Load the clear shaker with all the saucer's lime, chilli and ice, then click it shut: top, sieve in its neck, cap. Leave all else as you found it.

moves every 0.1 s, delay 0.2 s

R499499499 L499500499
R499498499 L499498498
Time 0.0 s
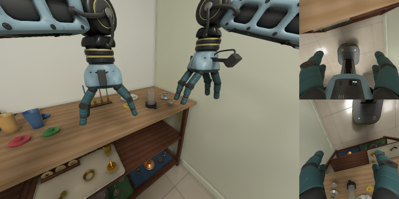C524 R537532328500600500405500468112t519434631i519566631m481566631r481434631e583508275 L470539313500600500595500532112t519566631i519434631m481434631r481566631e436504246 E481523

R499495498e500495501 L499495498e500496501
R500490498e500490500 L500490498e500490501
R500484498e500484500 L500484499e500484501
R500479499e500479501 L500479499e500479501
R499474499e499475501 L499474499e501476501
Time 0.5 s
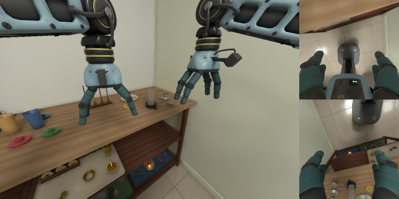C524 R537532328500600500405500468112t519434631i519566631m481566631r481434631e583508275 L470539312500600500595500532112t519566631i519434631m481434631r481566631e436504246 E481523

R499469499e497473501 L499470499e501475501
R499468498e496472501 L499468498e502475502
R499470498e498473500 L499471498e501475501
R499471498e498474501 L499472498e501475501
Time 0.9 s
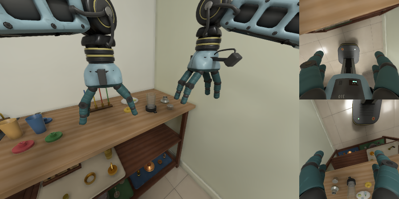C524 R537531328500600500405500468112t519434631i519566631m481566631r481434631e583508275 L470538313500600500595500532112t519566631i519434631m481434631r481566631e437504246 E481523

R499474499e500475501 L499474499e500475501
R499474499e500475501 L500474499e500475501
R500474499e500474500 L500474499e500475501
R500473498e499474500 L499473498e500475501
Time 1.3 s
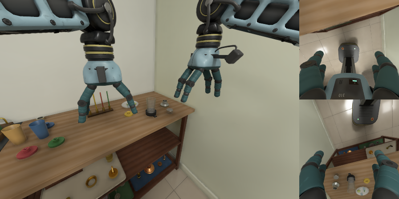C524 R537530328500600500405500468112t519434631i519566631m481566631r481434631e582507275 L469537312500600500595500532112t519566631i519434631m481434631r481566631e437504247 E481523

R499474498e499475500 L499474498e500475501
R499475498e500475501 L499475498e500475501
R499474498e500475501 L499475499e500475501
R500475499e500475501 L499475499e500475501
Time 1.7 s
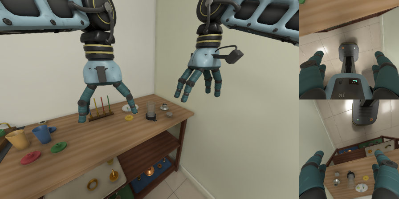C524 R537530328500600500405500468112t519434631i519566631m481566631r481434631e582507275 L470537312500600500595500532112t519566631i519434631m481434631r481566631e437504247 E481523

R499474499e499475501 L499474499e500475501
R499474499e499474501 L500474498e500475501
R499473498e499474500 L499473498e500475501
R499473498e499474500 L499474498e500475501
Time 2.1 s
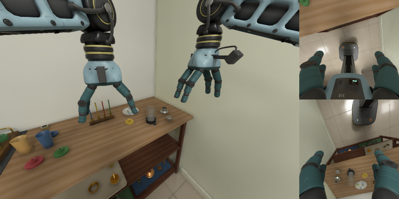C524 R537530328500600500405500468112t519434631i519566631m481566631r481434631e582507275 L470537313500600500595500532112t519566631i519434631m481434631r481566631e437504247 E481523

R499474498e500475501 L499475498e500475501
R499474498e500475501 L499475498e500475501
R500474498e500475501 L499474499e500475501
R500474498e499474500 L500474499e500475501
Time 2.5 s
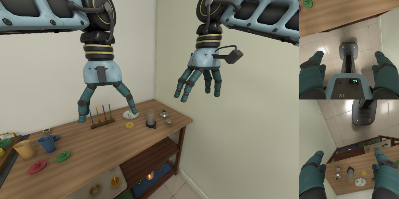C524 R537530328500600500405500468112t519434631i519566631m481566631r481434631e582507275 L470537312500600500595500532112t519566631i519434631m481434631r481566631e437504247 E481523

R499474498e499474500 L500474498e500475501
R499475499e499475501 L499475498e500475501
R499477499e501476501 L499477498e499475500
R499481499e503477501 L499481498e498475499
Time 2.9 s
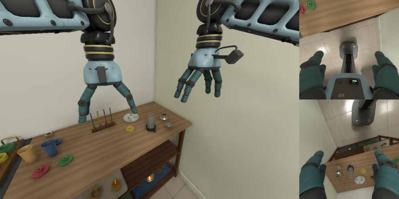C524 R537530328500600500405500468112t519434631i519566631m481566631r481434631e582506275 L470537312500600500595500532112t519566631i519434631m481434631r481566631e437503247 E481523

R499486498e502483501 L499487498e499481500
L499492498e499490500
hold
hold
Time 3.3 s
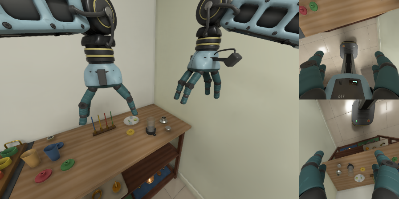C524 R537532328500600500405500468112t519434631i519566631m481566631r481434631e583508275 L470539312500600500595500532112t519566631i519434631m481434631r481566631e436504246 E481523

L499499499
hold
hold
R496499490 L488506496500498501500t500497500i500504500m500504500r500496500e487501499
R491499481 L476513495501496502500t500488500i500512500m500512500r500488500e472502497
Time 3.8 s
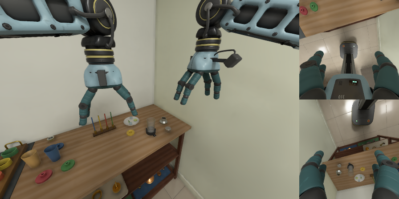C524 R537532328500600500405500468112t519434631i519566631m481566631r481434631e583508275 L470539312500600500595500532112t519566631i519434631m481434631r481566631e436504246 E481523

R487499475 L460521493501492503500t500488500i500512500m500512500r500488500e457505495
R486498473 L450526491502488505500t500489500i500511500m500511500r500489500e454506491
R486499473 L444529490503486506500t500489500i500511500m500511500r500489500e454508489
R487499473e504500495 L444530490503485507500t500489500i500511500m500511500r500489500e456510488
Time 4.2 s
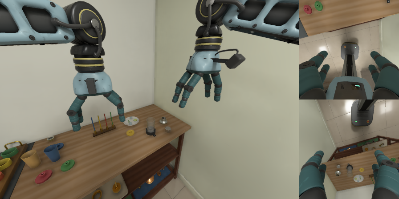C524 R534532322500600500405500468112t519434631i519566631m481566631r481434631e584507273 L460544311497600500592502538094t519555631i519445631m481445631r481556631e428504245 E481523

R488500473e505502499 L445531491503485507500t500489500i500511500m500511500r500489500e456514489
R488499473e503501498 L445531491503485507500t500489500i500511500m500511500r500489500e460515488
R488499473e501499495 L444531491504485507500t500489500i500511500m500511500r500489500e461518487
R487499473 L443531490504484507500t500489500i500511500m500511500r500489500e464519486
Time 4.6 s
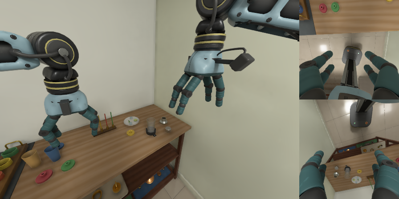C524 R530532313500600500405500468112t519434631i519566631m481566631r481434631e586507270 L441555309489599503583507555069t519542631i519456631m481456631r481544631e412508241 E481523

R488499474 L443531490504484507500t500488500i500512500m500512500r500488500e463523487
R489500477 L443532491504485507500t500495500i500511500m500511500r500489500e466524486
R493500485 L444532491505485507500t500495500i500506500m500506500r500495500e467527486
L444532491505485507500t500498499i500502499m500502499r500498499e470528484
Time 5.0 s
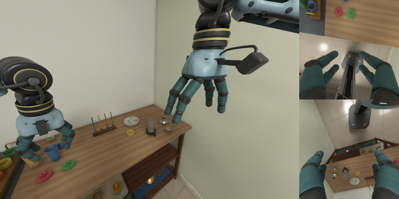C524 R526532304500600500405500468112t519434631i519566631m481566631r481434631e586507268 L420567306481598505571510570043t519528632i519469632m481469632r481531632e398515236 E481523

L444531491506485507500t500493498i500507498m500507498r500493498e470531484
R501499499 L444531491506485507500t500499500i500502500m500502500r500499500e473532484
L443531491506485507500t500497500i500506499m500506499r500494499e475534484
L443532491506485507500t500502501i500499501m500499501r500500501e477537483
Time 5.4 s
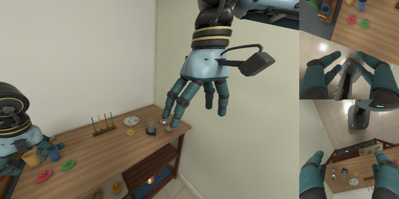C524 R524532302500600500405500468112t519434631i519566631m481566631r481434631e586506266 L400578303473596507556510582031t519523630i519476631m481476631r481525631e386525230 E481523

L443532491507485507500e480536483
L444532491507485507500e483535482
L445531491507486507500i500499500m500499500r500501500e487531483
L448529491507487506500e490528484
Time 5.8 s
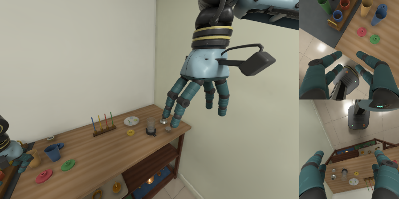C524 R524532302500600500405500468112t519434631i519566631m481566631r481434631e586506266 L380590301464593509539506592032t519524631i519476631m481476631r481524631e378538224 E481523

L456524493506490505500e493523487
L467517494504493504500e495518491
L481510496
hold
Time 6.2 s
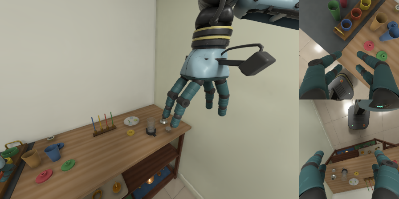C524 R525532302500600500405500468112t519434631i519566631m481566631r481434631e586506267 L362600299457590511525501597033t519525631i519476631m481476631r481524631e374548218 E481523

hold
hold
hold
hold
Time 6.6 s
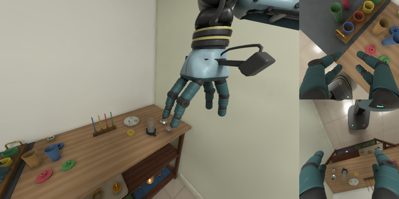C524 R524532302500600500405500468112t519434631i519566631m481566631r481434631e586506266 L359602298456589511524500597033t519525631i519476631m481476631r481524631e373551216 E481523

hold
L501498499
R502499498 L502498499
hold
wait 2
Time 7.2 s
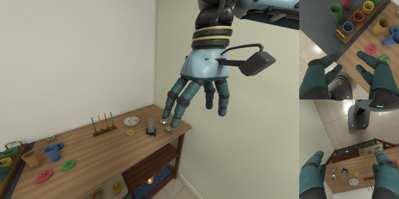C524 R525532301500600500405500468112t519434631i519566631m481566631r481434631e586506266 L359601298456589511524500597033t519525631i519476631m481476631r481524631e373551216 E481523

hold
E508503
E530513
E562526
E595540
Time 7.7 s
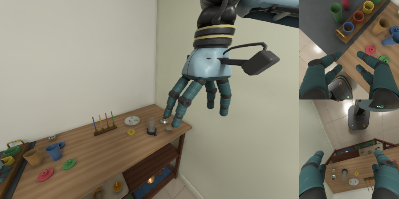C524 R526532301500600500405500470112t519434631i519566631m481566631r481434631e587506265 L360601300456589511525500597033t519525631i519476631m481476631r481524631e373551218 E482524

E621551
E633556
E630555
E612547
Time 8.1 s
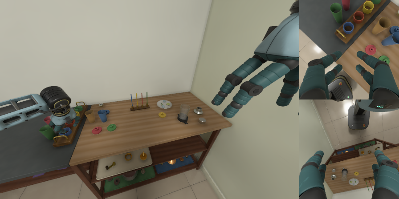C534 R553528284500600500401500510112t519434631i519566631m481566631r481434631e594502226 L401597350464589528562500579033t519525631i519476631m481476631r481524631e380547270 E506534

E581534
hold
hold
hold
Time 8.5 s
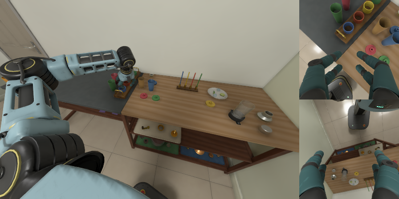C545 R572524254500600500416500554112t519434631i519566631m481566631r481434631e584498184 L466593381480589541591500542033t519525631i519476631m481476631r481524631e411542319 E532545

R500500498
hold
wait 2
B501500499
B506498495
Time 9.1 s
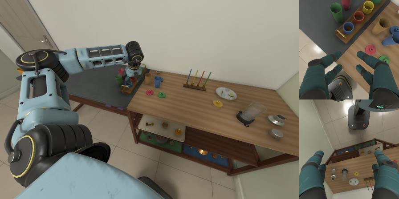C546 R573523251500600500418500557112t519434631i519566631m481566631r481434631e582498181 L472593383482589542592500539033t519525631i519476631m481476631r481524631e415542323 E534546

B513494488
L502500500500500500500 B521491481
B529488475
B536485469
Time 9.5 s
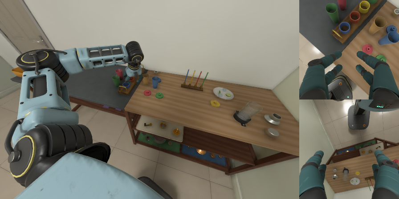C546 R574523252500600500418500557112t519434631i519566631m481566631r481434631e583498182 L473593383483589542592500539033t519525631i519476631m481476631r481524631e415542323 E534546

B542482464
B547480459
B551479455
B554477453
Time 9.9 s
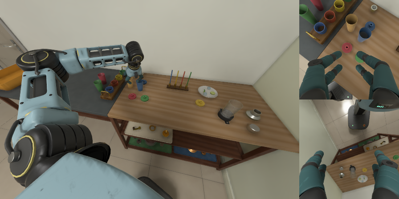C546 R574523252500600500418500557112t519434631i519566631m481566631r481434631e581498181 L473593383483589542592500539033t519525631i519476631m481476631r481524631e411542320 E534546

B556475451
B557474449
B557475449
B556476450
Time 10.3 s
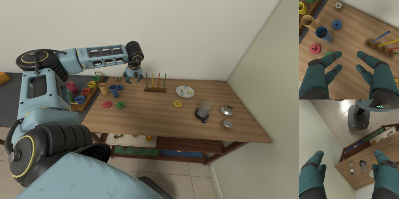C546 R574523251500600500418500557112t519434631i519566631m481566631r481434631e580498181 L473593383482589542592500539033t519525631i519476631m481476631r481524631e410542319 E534546

B554476452
B551477455
B547480459
B542483463
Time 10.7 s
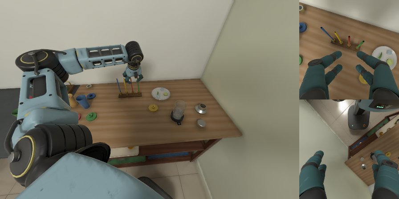C546 R573523251500600500418500557112t519434631i519566631m481566631r481434631e580498180 L472593382482589542592500539033t519525631i519476631m481476631r481524631e410542319 E534546

B536485468
B530487474
B523490480
B515494486
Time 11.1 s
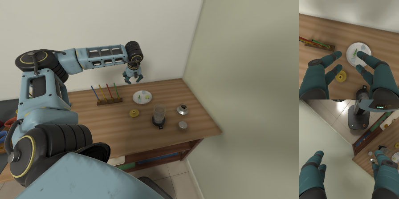C546 R573523251500600500418500557112t519434631i519566631m481566631r481434631e580498180 L472593382482589542592500539033t519525631i519476631m481476631r481524631e411542321 E534546

B507498493
hold
hold
hold
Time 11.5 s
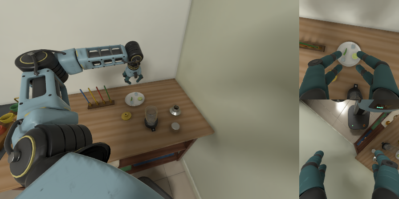C546 R573523251500600500418500557112t519434631i519566631m481566631r481434631e580498180 L472593382482589542592500539033t519525631i519476631m481476631r481524631e413542322 E534546

hold
hold
hold
hold
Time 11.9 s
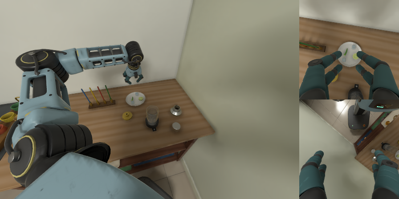C546 R573523251500600500418500557112t519434631i519566631m481566631r481434631e582498181 L472593383482589542592500539033t519525631i519476631m481476631r481524631e415542323 E534546

hold
L496510498
L493524498500502500500
L489539497500503500500
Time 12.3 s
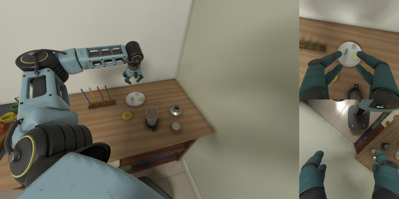C546 R573523251500600500418500557112t519434631i519566631m481566631r481434631e582498181 L472593383482589542592500539033t519525631i519476631m481476631r481524631e415542323 E534546

L486549496500505500500
L484553495500506500500
L485552495500506500500
L489543496e492517496
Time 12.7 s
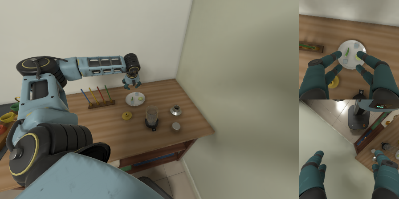C546 R573523251500600500418500557112t519434631i519566631m481566631r481434631e582498181 L468607382484589543594500535033t519525631i519476631m481476631r481524631e411547322 E534546

L494533497500503499500
L497519498
hold
hold
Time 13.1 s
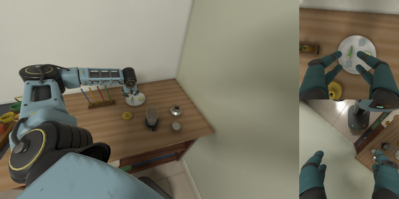C546 R573523251500600500418500557112t519434631i519566631m481566631r481434631e582497181 L465622381486589543595500530033t519525631i519476631m481476631r481524631e409552320 E534546

hold
L501508499
L501518499
L500527498
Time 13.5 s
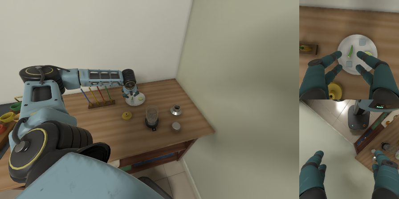C546 R573523251500600500418500557112t519434631i519566631m481566631r481434631e582497181 L465623381487589543595500530033t519525631i519476631m481476631r481524631e408553320 E534546

L500529498
L500525498501500501500
L500519498t500494500i500506500m500506500r500494500
L500511499t500498499i500503499m500503499r500497499
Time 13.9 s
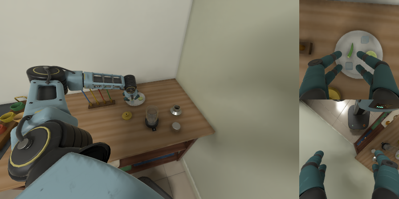C546 R573523251500600500418500557112t519434631i519566631m481566631r481434631e582497181 L465632381487589543595500530033t519525631i519476631m481476631r481524631e410554322 E534546

L500506499t500495498i500508498m500508498r500492498
Lt500495500i500505500m500505500r500495500
Lt500497501r500497501
Lt500498501i500503501m500498501r500502501
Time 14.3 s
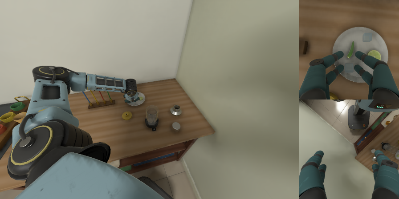C546 R573523251500600500418500557112t519434631i519566631m481566631r481434631e582497181 L465637381486589544595501530023t519520630i519481630m481481630r481519630e412555323 E534546

Lt500501500i500499500m500501500r500499500
Lt500497499i500504498m500506498r500494498
L500498499t500493498i500509497m500512497r500488497
L500491499i500509497m500511497r500489497
L500483499r500490497
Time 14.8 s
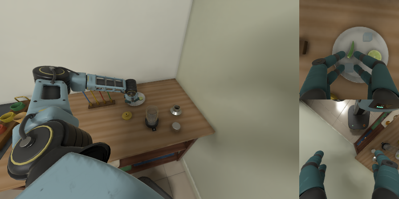C546 R573523251500600500418500557112t519434631i519566631m481566631r481434631e582497181 L465637381486589544595500530015t519517631i519485630m481483631r481518631e412555323 E534546

L500479499
L500480498
L500487498
hold
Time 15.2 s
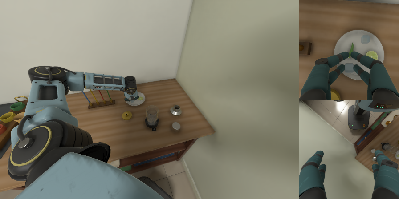C546 R573523251500600500418500557112t519434631i519566631m481566631r481434631e582497181 L465631381486589544595500530002t519511629i519492628m481483631r481517631e411554322 E534546

hold
hold
L508491492500501500500
L517482483500503500500
L527471474499506500500
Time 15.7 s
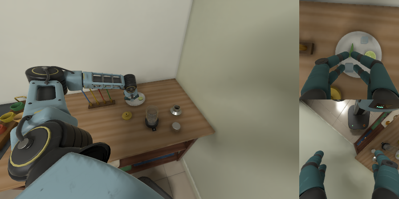C546 R573523251500600500418500557112t519434631i519566631m481566631r481434631e582497181 L465629381486589544595500530002t519511629i519493628m481483631r481517631e410554321 E534546

L533465467499509500500
L537462463498511499500
L539461461499512499500
L539462460499512500500
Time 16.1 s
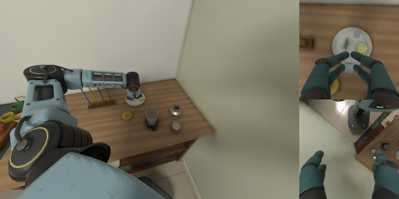C546 R573523251500600500418500557112t519434631i519566631m481566631r481434631e582497181 L473621374489589544597500524002t519511629i519493628m481483631r481517631e410552321 E534546

L540462460499512500500
L540464460499512500500
L539468462499511500500
L532479467499509500500
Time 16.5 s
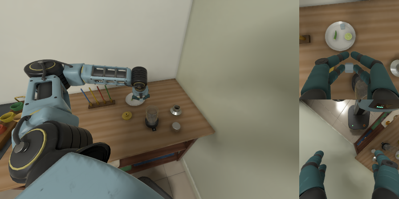C546 R573523251500600500418500557112t519434631i519566631m481566631r481434631e582497181 L487607360496589544600500510002t519511629i519493628m481483631r481517631e414549324 E534546

L524489475499506500500
L514497485
hold
hold
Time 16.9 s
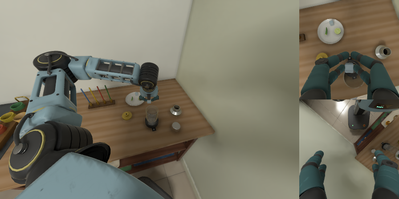C546 R573523251500600500418500557112t519434631i519566631m481566631r481434631e581497181 L498599349501590544600500498002t519511629i519493628m481483631r481517631e422544328 E534546

hold
L502502491
L504506484
L505512480
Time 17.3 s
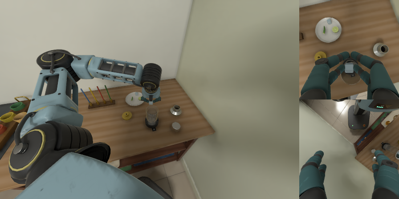C546 R573523251500600500418500557112t519434631i519566631m481566631r481434631e581497181 L500599347501590544600500497002t519511629i519493628m481483631r481517631e423544328 E534546

L505517481500501499500
L503519487e507502503
L501517493
L500511497t500503501i500496502m500505498r500494498
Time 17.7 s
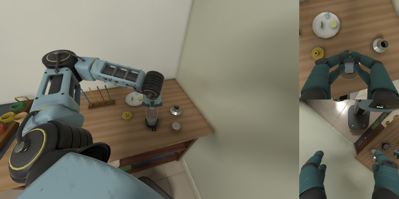C546 R573523251500600500418500557112t519434631i519566631m481566631r481434631e581498181 L502604341502590544600500497002t519511629i519493628m481483631r481517631e426544330 E534546

Lt500509501i500489502m500498499r500501499
Lt500512502i500484503m500493500r500506500
Lt500510501m500493500r500507500
Lr500506500
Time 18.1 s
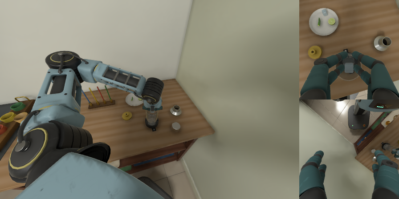C546 R573523251500600500418500557112t519434631i519566631m481566631r481434631e582498181 L502608340502590544600499496013t519516630i519487629m481482631r481518631e427545330 E534546

Lr500503500
Lm500499500
hold
hold
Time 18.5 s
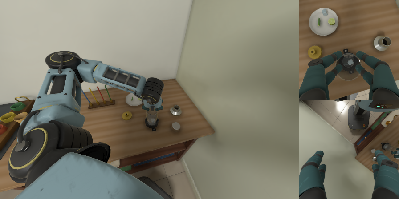C546 R573523251500600500418500557112t519434631i519566631m481566631r481434631e582498181 L502608340502590544600499496031t519524631i519477631m481476631r481524631e427545330 E534546

hold
L499488499
L498478503500499500500t500501500i500499500
L491479518500497500500
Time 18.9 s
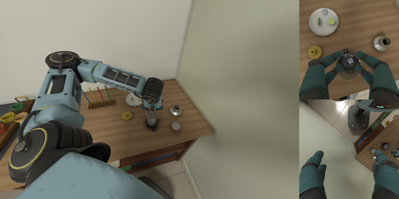C546 R573523251500600500418500557112t519434631i519566631m481566631r481434631e582498181 L502608340502590544600499496031t519524631i519477631m481476631r481524631e427545330 E534546

L482489535500495501500
L476500547500494500500
L473508552500493500500
L473513553501493500500
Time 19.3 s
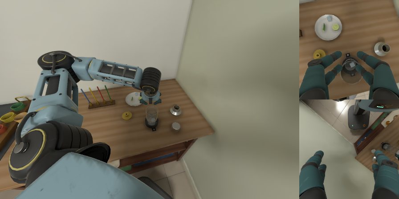C546 R573523251500600500418500557112t519434631i519566631m481566631r481434631e581498181 L498602348500590543600499500033t519525631i519476631m481476631r481524631e423545329 E534546

L473516553501493501500
L474518552501493501500
L474519552502493500500e498503499
L474520551502493500500
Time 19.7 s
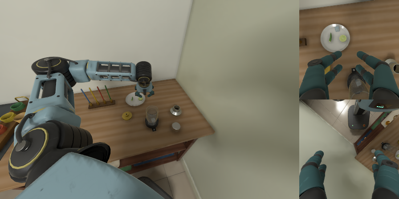C546 R573523251500600500418500557112t519434631i519566631m481566631r481434631e582498181 L489607367496590543600500509033t519525631i519476631m481476631r481524631e417548326 E534546

L475521551502493500500
L475523550501493500500
L476525549502493500500
L477528546502493500500
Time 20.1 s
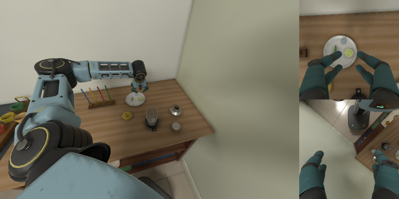C546 R573523251500600500418500557112t519434631i519566631m481566631r481434631e582498181 L480614385493590543598500518033t519525631i519476631m481476631r481524631e418550326 E534546

L480529541502494500500
L485527530502496500500
L490523519502497501500
L495515509
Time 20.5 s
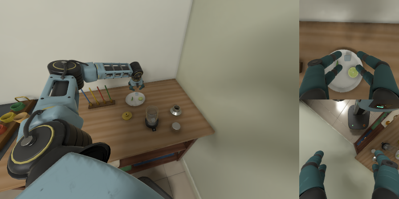C546 R573523251500600500418500557112t519434631i519566631m481566631r481434631e582498181 L473624402489590543597500526033t519525631i519476631m481476631r481524631e423552329 E534546

hold
hold
hold
L500509498
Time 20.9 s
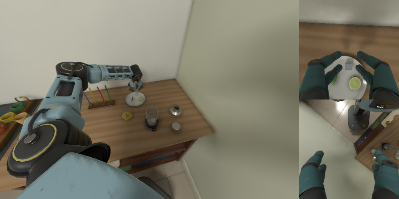C546 R573523251500600500418500557112t519434631i519566631m481566631r481434631e582498181 L471629405488589543596500528033t519525631i519476631m481476631r481524631e426555330 E534546

L499519498
L499524498
L500521498t500494500i500505500m500506500r500494500
L500514498t500498500i500501500m500502500r500498500
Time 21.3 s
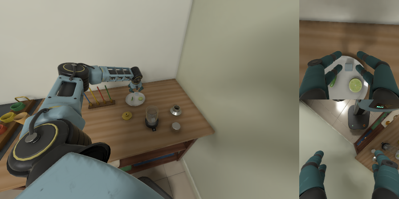C546 R573523251500600500418500557112t519434631i519566631m481566631r481434631e582498181 L471633405488589544596500528033t519525631i519476631m481476631r481524631e427556331 E534546

L500507498t500496499i500507498m500507498r500493498
Lt500495500i500504500m500505500r500495500
Lt500496500
Lt500497501i500502501m500503501
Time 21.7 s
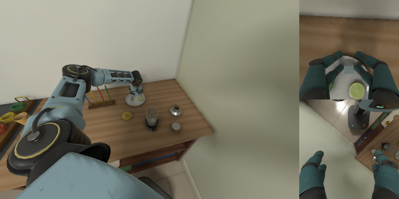C546 R573523251500600500418500557112t519434631i519566631m481566631r481434631e582498181 L471638405488589544596500528025t519521630i519480630m481480630r481519630e428558331 E534546

Lt500496500i500503500m500498500r500502500
Li500504500
L500498499t500498499i500503499m500505498r500495498
L500491499t500496498i500508497m500512497r500488497
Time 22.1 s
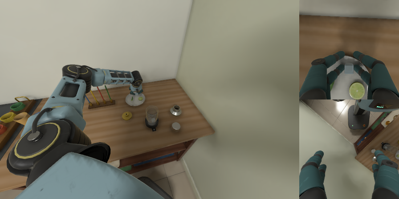C546 R573523251500600500418500557112t519434631i519566631m481566631r481434631e582498181 L471638405488589544596500527016t519516631i519483631m481481631r481519631e428558331 E534546

L500483499t500496498i500508497m500513497r500488497
L500479499i500506498m500511497r500489497
L500480499e496491499
L500486499
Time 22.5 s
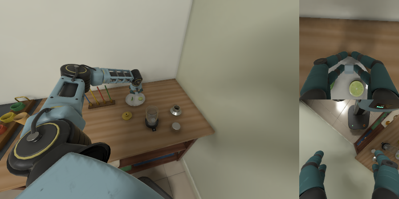C546 R573523251500600500418500557112t519434631i519566631m481566631r481434631e582498181 L471635405488589544596500527005t519511629i519490628m481483631r481517631e427557331 E534546

hold
hold
hold
L503488493500501500500
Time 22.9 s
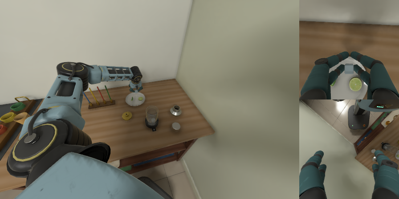C546 R573524251500600500418500557112t519434631i519566631m481566631r481434631e582498181 L471631405488589544596500528003t519511629i519492628m481483631r481517631e426555331 E534546

L506476486500502500500
L512466474500504500500
L517464462499505500500
L521465453499506500500
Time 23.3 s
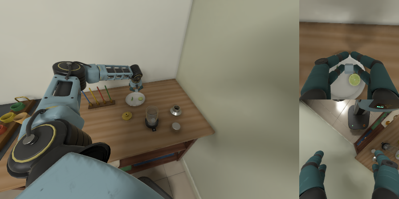C546 R573524251500600500418500557112t519434631i519566631m481566631r481434631e582498181 L472626402488589544597500526003t519511629i519492628m481483631r481517631e425554330 E534546

L524468449499507500500
L525471447499507500500
L526473446499508500500
L526475444498507500500e498491498
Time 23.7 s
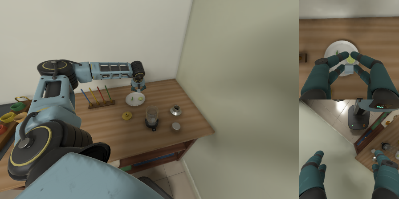C546 R573523251500600500418500557112t519434631i519566631m481566631r481434631e582498181 L479614387492589545598500518003t519511629i519492628m481483631r481517631e418551327 E534546

L527477443498507500500e504490501
L527479443499507500500e508489503
L527481442499507500500
L527483442499508500500
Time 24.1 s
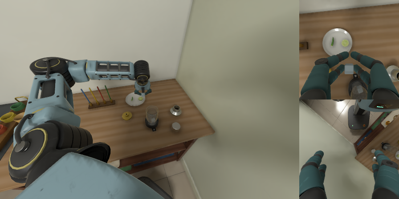C546 R573523251500600500418500557112t519434631i519566631m481566631r481434631e582498181 L489606368496590544600499509003t519511629i519492628m481483631r481517631e417548325 E534546

L526487443499507500500
L523499451499506500500
L518511461499505500500
L511520476
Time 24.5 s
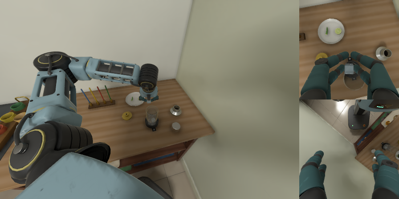C546 R573523251500600500418500557112t519434631i519566631m481566631r481434631e582498181 L498600348500589545600499500003t519511629i519492628m481483631r481517631e421545327 E534546

L505522488
L501515496
hold
L499502499
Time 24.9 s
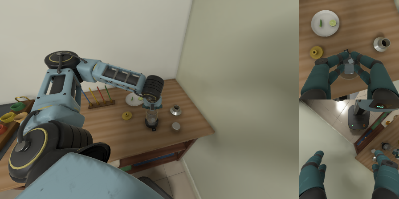C546 R573523251500600500418500557112t519434631i519566631m481566631r481434631e581498181 L502607340502590544600500497003t519511629i519492628m481483631r481517631e426545330 E534546

hold
hold
hold
hold
Lt500501500i500499500m500509497r500491497
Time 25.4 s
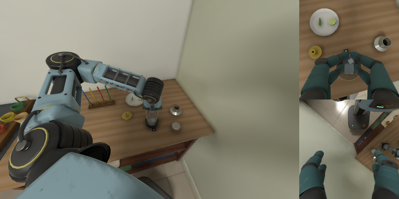C546 R573523251500600500418500557112t519434631i519566631m481566631r481434631e582498181 L502608340502590544600499497003t519511629i519492628m481483631r481517631e427546330 E534546

Lt500506502i500493502m500503499r500497499
Lt500511502i500486503m500495500r500505500
Lt500512502i500485503m500493500r500507500
Lm500493500r500507500
Lr500504500
Lm500498500
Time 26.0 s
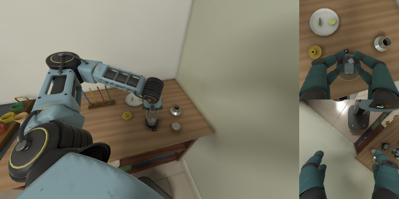C546 R573523251500600500418500557112t519434631i519566631m481566631r481434631e582498181 L502608340502590544600499497022t519520631i519481630m481480631r481520631e427546330 E534546

Li500499500
hold
hold
hold
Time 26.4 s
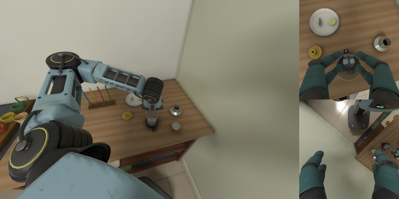C546 R573523251500600500418500557112t519434631i519566631m481566631r481434631e582498181 L502608340502590544600499497032t519524631i519476631m481476631r481524631e427546330 E534546

hold
L500486499
L497475502t500496500i500505500m500505500r500495500e496489496
L487474516499500500500t500497499i500505499m500506499r500495499
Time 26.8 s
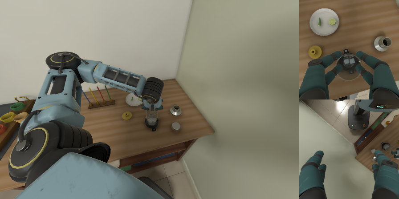C546 R573523251500600500418500557112t519434631i519566631m481566631r481434631e582498181 L502608340502590544600499497032t519524631i519476631m481476631r481524631e427546330 E534546

L476484532t500496500i500504500m500504500r500496500
L467499544498500500500t500497499i500504499m500504499r500496499
L463511549t500501500i500499500m500500501r500501500
L463521549499500501500t500498500i500505499m500505499r500495499
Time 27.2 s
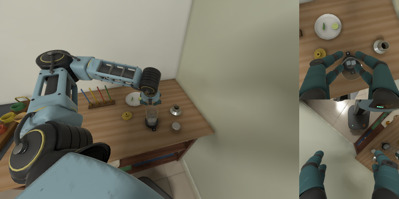C546 R573524251500600500418500557112t519434631i519566631m481566631r481434631e581498181 L498600345502590543600499497025t519521631i519480631m481480631r481520631e421544328 E534546

L464525548499500501500t500500501i500499501m500499501r500501501
L464528547499500501500m500499500
L465529546r500502501
L465531546499499500500i500499500
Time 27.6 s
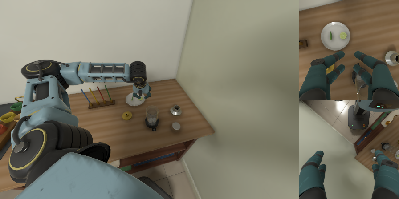C546 R573523251500600500418500557112t519434631i519566631m481566631r481434631e582498181 L486606363502592540600500497021t519519631i519482630m481483631r481518630e411550322 E534546

L465532545
L467534544499500501500
L470533540
Re500500501 L476529531500500500500e508501507
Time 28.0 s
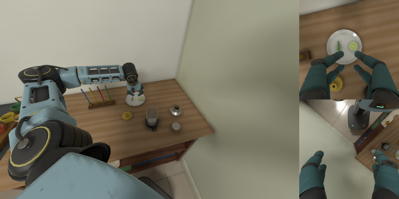C546 R573523251500600500418500557112t519434631i519566631m481566631r481434631e582498181 L474617379501592538600500498023t519520631i519481631m481481631r481519631e408553320 E534546

L483523522
L491514511
hold
L499501500
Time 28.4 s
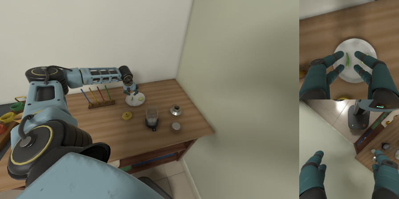C546 R573523251500600500418500557112t519434631i519566631m481566631r481434631e582498181 L465628392501593537600500498023t519519631i519481631m481481631r481519631e410554321 E534546

hold
hold
L501511499
L502522499
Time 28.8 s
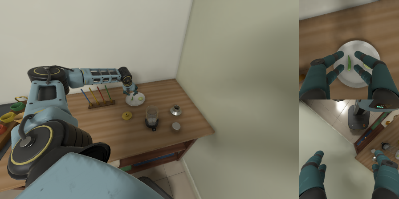C546 R573523251500600500418500557112t519434631i519566631m481566631r481434631e582498181 L464630393501593537600500498023t519519631i519481631m481481631r481519631e411554322 E534546

L502526499
L501522499
L500513498
L500505498
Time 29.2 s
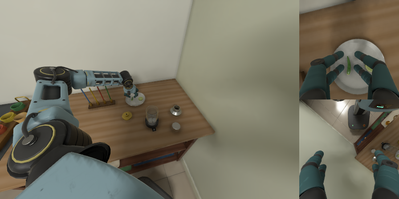C546 R573523251500600500418500557112t519434631i519566631m481566631r481434631e582498181 L464637393501593537600500498023t519519631i519481631m481481631r481519631e413555323 E534546

hold
Lt500494500i500505500m500505500r500495500
hold
Lt500494500i500505500r500495500
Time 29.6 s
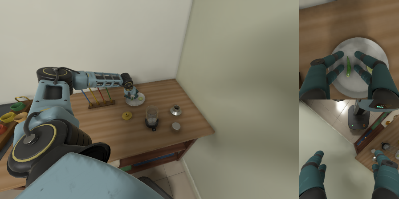C546 R573523251500600500418500557112t519434631i519566631m481566631r481434631e582498181 L464639393501593537600500498023t519519631i519481631m481481631r481519631e414556324 E534546

Lt500494500i500505500m500505500r500495500
Lt500494500i500505500m500505500r500495500
Lt500494500i500505500m500505500r500495500
Lt500494500i500505500m500505500r500495500
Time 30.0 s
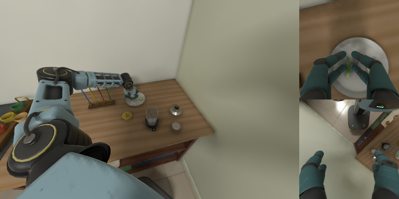C546 R573523251500600500418500557112t519434631i519566631m481566631r481434631e582498181 L464639393501593537600500498009t519511631i519487631m481486631r481514631e414556324 E534546

Lt500494500i500505500m500505500r500495500
L500499499t500494500i500505500m500505500r500494500
L500493500t500495500i500505500m500506500
L500485500t500496499i500507499m500507499r500492499
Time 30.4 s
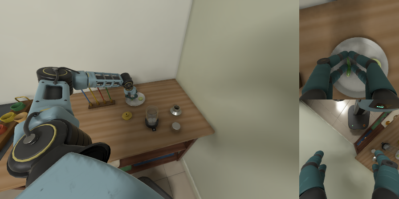C546 R573523251500600500418500557112t519434631i519566631m481566631r481434631e582498181 L464639393501593537600500498000t519505632i519491631m481489632r481512632e414556324 E534546

L500479499i500508499m500509499r500491499
L500480498t500496498i500507498m500505498r500495498
L500486498t500494497i500507496m500509496r500492496
Li500507496r500491496
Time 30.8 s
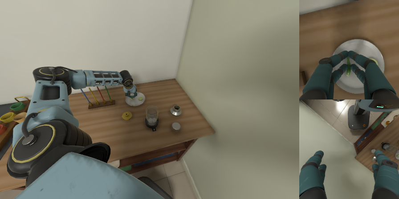C546 R573523251500600500418500557112t519434631i519566631m481566631r481434631e582498181 L464634393501593537600500498000t519504633i519492633m481490634r481510634e412555323 E534546

hold
L500499499i500508497
hold
hold
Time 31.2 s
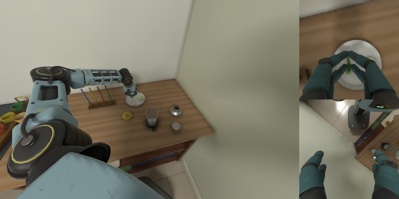C546 R573523251500600500418500557112t519434631i519566631m481566631r481434631e582498181 L464632393501593537600500498000t519503632i519492632m481490633r481510633e412555323 E534546

hold
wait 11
L504489493
L509479486
L517469476501499500500
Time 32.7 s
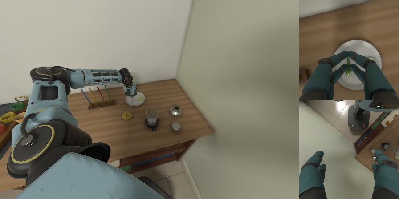C546 R573523251500600500418500557112t519434631i519566631m481566631r481434631e582498181 L464632393501593537600500498000t519503632i519492632m481490633r481510633e412555322 E534546

L523465467
L528462461502500501500
L530464458
L531465456502500500500
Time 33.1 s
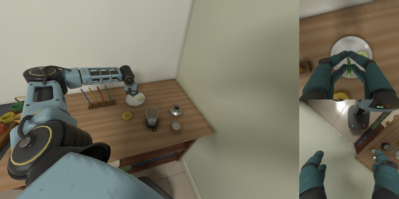C546 R573523251500600500418500557112t519434631i519566631m481566631r481434631e582498181 L470621384501592538600500498000t519503632i519492633m481490633r481510633e409553320 E534546

L532467455e507488504
L532468454501500500500e512488508
L533470454501500500500e517487511
L534473453501500500500e521486513
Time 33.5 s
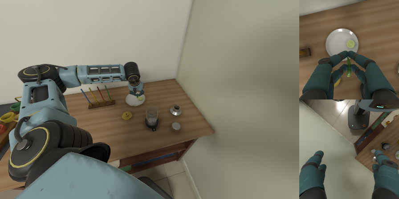C546 R573523251500600500418500557112t519434631i519566631m481566631r481434631e582498181 L480610371501591541600500498000t519503632i519492633m481490633r481510633e409552320 E534546

L535476451501500500500e526484515
L535482450501500500500e532482516
L534491451501500500500
L526509461
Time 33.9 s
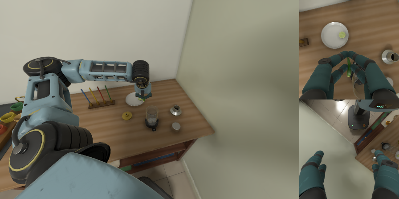C546 R573523251500600500418500557112t519434631i519566631m481566631r481434631e582498181 L492601355501590543600500498000t519503632i519491633m481490633r481510633e415547324 E534546

L517526474500500500500
L508532487
L503528494
L500517498
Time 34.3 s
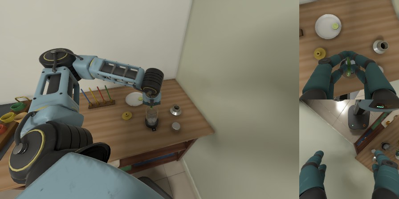C546 R573523251500600500418500557112t519434631i519566631m481566631r481434631e581498181 L501602342500590544600501498000t519503632i519492633m481490633r481510633e426544330 E534546

hold
hold
hold
hold
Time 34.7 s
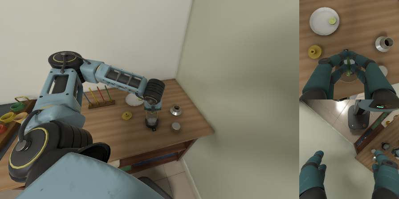C546 R573523251500600500418500557112t519434631i519566631m481566631r481434631e582498181 L502610340500590544600500498000t519503632i519491633m481490633r481510633e428546331 E534546

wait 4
Li500508497
Lt500499499i500504498m500505498r500495498
Lt500508499i500496498m500497498r500502498
Lt500512499i500491499m500493498r500507498
Lt500513499i500491499m500492498r500507498
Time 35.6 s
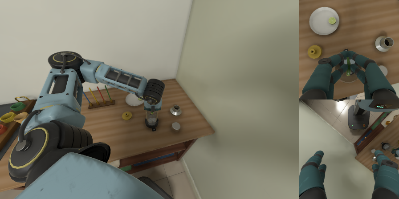C546 R573523251500600500418500557112t519434631i519566631m481566631r481434631e582498181 L502610340500590544600500498000t519504632i519491632m481490633r481511633e428546331 E534546

Lr500506499
Lt500504500m500497500
hold
hold
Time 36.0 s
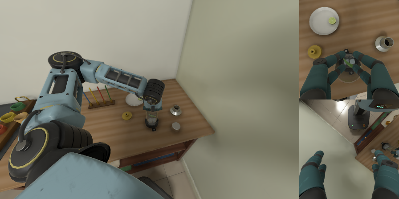C546 R573523251500600500418500557112t519434631i519566631m481566631r481434631e582498181 L502610340500590544600500498017t519517631i519484631m481483631r481517631e428546331 E534546

hold
hold
hold
hold
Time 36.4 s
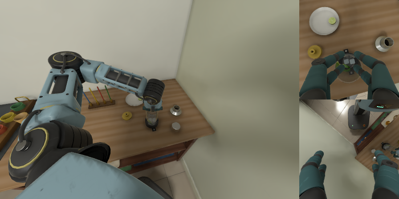C546 R573523251500600500418500557112t519434631i519566631m481566631r481434631e582498181 L502610340500590544600500498020t519518631i519482631m481482631r481518631e428546331 E534546

L500487499500501500500
L498476502500503502500t500499500i500501500m500501500
L488472515497511506500t500497499i500503499m500504499r500497499
L477477530494520511500t500499500i500501500m500501500r500499500
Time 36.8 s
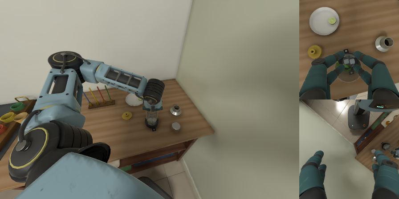C546 R573523251500600500418500557112t519434631i519566631m481566631r481434631e582498181 L502609340501590544600500498020t519518631i519482631m481482631r481518631e428546331 E534546

L469488543491526514500
L465500548490529514500
L465513548490530514500
L467524545491531513500e489506494
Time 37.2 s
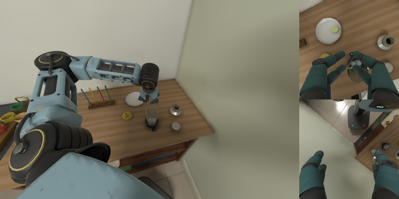C546 R573523251500600500418500557112t519434631i519566631m481566631r481434631e582498181 L496601349499593538597510478017t519517631i519484631m481484631r481517631e420545327 E534546

L472534540491532512500
L476542534490532511500
L481549526490531510500
L487552518491529509500
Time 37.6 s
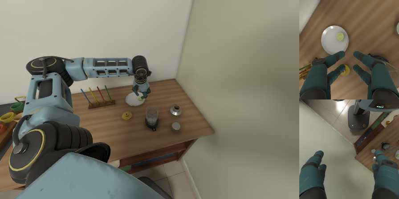C546 R573523251500600500418500557112t519434631i519566631m481566631r481434631e582498181 L485608365496596527579519442018t519517631i519483631m481483631r481517631e415548325 E534546

L492545510493522507500
L497534504496515504500
L499520499498508502500
hold
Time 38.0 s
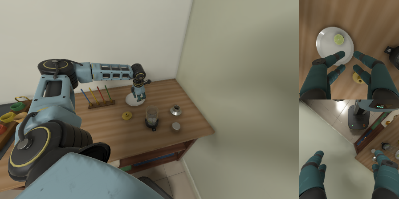C546 R573523251500600500418500557112t519434631i519566631m481566631r481434631e582498181 L479625373492598517553518417018t519517631i519483631m481483631r481517631e419551327 E534546

L500502498
hold
hold
L500509499
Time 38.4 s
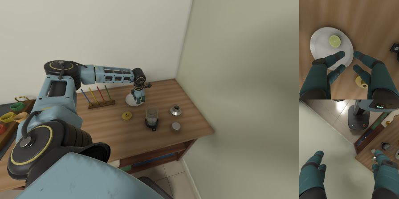C546 R573523251500600500418500557112t519434631i519566631m481566631r481434631e582498181 L479630373492598515546517413018t519517631i519483631m481483631r481517631e421552328 E534546

L500518499
L500524499
L500525499
L500521498
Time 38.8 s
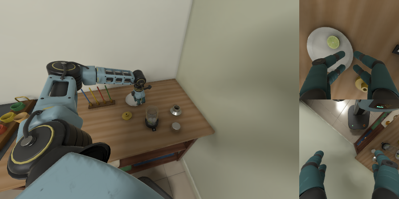C546 R573523251500600500418500557112t519434631i519566631m481566631r481434631e582498181 L479634373492598515547517413018t519517631i519483631m481483631r481517631e421553328 E534546

L500516498
L500509498
hold
R500500500 Lt500496501i500505500m500505500r500497501
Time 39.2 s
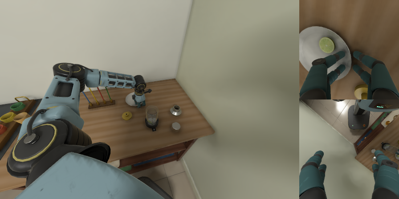C546 R573523251500600500418500557112t519434631i519566631m481566631r481434631e582498181 L479641373492598515547517413016t518516631i519483631m481483631r481516630e423555330 E534546

hold
Li500505500m500505500r500497501
Lt500495500i500505500m500505500r500496500
Lt500495500i500505500m500505500r500496500
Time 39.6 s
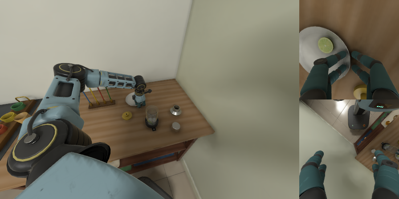C546 R573523252500600500418500557112t519434631i519566631m481566631r481434631e582498182 L479641374492599515546517413009t518512631i519487631m481487631r481513631e424556330 E534546

Lt500495500i500499500m500499500r500496500
Lt500501500m500499500r500496500
Lt500496498i500506497m500506497r500496498
Lt500492496i500515494m500515494r500490495
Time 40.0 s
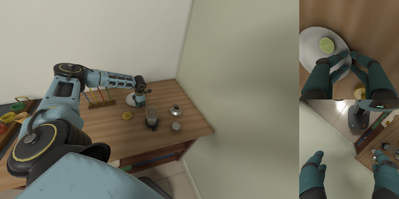C546 R573523252500600500418500557112t519434631i519566631m481566631r481434631e582498182 L479641374492598516546518413003t518508631i519489631m481489631r481510631e424556330 E534546

Lt500487494i500522490m500522490r500483491
L498499500t500487493i500521490r500482490
L498493500m500518491
L498485500i500518491
L498478501
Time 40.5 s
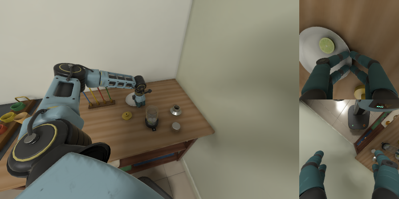C546 R573523252500600500418500557112t519434631i519566631m481566631r481434631e582498181 L479642374492598516546518413000t519508631i519492630m481492630r481509630e424556330 E534546

L499475501t500487494e495491497
L499476501e497490498
L499478501499500499500
L498481502
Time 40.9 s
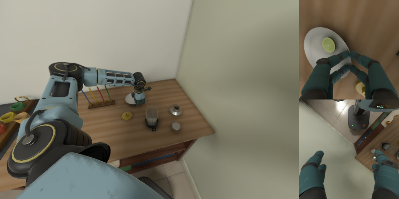C546 R573523251500600500418500557112t519434631i519566631m481566631r481434631e582498181 L479635374492598516546518413000t519507630i519492630m481492630r481508630e422554328 E534546

L498482502498500499500
L498482503
L498481503498500499500
L498481503498500499500t500490495i500520489r500484492
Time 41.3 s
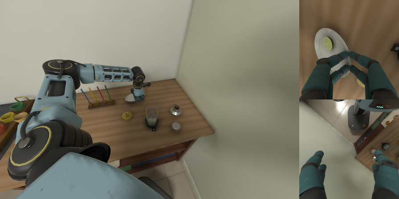C546 R573523251500600500418500557112t519434631i519566631m481566631r481434631e582498181 L478628375493599515547516413000t519506630i519492630m481492630r481507629e420551328 E534546

L497479503497500498500
L497475503496500498500
L497473504495500497500m500518490r500486493
L497475504495500497500
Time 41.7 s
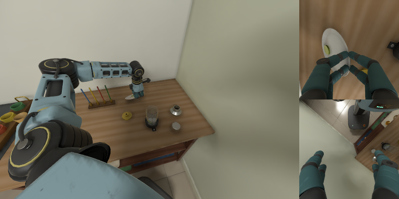C546 R573523251500600500418500557112t519434631i519566631m481566631r481434631e582498181 L477622376494599512547513413000t519505629i519491630m481492630r481506629e419550327 E534546

L498482503496500498500
L499490502
L500495500
hold
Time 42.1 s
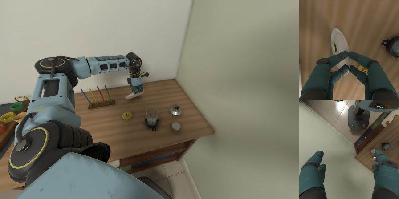C546 R573523251500600500418500557112t519434631i519566631m481566631r481434631e582498181 L476614378498600506547506412000t519505629i519491631m481492630r481506628e419549326 E534546

hold
hold
L501488497499500500500t500492496i500522488m500519489r500487494
L502475495497500499500
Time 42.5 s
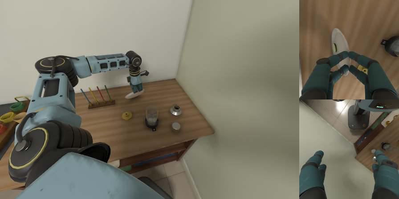C546 R573523251500600500418500557112t519434631i519566631m481566631r481434631e582498181 L476613378498600505547505412000t519505629i519491631m481492630r481506628e419548327 E534546

L506460488494500497500
L511452481491500495500
L516449473489500494500
L520449467488500494500e504487500
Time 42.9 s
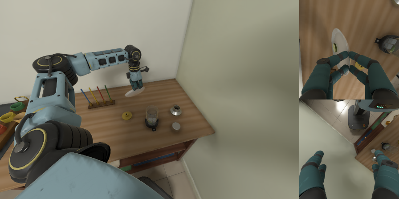C546 R573523251500600500418500557112t519434631i519566631m481566631r481434631e582498181 L478604376500600500547500412000t519505629i519491631m481492630r481506628e419547326 E534546

L523452462487500494500e505486500
L525455458486500493500e506488501
L526459455486500493500e506490501
L528462454486500493500t500492497r500488495e507489501
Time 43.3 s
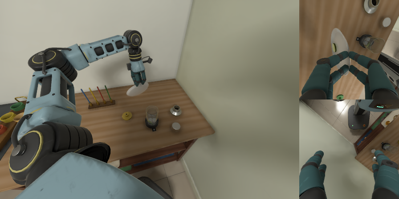C546 R573523251500600500418500557112t519434631i519566631m481566631r481434631e582498181 L485587364508599486547484413000t519505629i519491631m481492630r481506628e420543326 E534546

L529466452486500493500
L530470450486500493500
L529477450487500493500
L527486454488500494500
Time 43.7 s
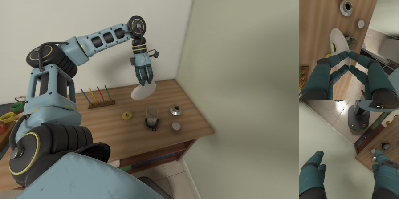C546 R573523251500600500418500557112t519434631i519566631m481566631r481434631e582498181 L495574348516594470545466417000t519505629i519492631m481492630r481506629e421540326 E534546

L520497464491500495500
L513506476494500497500
L507508487
hold
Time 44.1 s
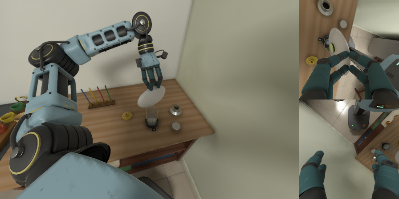C546 R573523251500600500418500557112t519434631i519566631m481566631r481434631e581498181 L503570334522589459542454422000t519505630i519492630m481492630r481506629e423539327 E534546

hold
hold
hold
L498501499497500497500
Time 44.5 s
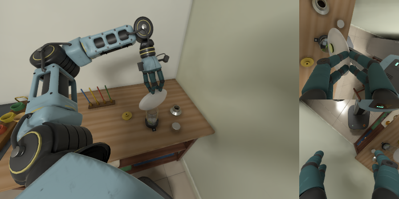C546 R573523251500600500418500557112t519434631i519566631m481566631r481434631e582498181 L504572332522588457542452423000t519506630i519492630m481492630r481506629e423540327 E534546

L496502501493500495500
L495505503490500494500
L495506505488500493500
L495506506487500493500
L495505506486500492500
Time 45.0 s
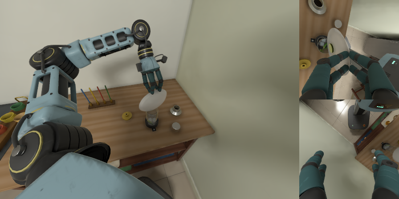C546 R573523251500600500418500557112t519434631i519566631m481566631r481434631e582498181 L504572332526583452539445426000t519506630i519492630m481492630r481506629e421542327 E534546

L495503506486500492500
L495502506486500492500
L496501506486500493500
L496501506487500493500i500521487m500519489
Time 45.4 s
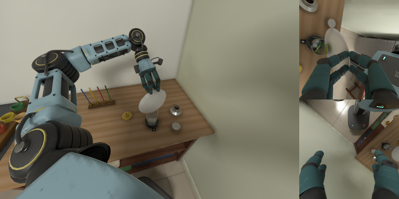C546 R573523251500600500418500557112t519434631i519566631m481566631r481434631e582498181 L502574334534571438534430437000t519506630i519492630m481492630r481506629e420546327 E534546

L497500504489500494500
L498500503492500495500
hold
hold
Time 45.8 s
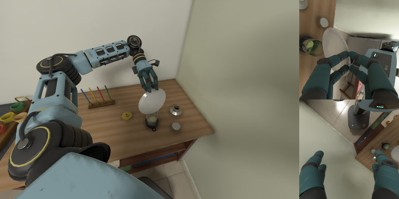C546 R573523251500600500418500557112t519434631i519566631m481566631r481434631e582498181 L501575337539557428527418450000t519506630i519492630m481492630r481507629e420548327 E534546

hold
hold
hold
hold
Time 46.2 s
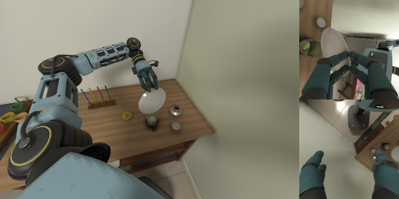C546 R573523251500600500418500557112t519434631i519566631m481566631r481434631e582498181 L501575337540553426525415453000t519506630i519493630m481493630r481507629e421549328 E534546

L497489502502500501500i501520488m501518490r501488494e503493501
L493480508504500503500t500492497i501519489m501517491r501489495e503489500
L486479520510500506500e506486501
L480487531515500508500i501518490m501516492r501490496e508487502
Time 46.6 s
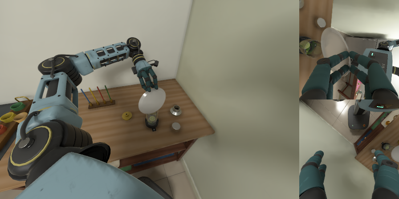C546 R573523251500600500418500557112t519434631i519566631m481566631r481434631e582498181 L501574337540554426525416452000t519506630i519493630m481493630r481507629e421548328 E534546

L476499539518500510500m501515492e509489502
L474509542520500511500t500493497r501491496
L474517541521500512500i501517491m501515493r501490496
L474523539521500512500
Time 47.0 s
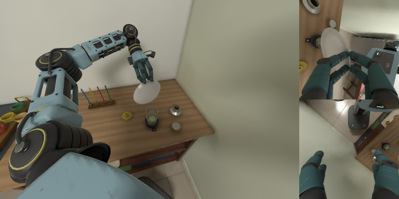C546 R573524251500600500418500557112t519434631i519566631m481566631r481434631e582498181 L494570348535568435532426440000t519506630i519493630m481493630r481507630e423544328 E534546

L476528537522500512500i501517491m501514493r501491496
L477533535522500512500i501517491r501491496
L479537532522500512500
L481540529522500512500
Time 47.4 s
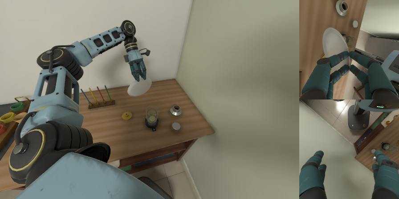C546 R573523251500600500418500557112t519434631i519566631m481566631r481434631e582498181 L485578362525585455541448425000t519507630i519492630m481493630r481507630e424543328 E534546

L484544526522500512500
L486547522522500512500e492506497
L489550515522500512500
L493552508521500512500
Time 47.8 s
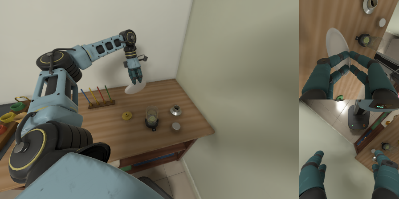C546 R573523251500600500418500557112t519434631i519566631m481566631r481434631e582498181 L478592374512597478546475415000t519506630i519492630m481493630r481507630e422545328 E534546

L502553493519500510500
L510554480516501508500
L513557475514501507500
L511559478512501506500
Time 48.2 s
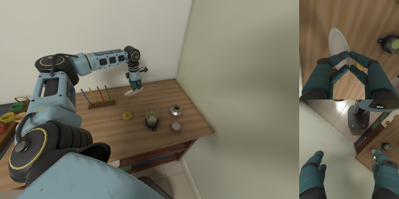C546 R573523251500600500418500557112t519434631i519566631m481566631r481434631e582498181 L476610379498600502548503412000t519506630i519492630m481493630r481507630e420548327 E534546

L506555487509500504500e511509506
L502547495506500502500
L499534499503500501500i501516491m501512494r501489495
L498523501502500501500t499493497i501511494m501509496r501491496
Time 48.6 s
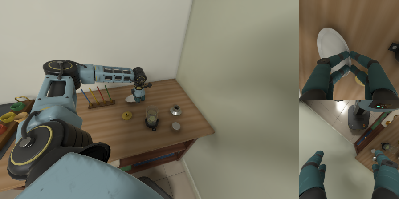C546 R573523251500600500418500557112t519434631i519566631m481566631r481434631e582498181 L479631373490598518546520414000t519507631i519493630m481493630r481508630e421552328 E534546

L498512500t500497499i500504499m500503499r500496499
Lt500500499i500498500m500499500r500500499
Lt500502499i500496500m500497500r500502499
L500499499t500504499i500495500m500495500r500504499
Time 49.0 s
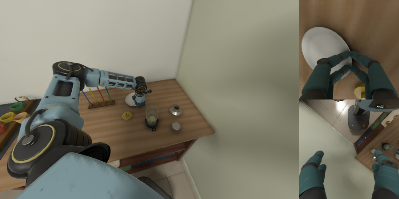C546 R573523251500600500418500557112t519434631i519566631m481566631r481434631e582498181 L479641373488597521546524415000t518509631i519493630m481494629r481510631e424554329 E534546

Lt500508500i500491501m500490501r500507500
Lt500507500i500493501m500492501r500505500
Lt500504500m500495501
Lr500501500
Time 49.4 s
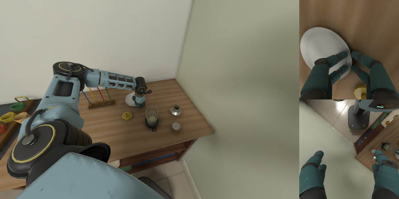C546 R573523251500600500418500557112t519434631i519566631m481566631r481434631e582498181 L479641373488597521546524415009t519513631i519488630m481489630r481514631e424554329 E534546

hold
Lm500499500
L500500499t500501501
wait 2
L500487499
L501473499499500499500t500508500i500493500m500494500r500506500
L507456498498500499500t500514500i500487500m500487500r500513500
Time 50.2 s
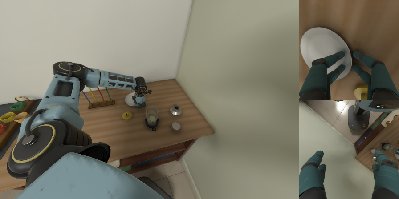C546 R573523251500600500418500557112t519434631i519566631m481566631r481434631e582498181 L479641373488597521546524415017t519516631i519483631m481483631r481517631e424554330 E534546

L515447496497500498500t500512499
L527446493496500498500t500507500i500492500
L539451491495500498500t500502500r500504500
L549461489495500498500
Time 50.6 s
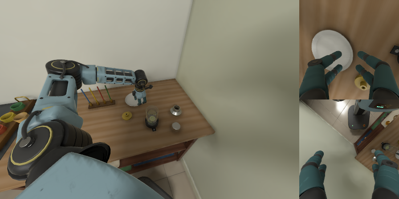C546 R573523251500600500418500557112t519434631i519566631m481566631r481434631e582498181 L481628372490598519547522414039t519528631i519474631m481474631r481526631e422551328 E534546

L556470488495500498500e543485513
L560480486495500497500e548488512
L562486485495500497500e552492510
L563493485495500497500e553498507
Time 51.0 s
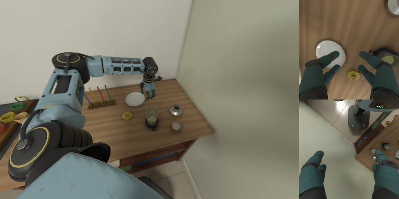C546 R573523252500600500418500557112t519434631i519566631m481566631r481434631e582498181 L497614369492599513547515413044t519530631i519470631m481470631r481530631e432546332 E534546

L563499485496500497500e555501504
L562506485496500497500
L561513485496500496500
L557521486496500496500
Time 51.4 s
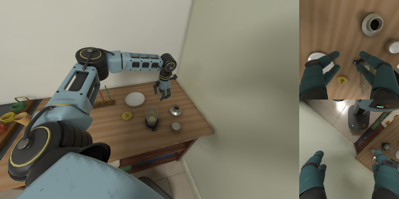C546 R573523251500600500418500557112t519434631i519566631m481566631r481434631e581498181 L519610364495600507548508412044t519530631i519470631m481470631r481530631e450544335 E534546

L550528488496500497500
L535530492497501497500
L519528495
L507519498500500498500
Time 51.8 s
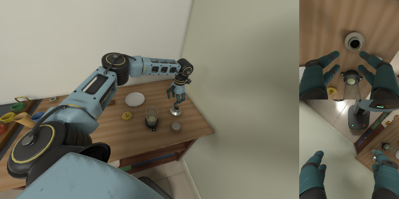C546 R573524251500600500418500557112t519434631i519566631m481566631r481434631e581498181 L539617359498600501548502412044t519530631i519470631m481470631r481530631e469549333 E534546

hold
hold
hold
hold
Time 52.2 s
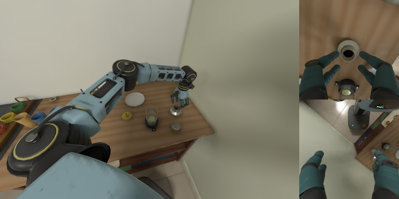C546 R573524251500600500418500557112t519434631i519566631m481566631r481434631e581498181 L545624358500600499548500412044t519530631i519470631m481470631r481530631e475554331 E534546

hold
hold
hold
L498500500
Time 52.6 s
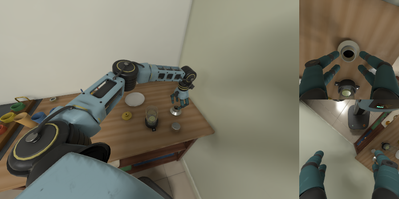C546 R573524251500600500418500557112t519434631i519566631m481566631r481434631e581498181 L545625358500600500548500412044t519530631i519470631m481470631r481530631e474554331 E534546

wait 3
L498507499
L498515499
L498522499
L499523499
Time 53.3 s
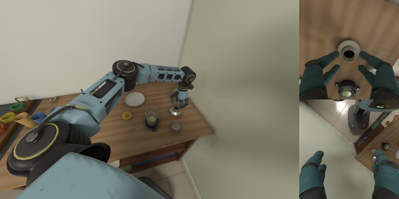C546 R573524251500600500418500557112t519434631i519566631m481566631r481434631e581498181 L544626358500600500548500412044t519530631i519470631m481470631r481530631e474554331 E534546

L499520499
L499515499
L499508499
hold
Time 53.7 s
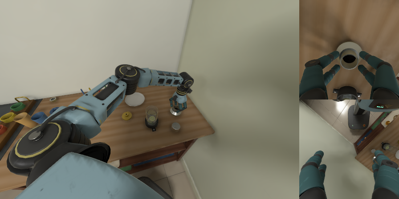C546 R573524251500600500418500557112t519434631i519566631m481566631r481434631e581498181 L544634358500600499548500412044t519530631i519470631m481470631r481530631e475558331 E534546

hold
Lt500494500i500506500m500506500r500494500
Lt500488500i500512500m500512500r500488500
Lt500488500
Lt500497499i500505499m500504499r500496499
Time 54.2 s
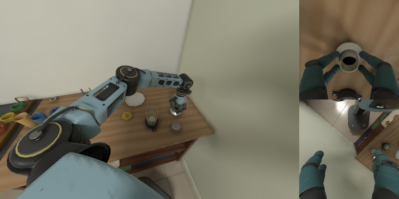C546 R573524251500600500418500557112t519434631i519566631m481566631r481434631e581498181 L544635358500600500548500412042t519529631i519471631m481471631r481529631e475559331 E534546

Lt500492496i500514495m500513495r500487495
L499500499t500484493i500526489m500525489r500475489
L499498499t500480492i500530486m500530486r500470486
L499491499t500484494i500526488m500525489r500475489
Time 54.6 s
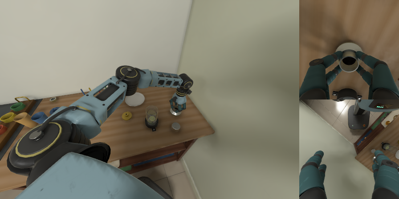C546 R573524251500600500418500557112t519434631i519566631m481566631r481434631e581498181 L544635358500600500548500412026t519521631i519479631m481479630r481521630e475559331 E534546

L499483500t499488496i500520492m500519493r500480493
L499479499
L499481499t499488496
L499487499t500487496i500522491m500521492r500479492
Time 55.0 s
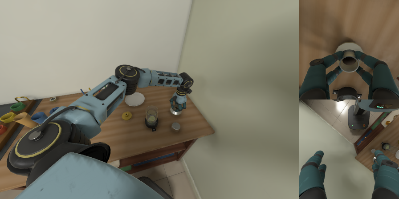C546 R573524251500600500418500557112t519434631i519566631m481566631r481434631e581498181 L544633358500600500548500412023t519519630i519480630m481481630r481520630e475558331 E534546

Lt500485495i500525489m500524490r500476490
Lt500483493i500528486m500527487r500473487
Lt499482493i500529486m500528487r500471486
hold
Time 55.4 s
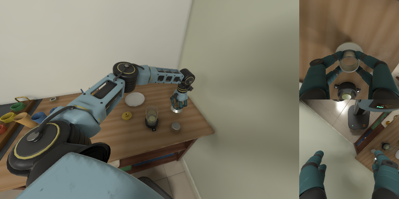C546 R573524251500600500418500557112t519434631i519566631m481566631r481434631e581498181 L544628358500600500548500412023t519519630i519480630m481481630r481520630e474556331 E534546

L499497499
L498486499
L496473498
L490459495
L483450490e478471504
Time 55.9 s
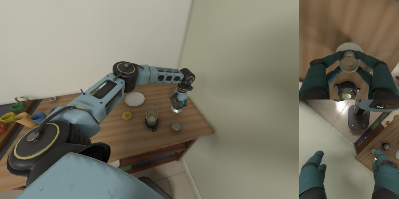C546 R573524251500600500418500557112t519434631i519566631m481566631r481434631e581498181 L544627358500600500548500412022t519519630i519481630m481481630r481519630e474555331 E534546

L473448486e468471505
L465451482e460474504
L457459478e453478502
L451467475e449484500
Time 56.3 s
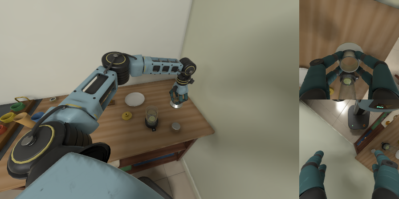C546 R573523251500600500418500557112t519434631i519566631m481566631r481434631e581498181 L539611355501600500548500412022t519519630i519481630m481481630r481519630e466546333 E534546

L447475473
L445482471
L445490471
L447498473
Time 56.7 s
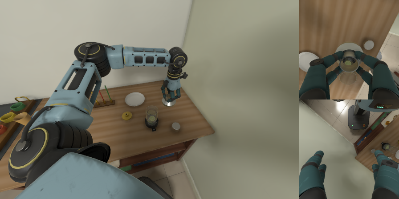C546 R573523251500600500418500557112t519434631i519566631m481566631r481434631e581498181 L523599348501600501548500412022t519519630i519481630m481481630r481519630e447540334 E534546

L458505478
L470509484
L484508490
hold
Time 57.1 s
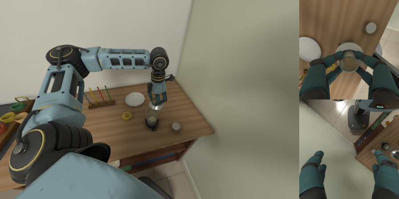C546 R573523251500600500418500557112t519434631i519566631m481566631r481434631e582498181 L506597339501600501548500412022t519519630i519481630m481481630r481519630e429542330 E534546

L498501498500500501500t499488496i501521491m501520492r501479491
Lt499489497i501520492m501519493r501480492
Li501520492m501519492r501480492
L499500499i501520492m501519492r501480492
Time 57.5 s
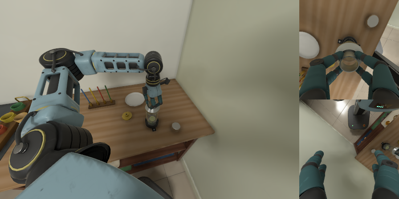C546 R573524252500600500418500557112t519434631i519566631m481566631r481434631e582498181 L502599337500600500548500412023t519519630i519480630m481481630r481520630e425543329 E534546

L499506499
L499512499
L499515498
L499514498
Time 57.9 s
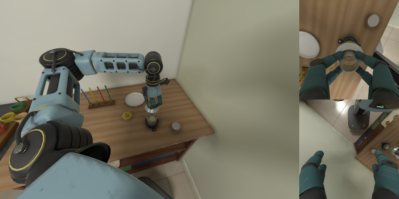C546 R573524251500600500418500557112t519434631i519566631m481566631r481434631e582498181 L501600337500600500548500412023t519520630i519480630m481481630r481520630e425543329 E534546

L499511499
L499509499i501520492m501519492r501480492
L500508499i501520492m501519492r501480492
L499510499t499487496i501522491m501520492r501478491
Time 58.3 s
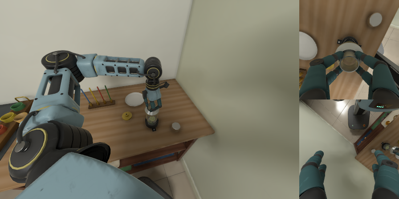C546 R573524251500600500418500557112t519434631i519566631m481566631r481434631e582498181 L501605337500600500548500412023t519520630i519480630m481481630r481520630e425545329 E534546

L499513500t499485495i501525489m501523490r501475489
L499516500t499483493i500528487m500527487r500473487
L499517500t499482492i500529486m500528486r500472486
L499517500
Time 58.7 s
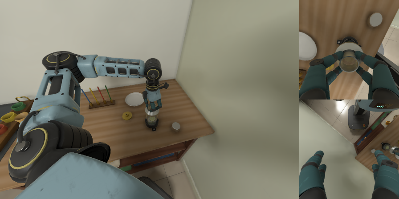C546 R573524252500600500418500557112t519434631i519566631m481566631r481434631e582498182 L501606337500600501548500412023t519520630i519480630m481481630r481519630e425546331 E534546

L499512500e500499500
L499507500
L499503501
L498499500
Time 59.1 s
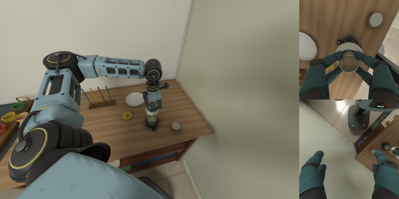C546 R573524252500600500418500557112t519434631i519566631m481566631r481434631e582498183 L502606338500600501548501412023t519519629i519480630m481480630r481519629e426545331 E534546

L499496500
L499494499
L499492499t499485495i500526489m500525490r500476490
L499492498t499489496i500520492m500519492r500481493
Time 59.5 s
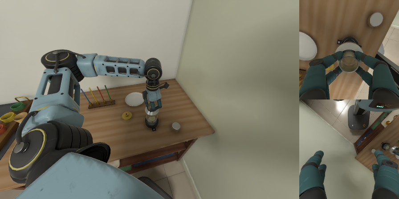C546 R573523252500600500418500557112t519434631i519566631m481566631r481434631e581498181 L501605337500600500548500412023t519519629i519480630m481481630r481519629e425544329 E534546

Lm500519493
hold
hold
hold
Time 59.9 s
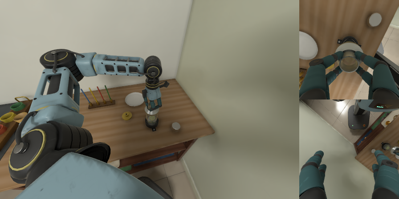C546 R573523251500600500418500557112t519434631i519566631m481566631r481434631e582498181 L501603337500600500548500412023t519519630i519480630m481480630r481520630e425544329 E534546

hold
hold
L500499498
hold
hold
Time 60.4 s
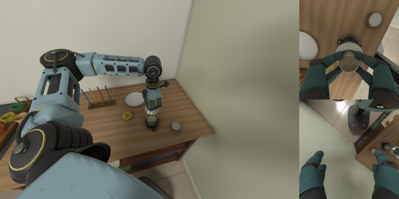C546 R573523251500600500418500557112t519434631i519566631m481566631r481434631e582498181 L501603337500600500548500412023t519519630i519480630m481480630r481520630e425544329 E534546

hold
L500502498
L500505498
L500506499
L500505499t500490497i500517494m500516494r500483494
Lt500497499i500506498m500506498r500494498
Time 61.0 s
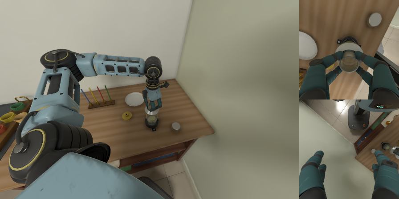C546 R573523251500600500418500557112t519434631i519566631m481566631r481434631e582498181 L501604336500600500548500412023t519519630i519480630m481480630r481520630e425544329 E534546

Lt500501500i500499500m500499500r500501500
Lt500503500i500497500m500497500r500503500
Lt500505500i500495500m500495500r500505500
Lt499508501i500492501m500491501r500508501
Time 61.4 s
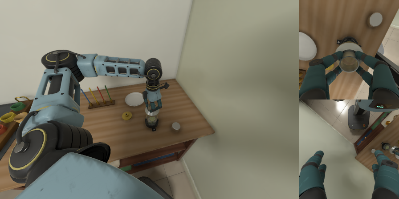C546 R573523251500600500418500557112t519434631i519566631m481566631r481434631e581498181 L501605336500600500548500412025t519521630i519479630m481479630r481521630e425544330 E534546

Lt499509501i500492501r500508501
Lt499505501i500495501m500495501r500505501
hold
hold
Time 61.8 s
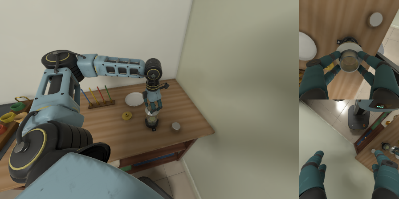C546 R573523251500600500418500557112t519434631i519566631m481566631r481434631e582498181 L501606336500600500548500412040t519528631i519472631m481472631r481528631e425544329 E534546

L500486499
L498472501501499500500t500506500i500494500m500494500r500506500
L492461513506491500500
L484460527511483500500
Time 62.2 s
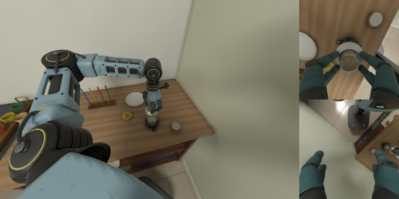C546 R573523251500600500418500557112t519434631i519566631m481566631r481434631e582498181 L501604336500600500548500412044t518530631i519470631m481470631r481530631e425544329 E534546

L476468541514477499500m500497500r500503500
L471478550515475498500
L468487555516474497500
L467492558516474497500e485504492
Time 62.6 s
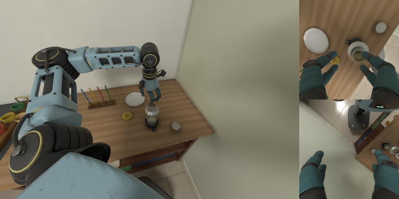C546 R573523251500600500418500557112t519434631i519566631m481566631r481434631e581498181 L497591345500599510561508421055t518536631i519465631m481465631r481535631e421542327 E534546

L467496558517475496500e486504492
L467498558517475494500
L467500557518476493500
L467501558518476491500
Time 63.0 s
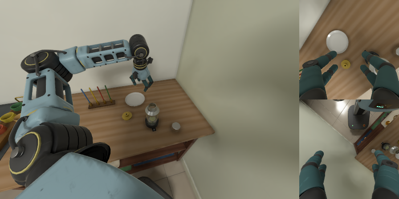C546 R573523251500600500418500557112t519434631i519566631m481566631r481434631e582498181 L486588365498596528583517447056t518536631i519464631m481464631r481536631e416543324 E534546

L467502558518477490500
L467503558518478489500
L467503557518478489500
L469504554517480489500
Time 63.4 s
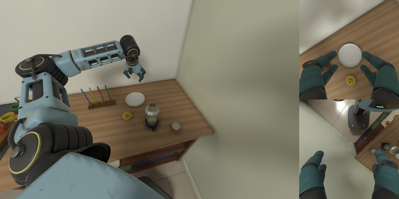C546 R573523251500600500418500557112t519434631i519566631m481566631r481434631e582498181 L475588387497589546596515476056t518536631i519464631m481464631r481536631e411546322 E534546

L474503545514485491500
L480503534510490493500
L488501519
L495500508
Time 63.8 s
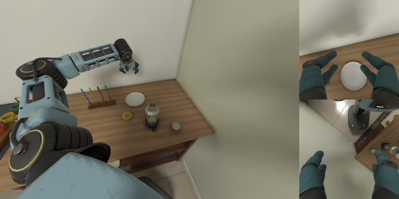C546 R573523251500600500418500557112t519434631i519566631m481566631r481434631e582498181 L464589406496579561600504502056t518536631i519464631m481464631r481536631e410549321 E534546

hold
hold
hold
hold
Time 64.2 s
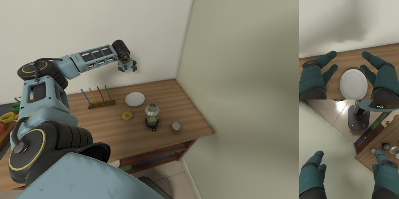C546 R573523251500600500418500557112t519434631i519566631m481566631r481434631e582498181 L461589412495577564600500507056t518536631i519464631m481464631r481536631e410549321 E534546

hold
hold
L501499499
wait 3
B499501500
L500499498 B493506503
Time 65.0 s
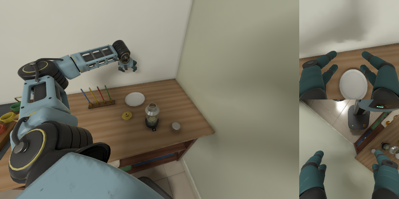C546 R573523251500600500418500557112t519434631i519566631m481566631r481434631e582498181 L462589412495577564600500507056t518536631i519464631m481464631r481536631e411549321 E534546

B483515508
B472525513
B463533517
B459536519
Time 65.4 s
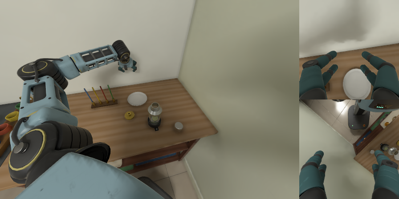C546 R573524251499600500418499557112t519434631i519566631m481566631r481434631e581497180 L461589411495577564600501507056t518536631i519464631m481464631r481536631e410549321 E534546

B461535518
B467530515
B476522511
B487511506
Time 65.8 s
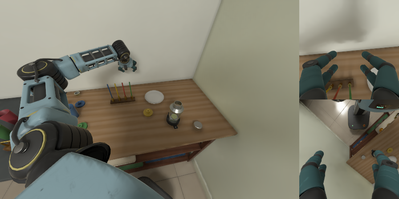C546 R573523251501600500418500557112t519434631i519566631m481566631r481434631e586498181 L462589412496577564600500507056t518536631i519464631m481464631r481536631e416550323 E534546

B493506503
B489511506
B479523511
B470533515
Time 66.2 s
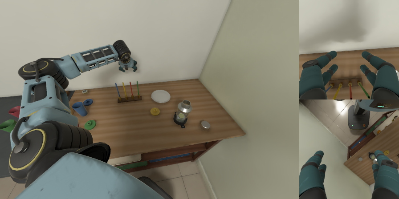C546 R574524251500600500418500557112t519434631i519566631m481566631r481434631e582498181 L462589412495577564600501506056t518536631i519464631m481464631r481536631e411549322 E534546

B464539517
B463540517
B467536515
B475527512
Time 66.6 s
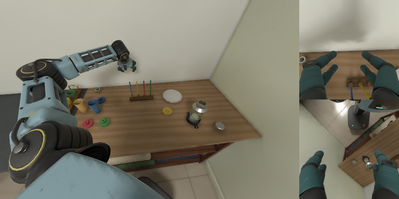C546 R572523251500600500418500557112t519434631i519566631m481566631r481434631e585497180 L461589411496577564600500507056t518536631i519464631m481464631r481536631e414550322 E534546

B485516508
hold
hold
hold
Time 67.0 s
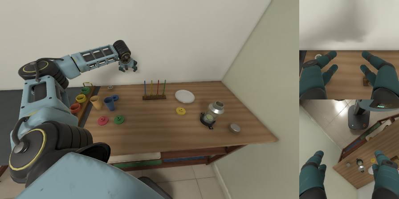C546 R574523251500600500418500557112t519434631i519566631m481566631r481434631e584498181 L463589412496577564600500506056t518536631i519464631m481464631r481536631e413549322 E534546

hold
hold
hold
hold
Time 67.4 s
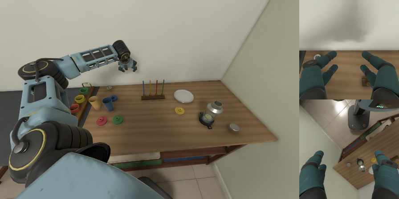C546 R573523252500600500418500557112t519434631i519566631m481566631r481434631e581498181 L461589412495577564600501507056t518536631i519464631m481464631r481536631e410549321 E534546

hold
hold
hold
hold
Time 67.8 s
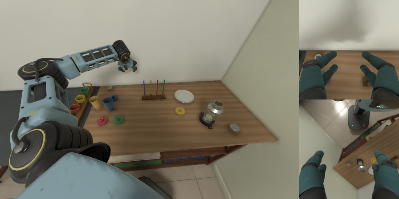C546 R573523252500600500418500557112t519434631i519566631m481566631r481434631e582498181 L462589412495577564600500507056t518536631i519464631m481464631r481536631e411549322 E534546

hold
L490505501
L479512504
L466520507
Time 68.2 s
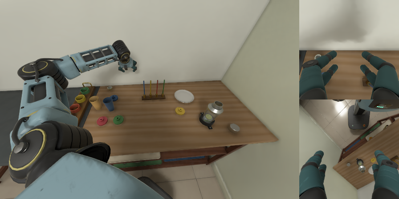C546 R573523251500600500418500557112t519434631i519566631m481566631r481434631e582498181 L461589412496577564600500507056t518536631i519464631m481464631r481536631e411549321 E534546

L457525509
L451529510
L449530511
L449531511
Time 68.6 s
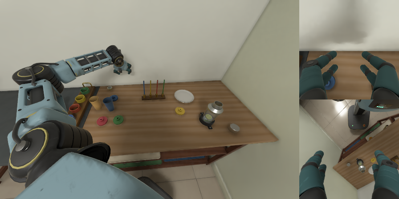C546 R573523251500600500418500557112t519434631i519566631m481566631r481434631e582498181 L449597415496577564600500507056t518536631i519464631m481464631r481536631e407552319 E534546

L449532511
L450532510
L451533510
L453534509
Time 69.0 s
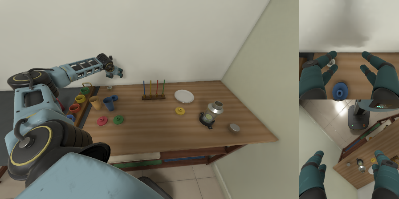C546 R573523251500600500418500557112t519434631i519566631m481566631r481434631e582498181 L431609420496577564600500506056t518536631i519464631m481464631r481536631e403555315 E534546

L457533509
L467529507
L479523504
L490513501
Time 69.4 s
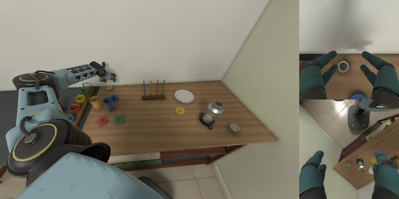C546 R573523251500600500418500557112t519434631i519566631m481566631r481434631e582498181 L415621424496577564600500506056t518536631i519464631m481464631r481536631e404557316 E534546

hold
hold
hold
hold
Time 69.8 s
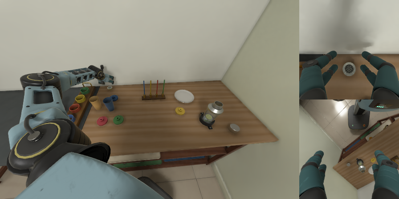C546 R573523251500600500418500557112t519434631i519566631m481566631r481434631e582498181 L411626424496577564600500507056t518536631i519464631m481464631r481536631e405558317 E534546

L501508498
L501516497500500499500
L501522497
L501523498
L501520499
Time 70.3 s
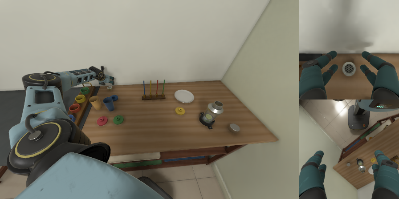C546 R573523251500600500418500557112t519434631i519566631m481566631r481434631e582498181 L411629424496577564600500507056t518536631i519464631m481464631r481536631e406558318 E534546

L500515498
L500508498
Le503499503
hold
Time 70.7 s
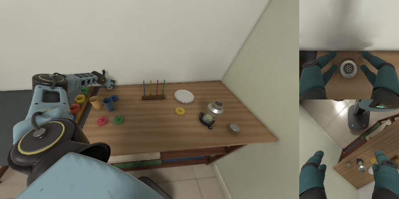C546 R573523251500600500418500557112t519434631i519566631m481566631r481434631e582498181 L412636424496577564600499507056t518536631i519464631m481464631r481536631e409560320 E534546

Lt500494500i500505500m500506500r500494500
Lt500489500m500510500r500490500
Lt500495500i500505500m500505500r500495500
Lt500495500i500505500m500505500r500495500
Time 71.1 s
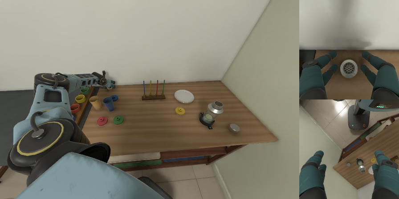C546 R573523251500600500418500557112t519434631i519566631m481566631r481434631e582498181 L411638424496577564600499507054t518535631i519465631m481465631r481535631e409560320 E534546

Lt500497500i500505500m500504500r500496500
Lt500499500i500501500m500501500r500499500
Lt500497499i500505499m500506499r500494499
Lr500495499
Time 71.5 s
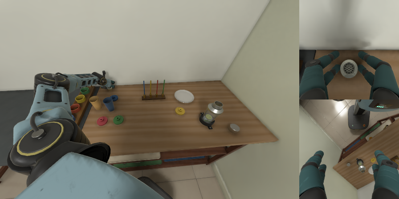C546 R573523251500600500418500557112t519434631i519566631m481566631r481434631e582498181 L411638424496577564600499507040t518527631i519471631m481472631r481528631e409560320 E534546

L501497499t500497500i500505499m500506499r500494499
L501490499t500498500
L500483499t500501501i500499501m500501500r500499500
L500479498r500499500
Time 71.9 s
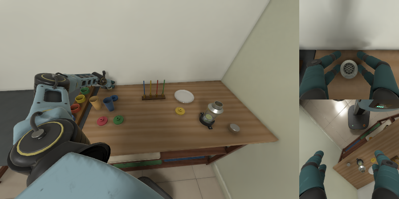C546 R573523251500600500418500557112t519434631i519566631m481566631r481434631e582498181 L411637424496577564600499507033t518524630i519475631m481474631r481527631e409560320 E534546

L500480498r500498500
L500486498
hold
L501497499m500502500
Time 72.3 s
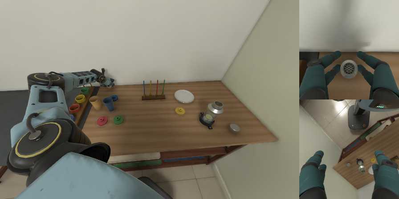C546 R573523251500600500418500557112t519434631i519566631m481566631r481434631e582498181 L411632424496577564600500507034t518525631i519474631m481473631r481527631e407559319 E534546

Lr500497500
Lm500503500
Lm500503499r500496499
L501498497m500504499
L507492490
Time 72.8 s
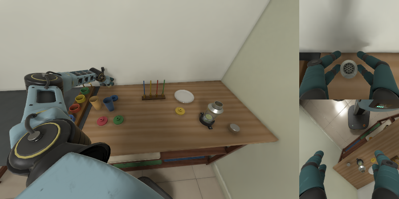C546 R573523251500600500418500557112t519434631i519566631m481566631r481434631e582498181 L411630424496577564600499507035t518525631i519474631m481473632r481527632e407558318 E534546

L515484481m500504499
L525476471
L533470464m500504499r500496499
L539467460m500504499
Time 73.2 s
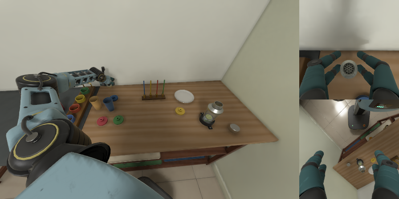C546 R573523251500600500418500557112t519434631i519566631m481566631r481434631e582498181 L415627420496577564600500507035t518525631i519474631m481473631r481526631e404558315 E534546

L541466459
L543469459e488503481
L545471459m500505499e491504486
L547473460e496503493
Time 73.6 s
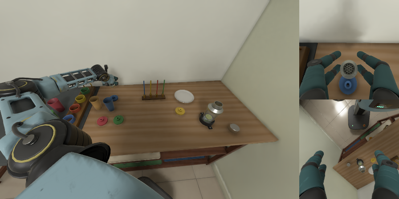C546 R573523252500600500418500557112t519434631i519566631m481566631r481434631e582498181 L428616407496576564600500507035t518525631i519474631m481474631r481526631e396557306 E534546

L549475460e499500499
L551477461e503498505
L552479461
L553481462r500495499
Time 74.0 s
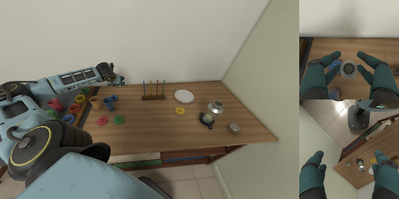C546 R573523252500600500418500557112t519434631i519566631m481566631r481434631e582498181 L444607393496576565600500507035t518525631i519474631m481474631r481526631e393558303 E534546

L553483462m500505499
L554485463
L555486464
L557488464
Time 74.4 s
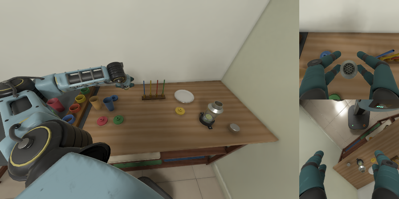C546 R573523252500600500418500557112t519434631i519566631m481566631r481434631e582498181 L465599378496576565600499507035t518525631i519474631m481474631r481526631e398556310 E534546

L557489465e538483535
L557491466
L553491469m500506499
L544493474
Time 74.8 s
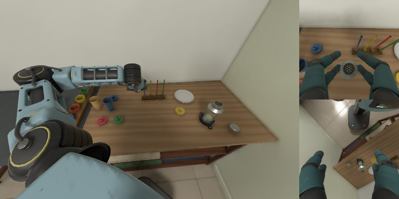C546 R573523252500600500418500557112t519434631i519566631m481566631r481434631e582497181 L482596368496576564600499507035t518525631i519474631m481474631r481526631e407552319 E534546

L533495481
L519498489
L508499494r500494499
hold
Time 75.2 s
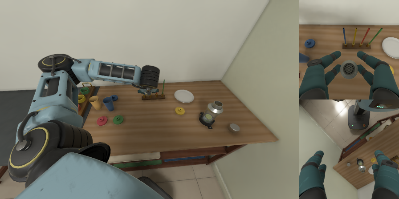C546 R573523251500600500418500557112t519434631i519566631m481566631r481434631e581498181 L497594360496576564600500507035t518525631i519474631m481475631r481526631e422547328 E534546

hold
hold
hold
hold
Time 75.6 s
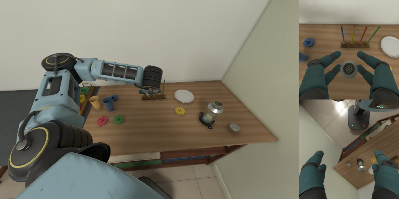C546 R573523251500600500418500557112t519434631i519566631m481566631r481434631e582498181 L498594359496577564600500507035t518525631i519474631m481475631r481526631e424547329 E534546

L499499500
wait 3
B501499500
B504494498
Lm500505500 B511485494
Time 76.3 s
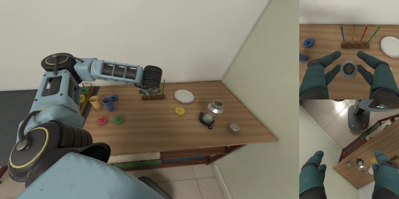C546 R573523251500600500418500557112t519434631i519566631m481566631r481434631e582498181 L498594359496577564600500507035t518525631i519474631m481475631r481526631e424547329 E534546

Lr500494499 B520475490
B528466487
Lm500505499 B533458484
B536453482
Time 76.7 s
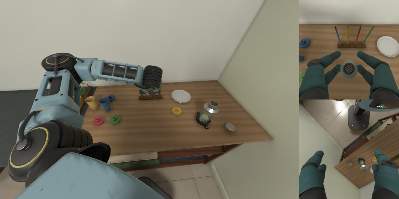C546 R574523251501600500418501557112t519434631i519566631m481566631r481434631e584498181 L499594359497577564600499507035t518525631i519474631m481474632r481526631e427547330 E534546

B537452481
B536453481
Lm500506498 B534456483
B530462485
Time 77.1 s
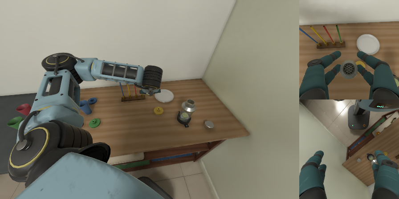C546 R574523252500600500418500557112t519434631i519566631m481566631r481434631e581498181 L498594359496577564600500507035t518525631i519474631m481474632r481525631e423547329 E534546

B524469488
B517478491
B508489496
hold
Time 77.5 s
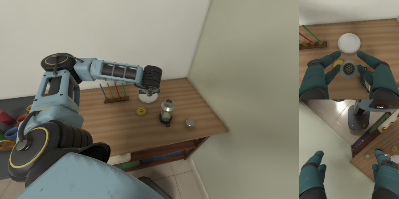C546 R573523251499600500418500557112t519434631i519566631m481566631r481434631e580498181 L497594359496577564600500507035t518525631i519474631m481475631r481526631e422547329 E534546

hold
hold
hold
hold
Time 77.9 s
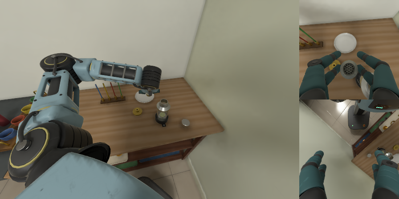C546 R573523251500600500418500557112t519434631i519566631m481566631r481434631e581497181 L497593359496577564600499507035t518525631i519474631m481475631r481526631e423547329 E534546

hold
Lm500505499
hold
hold
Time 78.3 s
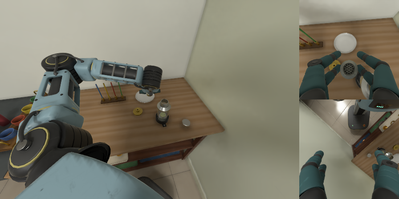C546 R573523252500600500418500557112t519434631i519566631m481566631r481434631e581498181 L498594359496577564600500507035t518525631i519474631m481475631r481526631e423547329 E534546

hold
hold
hold
hold
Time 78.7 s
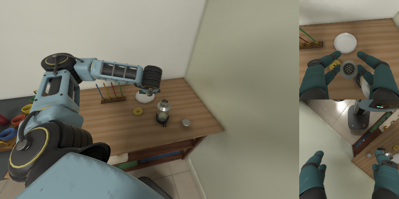C546 R573523251500600500418500557112t519434631i519566631m481566631r481434631e582498181 L498594359496577564600499507035t518525631i519474631m481475631r481526631e424547329 E534546

hold
L508496494500501500500
L518492489500504500500
L530489483500509500500
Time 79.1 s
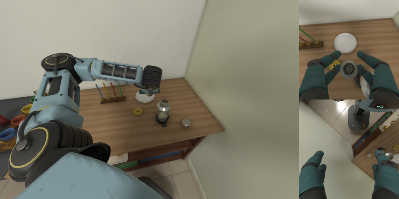C546 R573523251500600500418500557112t519434631i519566631m481566631r481434631e581498181 L498594359496577564600500507035t518525631i519474631m481475631r481526631e424547329 E534546

L538487479500513500500
L541489476500516500500
L540493477500516500500
L531501481500512500500
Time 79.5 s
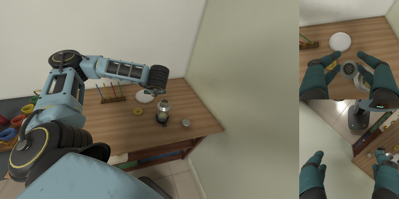C546 R573523252500600500418500557112t519434631i519566631m481566631r481434631e581498181 L507591354502577564600500498035t518525631i519474631m481475631r481526631e431545331 E534546

L521507488500508500500
L510507493
hold
Lm500504499
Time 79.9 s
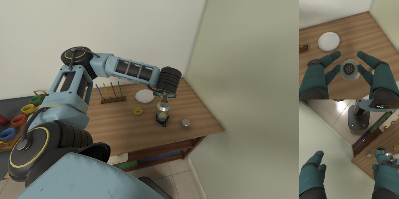C546 R573523251500600500418500557112t519434631i519566631m481566631r481434631e581498181 L519590348511577563598500482035t518525631i519474631m481475631r481526631e439543333 E534546

hold
hold
Lm500505499
L500501500
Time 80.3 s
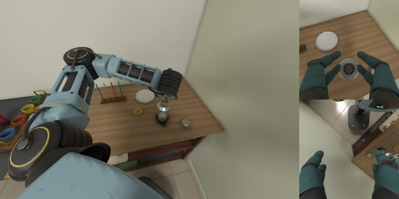C546 R573523251500600500418500557112t519434631i519566631m481566631r481434631e581498181 L520591347512577563598500481035t518525631i519474631m481474631r481525631e440544334 E534546

L499506500
L499512500500500499500e500501500
L499516500e498503501
L499516499
L499513499
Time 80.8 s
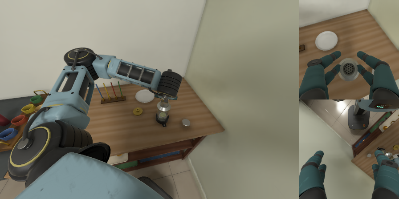C546 R573523251500600500418500557112t519434631i519566631m481566631r481434631e581498181 L520593347512577563598500481035t518525631i519474631m481474631r481525631e440544334 E534546

L499511499
hold
hold
Lr500495499
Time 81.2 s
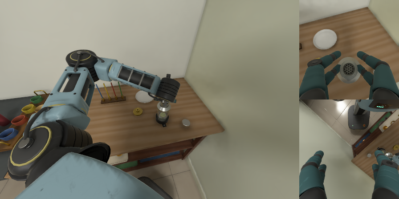C546 R573524251500600500418500557112t519434631i519566631m481566631r481434631e582498181 L520598347513577563598499481035t518525631i519474631m481474631r481525631e440546334 E534546

hold
Lm500506500
hold
Lt500506500i500495500m500501500r500501499
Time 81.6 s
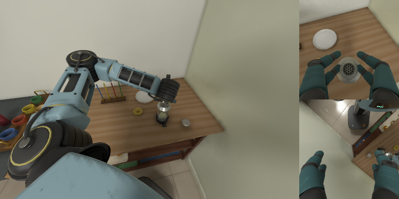C546 R573524252500600500418500557112t519434631i519566631m481566631r481434631e582498181 L520599348513577563598499481035t518525631i519474631m481474631r481525631e440546334 E534546

Lt500508500i500492500m500497500r500505499
Lm500495500r500506500
L500501499m500495500r500506500
Lm500496500
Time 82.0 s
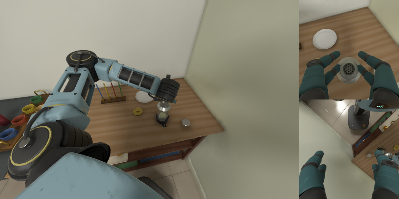C546 R573524252500600500418500557112t519434631i519566631m481566631r481434631e582498181 L520599347513577563598500481042t518530631i519471631m481473631r481527631e440546334 E534546

Lm500497500
hold
hold
hold
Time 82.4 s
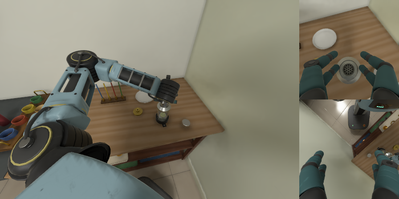C546 R573523251500600500418500557112t519434631i519566631m481566631r481434631e581498181 L520599347513577563598499481050t518533631i519467631m481468631r481533631e440546334 E534546

L499488499
L501476498499500500500t500502500i500498500m500498500r500502501
L511466495494500501500
L523466490489500503500i500499500
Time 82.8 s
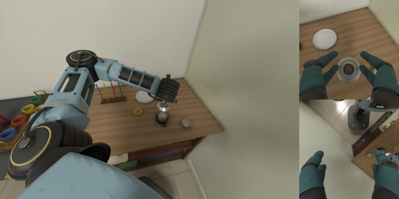C546 R573523251500600500418500557112t519434631i519566631m481566631r481434631e581498181 L520597347513577563598499481050t518533631i519466631m481467631r481533631e440546334 E534546

L537480485485500503500
L546499481483500503500
L549518480482500503500
L547530480482501503500
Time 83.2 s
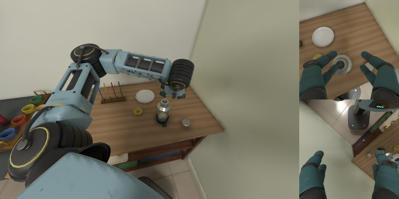C546 R573523252500600500418500557112t519434631i519566631m481566631r481434631e582498181 L531589343510586549598500481053t518535631i519465631m481466631r481535631e452541334 E534546

L542538482482501503500
L537544484482500503500
L531549487482500503500
L526553490482500502500
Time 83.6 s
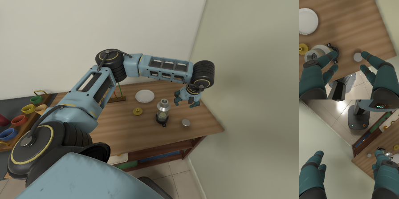C546 R573524251500600500418500557112t519434631i519566631m481566631r481434631e581498181 L545599336505595531598501481053t518535631i519465631m481465631r481535631e465545333 E534546

L519555493483500502500
L512554496484500502500
L506546498488500501500
L502535499492500500500
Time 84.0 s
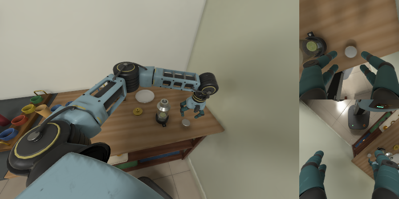C546 R573524251500600500418500557112t519434631i519566631m481566631r481434631e581498181 L554617332501600510598501481053t518535631i519465631m481465631r481535631e476555331 E534546

L499521499
hold
hold
L499500500
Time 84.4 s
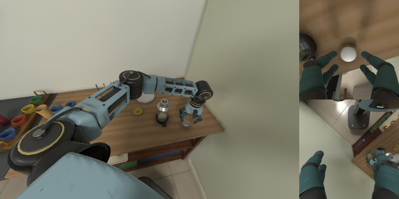C546 R573524251500600500418500557112t519434631i519566631m481566631r481434631e581498181 L555629332500600500598500481053t518535631i519465631m481465631r481535631e479563329 E534546

hold
L499501500
L498507500
L498515500
L498521500
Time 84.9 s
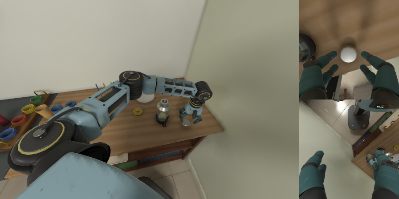C546 R573524251500600500418500557112t519434631i519566631m481566631r481434631e581498181 L555629332500600500598500481053t518535631i519465631m481465631r481535631e479563329 E534546

L498523500
L498521500500500500500
L498516499
L499509499
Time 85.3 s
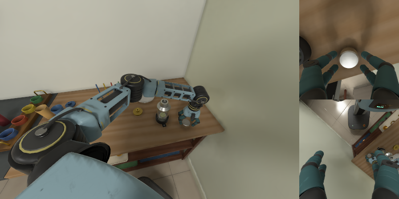C546 R573524251500600500418500557112t519434631i519566631m481566631r481434631e581498181 L555637332500600500598500481053t518535631i519465631m481465631r481535631e480566328 E534546

hold
hold
Lt500494500i500506500m500506500r500494500
Lt500498500i500503500m500503500r500497500
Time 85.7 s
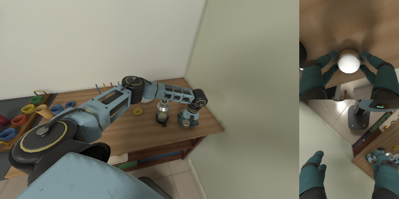C546 R573524251500600500418500557112t519434631i519566631m481566631r481434631e581498181 L555640332500600500598500481053t518535631i519465631m481465631r481535631e480568328 E534546

Lt500491498i500514497m500514497r500486497
Lt500495500i500506500m500505500r500494500
Lt500495500i500505500m500505500r500495500
Li500504500m500504500r500495500
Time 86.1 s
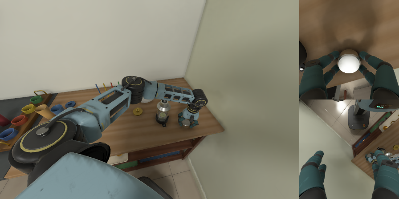C546 R573524251500600500418500557112t519434631i519566631m481566631r481434631e581498181 L555640332500600500598500481040t518529630i519473631m481473630r481528631e480568328 E534546

Lt500491497i500517495m500517495r500483495
Lt500486496i500524492m500524492r500476492
L499498500i500522492m500522492r500478492
L499491500t500489497i500520493m500520493r500479493
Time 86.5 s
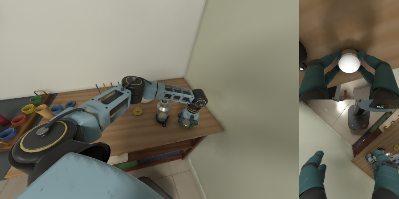C546 R573524251500600500418500557112t519434631i519566631m481566631r481434631e581498181 L555640332500600500598500481035t518526630i519475631m481475631r481526631e480568328 E534546

L499483500i500519494m500519494
L499479499t500490497i500518494m500518494r500480493
L498480499
L498487499m500517495r500481494
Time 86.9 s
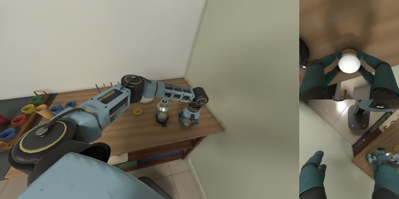C546 R573524251500600500418500557112t519434631i519566631m481566631r481434631e581498181 L555637332500600500598500481033t519525630i519476630m481476630r481526631e480567328 E534546

L499494500
hold
hold
L499499499
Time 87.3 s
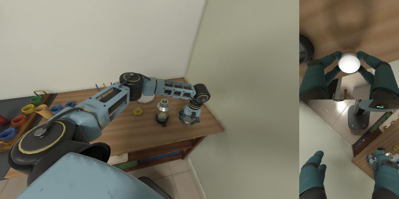C546 R573524251500600500418500557112t519434631i519566631m481566631r481434631e581498181 L555633332500600500598500481033t519525630i519476630m481476630r481526631e479565329 E534546

L499497499
L498487500
L497474500
L493459501
Re500501501 L487448503e488474507
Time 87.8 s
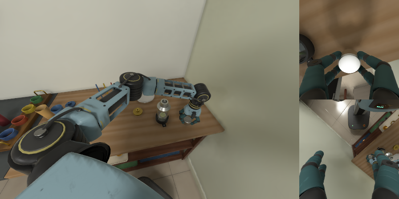C546 R573524251500600500418500557112t519434631i519566631m481566631r481434631e581498181 L555631332500600500598500481033t519525630i519476630m481476630r481526631e479564329 E534546

L480443506t499489497i500521493m500520493r500478492e481472508
L474443508t499487497i500523492m500523492r500475491e476472508
L467447510t499485495i501526490m501526490r501473489
L461451511
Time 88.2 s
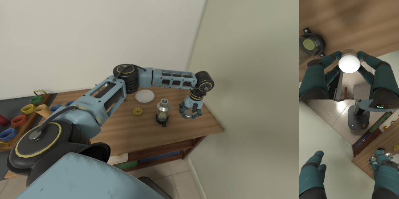C546 R573523251500600500418500557112t519434631i519566631m481566631r481434631e581498181 L551615333501600500598499481033t519525630i519476630m481476630r481526631e474556331 E534546

L455456513m501525490
L451462514t500486496r501474490
L448473516
L448484515
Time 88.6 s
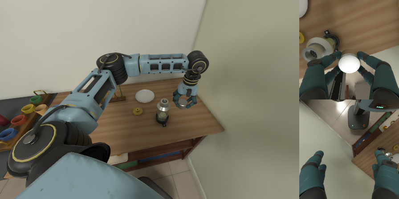C546 R573523251500600500418500557112t519434631i519566631m481566631r481434631e581498181 L539597337501600501598499481033t519525630i519476630m481476630r481525630e462548334 E534546

L459499512
L473509507
L486511503
Lt499492499i501517495m501517495r501482495
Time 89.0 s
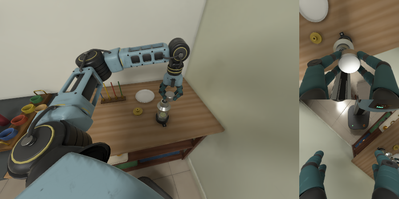C546 R573523251500600500418500557112t519434631i519566631m481566631r481434631e581498181 L522590343501600500598499481033t519525630i519476630m481476630r481525630e447547335 E534546

L499502500500500501500i501517495m501516495r501482495
Lt499492498i501517494m501516495r501482494
Li501517495m501516495r501481494
L499501499i501516495m501515495r501482494
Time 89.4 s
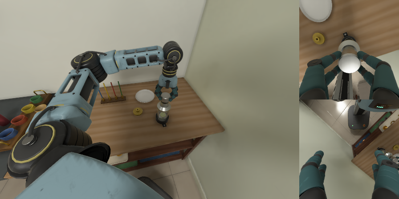C546 R573523251500600500418500557112t519434631i519566631m481566631r481434631e581498181 L519593344500600500598500481034t519526630i519476631m481476630r481526631e443548334 E534546

L499508498
L499516498i501517495m501516495r501481494
L499519498
L499518499t500491498i501517495m501517495r501481494
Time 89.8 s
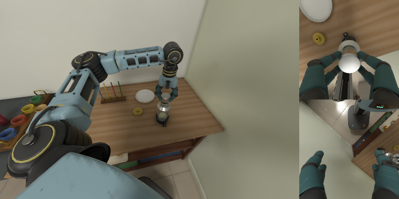C546 R573523251500600500418500557112t519434631i519566631m481566631r481434631e581498181 L519594344500600500598500481034t519526630i519476630m481476630r481526631e444548335 E534546

L499515499i501517495m501517495r501481494
L499512499t499489497i501520493m501520493r501478492
L499510499t499487496i501523492m501522492r501476491
L499508499i501523491m501522492r501475491
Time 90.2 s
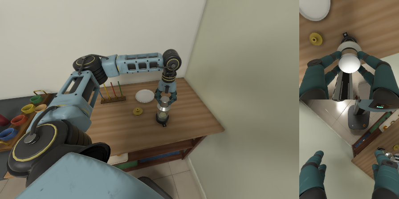C546 R573523251500600500418500557112t519434631i519566631m481566631r481434631e581498181 L519601344500600500598500481034t519525630i519476631m481476630r481526631e443551335 E534546

L500508499i501523491m501523492r501475491
L500510499t500485495i501527489m501526489r501472489
L500512500t500483495i501530488m501529488r501469487
L499514500t500480493i500532485m500532485r500467485
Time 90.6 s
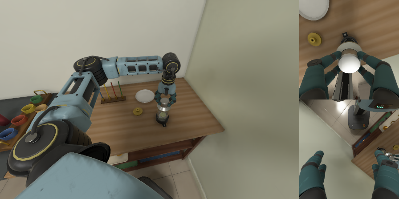C546 R573523251500600500418500557112t519434631i519566631m481566631r481434631e581498181 L519603344500600500598500481033t519525630i519476630m481476630r481525631e443552335 E534546

L499515500
L499516500m500531486
L500511500i500532486
L500505500
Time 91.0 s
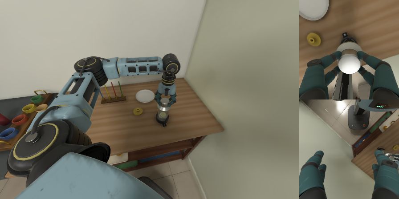C546 R573523252500600500418500557112t519434631i519566631m481566631r481434631e582498183 L519604345500600501598500481032t520524629i519476630m481477630r481525630e444552336 E534546

L500501500
L499498500
L499496500
L499494499
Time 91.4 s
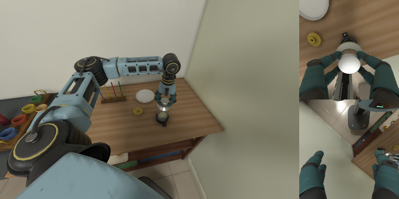C546 R573523252500600500418500557112t519434631i519566631m481566631r481434631e582498182 L519603344500600500598500481032t520524629i519476630m481477630r481524630e443552335 E534546

L499492499t499484494i500529488m500528488r500471488
L499492498t499482494i500531487m500530487r500469487
Lt499484495i500529488m500528488r500471488
L500497499t499488497i500523492m500522492r500477492
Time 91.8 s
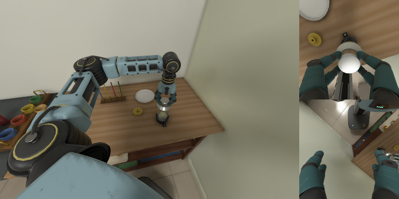C546 R573523251500600500418500557112t519434631i519566631m481566631r481434631e581497181 L519602344500600500598500481032t520524629i519476630m481476630r481525630e443552334 E534546

Lt499487496i500524491m500524491r500475491
Lt499484495i500528489m500527489r500472489
Lt499481494i500531487m500530487r500468486
Lt499480493i500532486m500532486r500467485
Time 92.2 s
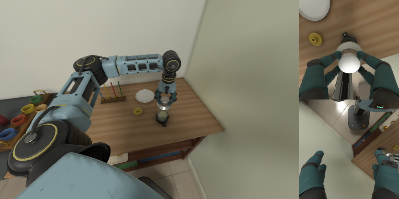C546 R573523251500600500418500557112t519434631i519566631m481566631r481434631e581497181 L519601344500600500598500481032t520524630i519476630m481476630r481525630e443551335 E534546

L499502498
L499505499
L499506499
L499505499t499485495i500525490m500524490r500474490
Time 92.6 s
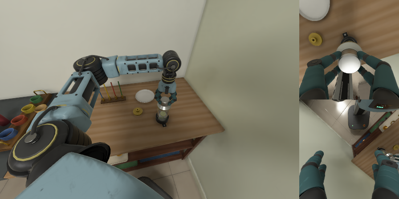C546 R573523251500600500418500557112t519434631i519566631m481566631r481434631e581498181 L519601344500600500598500481032t520524630i519476630m481477630r481525630e443551335 E534546

Lt500495499i500509498m500509498r500491498
Lt500501500i500499500m500499500r500501500
Lt500503500i500497500m500497500r500503500
Lt500505500i500496500m500495500r500505500
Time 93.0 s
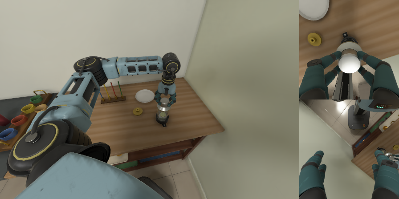C546 R573523251500600500418500557112t519434631i519566631m481566631r481434631e581498181 L519603344500600500598500481033t520525630i519476630m481476630r481525630e443552335 E534546

Lt499509500i500491500m500491500r500508500
Lt499510501i500491500m500490500r500509500
Lt499505501i500494500m500494500r500505500
Li500498501m500497501
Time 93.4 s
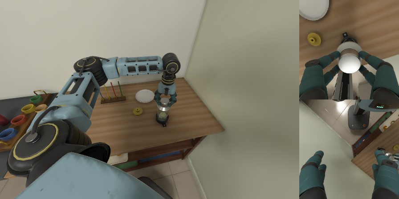C546 R573523251500600500418500557112t519434631i519566631m481566631r481434631e581498181 L519603344500600500598500481043t520530630i519471630m481471630r481530631e443552335 E534546

hold
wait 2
L500489499
L499478498t500506501i500493500m500494500r500506501
L491467494t500513501i500487500m500487500r500513501e494484498
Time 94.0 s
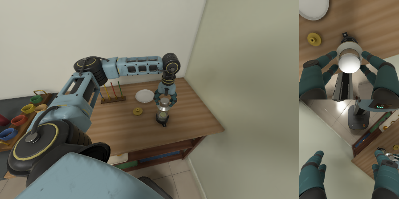C546 R573523251500600500418500557112t519434631i519566631m481566631r481434631e581498181 L519603344500600500598500481054t519535631i519465631m481465631r481535631e443552335 E534546

L482463488t500512500r500512500e484483496
L469466482e474489494
L461473476e465494491
L456481473
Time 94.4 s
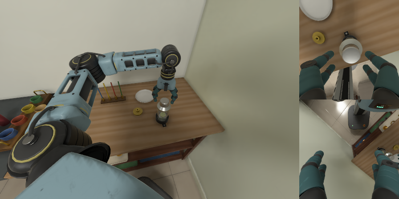C546 R573523251500600500418500557112t519434631i519566631m481566631r481434631e581498181 L516594342500600500598500481074t519546632i519456632m481455631r481544632e440548334 E534546

L457487474
L464491478
L473494483
L485497490
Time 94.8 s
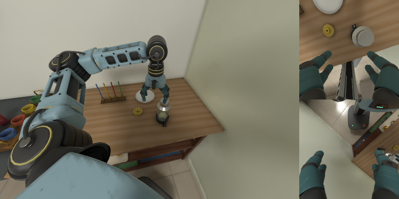C546 R573523251500600500418500557112t519434631i519566631m481566631r481434631e582498181 L502586334501600501598499481079t519548631i519453631m481452631r481548631e427546330 E534546

L493499495
L498500498
hold
hold
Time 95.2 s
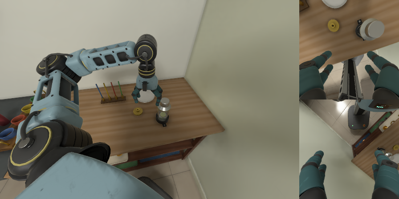C546 R573523252500600500418500557112t519434631i519566631m481566631r481434631e582497181 L496584330500600500598500481079t519548631i519453631m481452631r481548631e421547328 E534546

hold
hold
hold
hold
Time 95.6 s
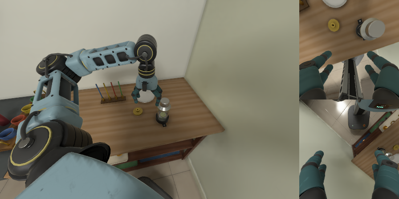C546 R573523251500600500418500557112t519434631i519566631m481566631r481434631e581497181 L495585330500600500598500481079t519548631i519453631m481452631r481548631e421547328 E534546

hold
hold
hold
hold
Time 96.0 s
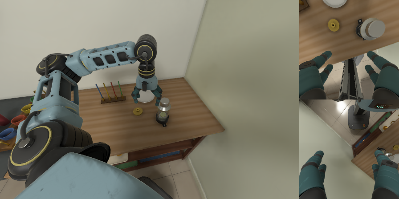C546 R573523251500600500418500557112t519434631i519566631m481566631r481434631e581497181 L495585330500600500598500481079t519548631i519453631m481452631r481548631e421547328 E534546

done
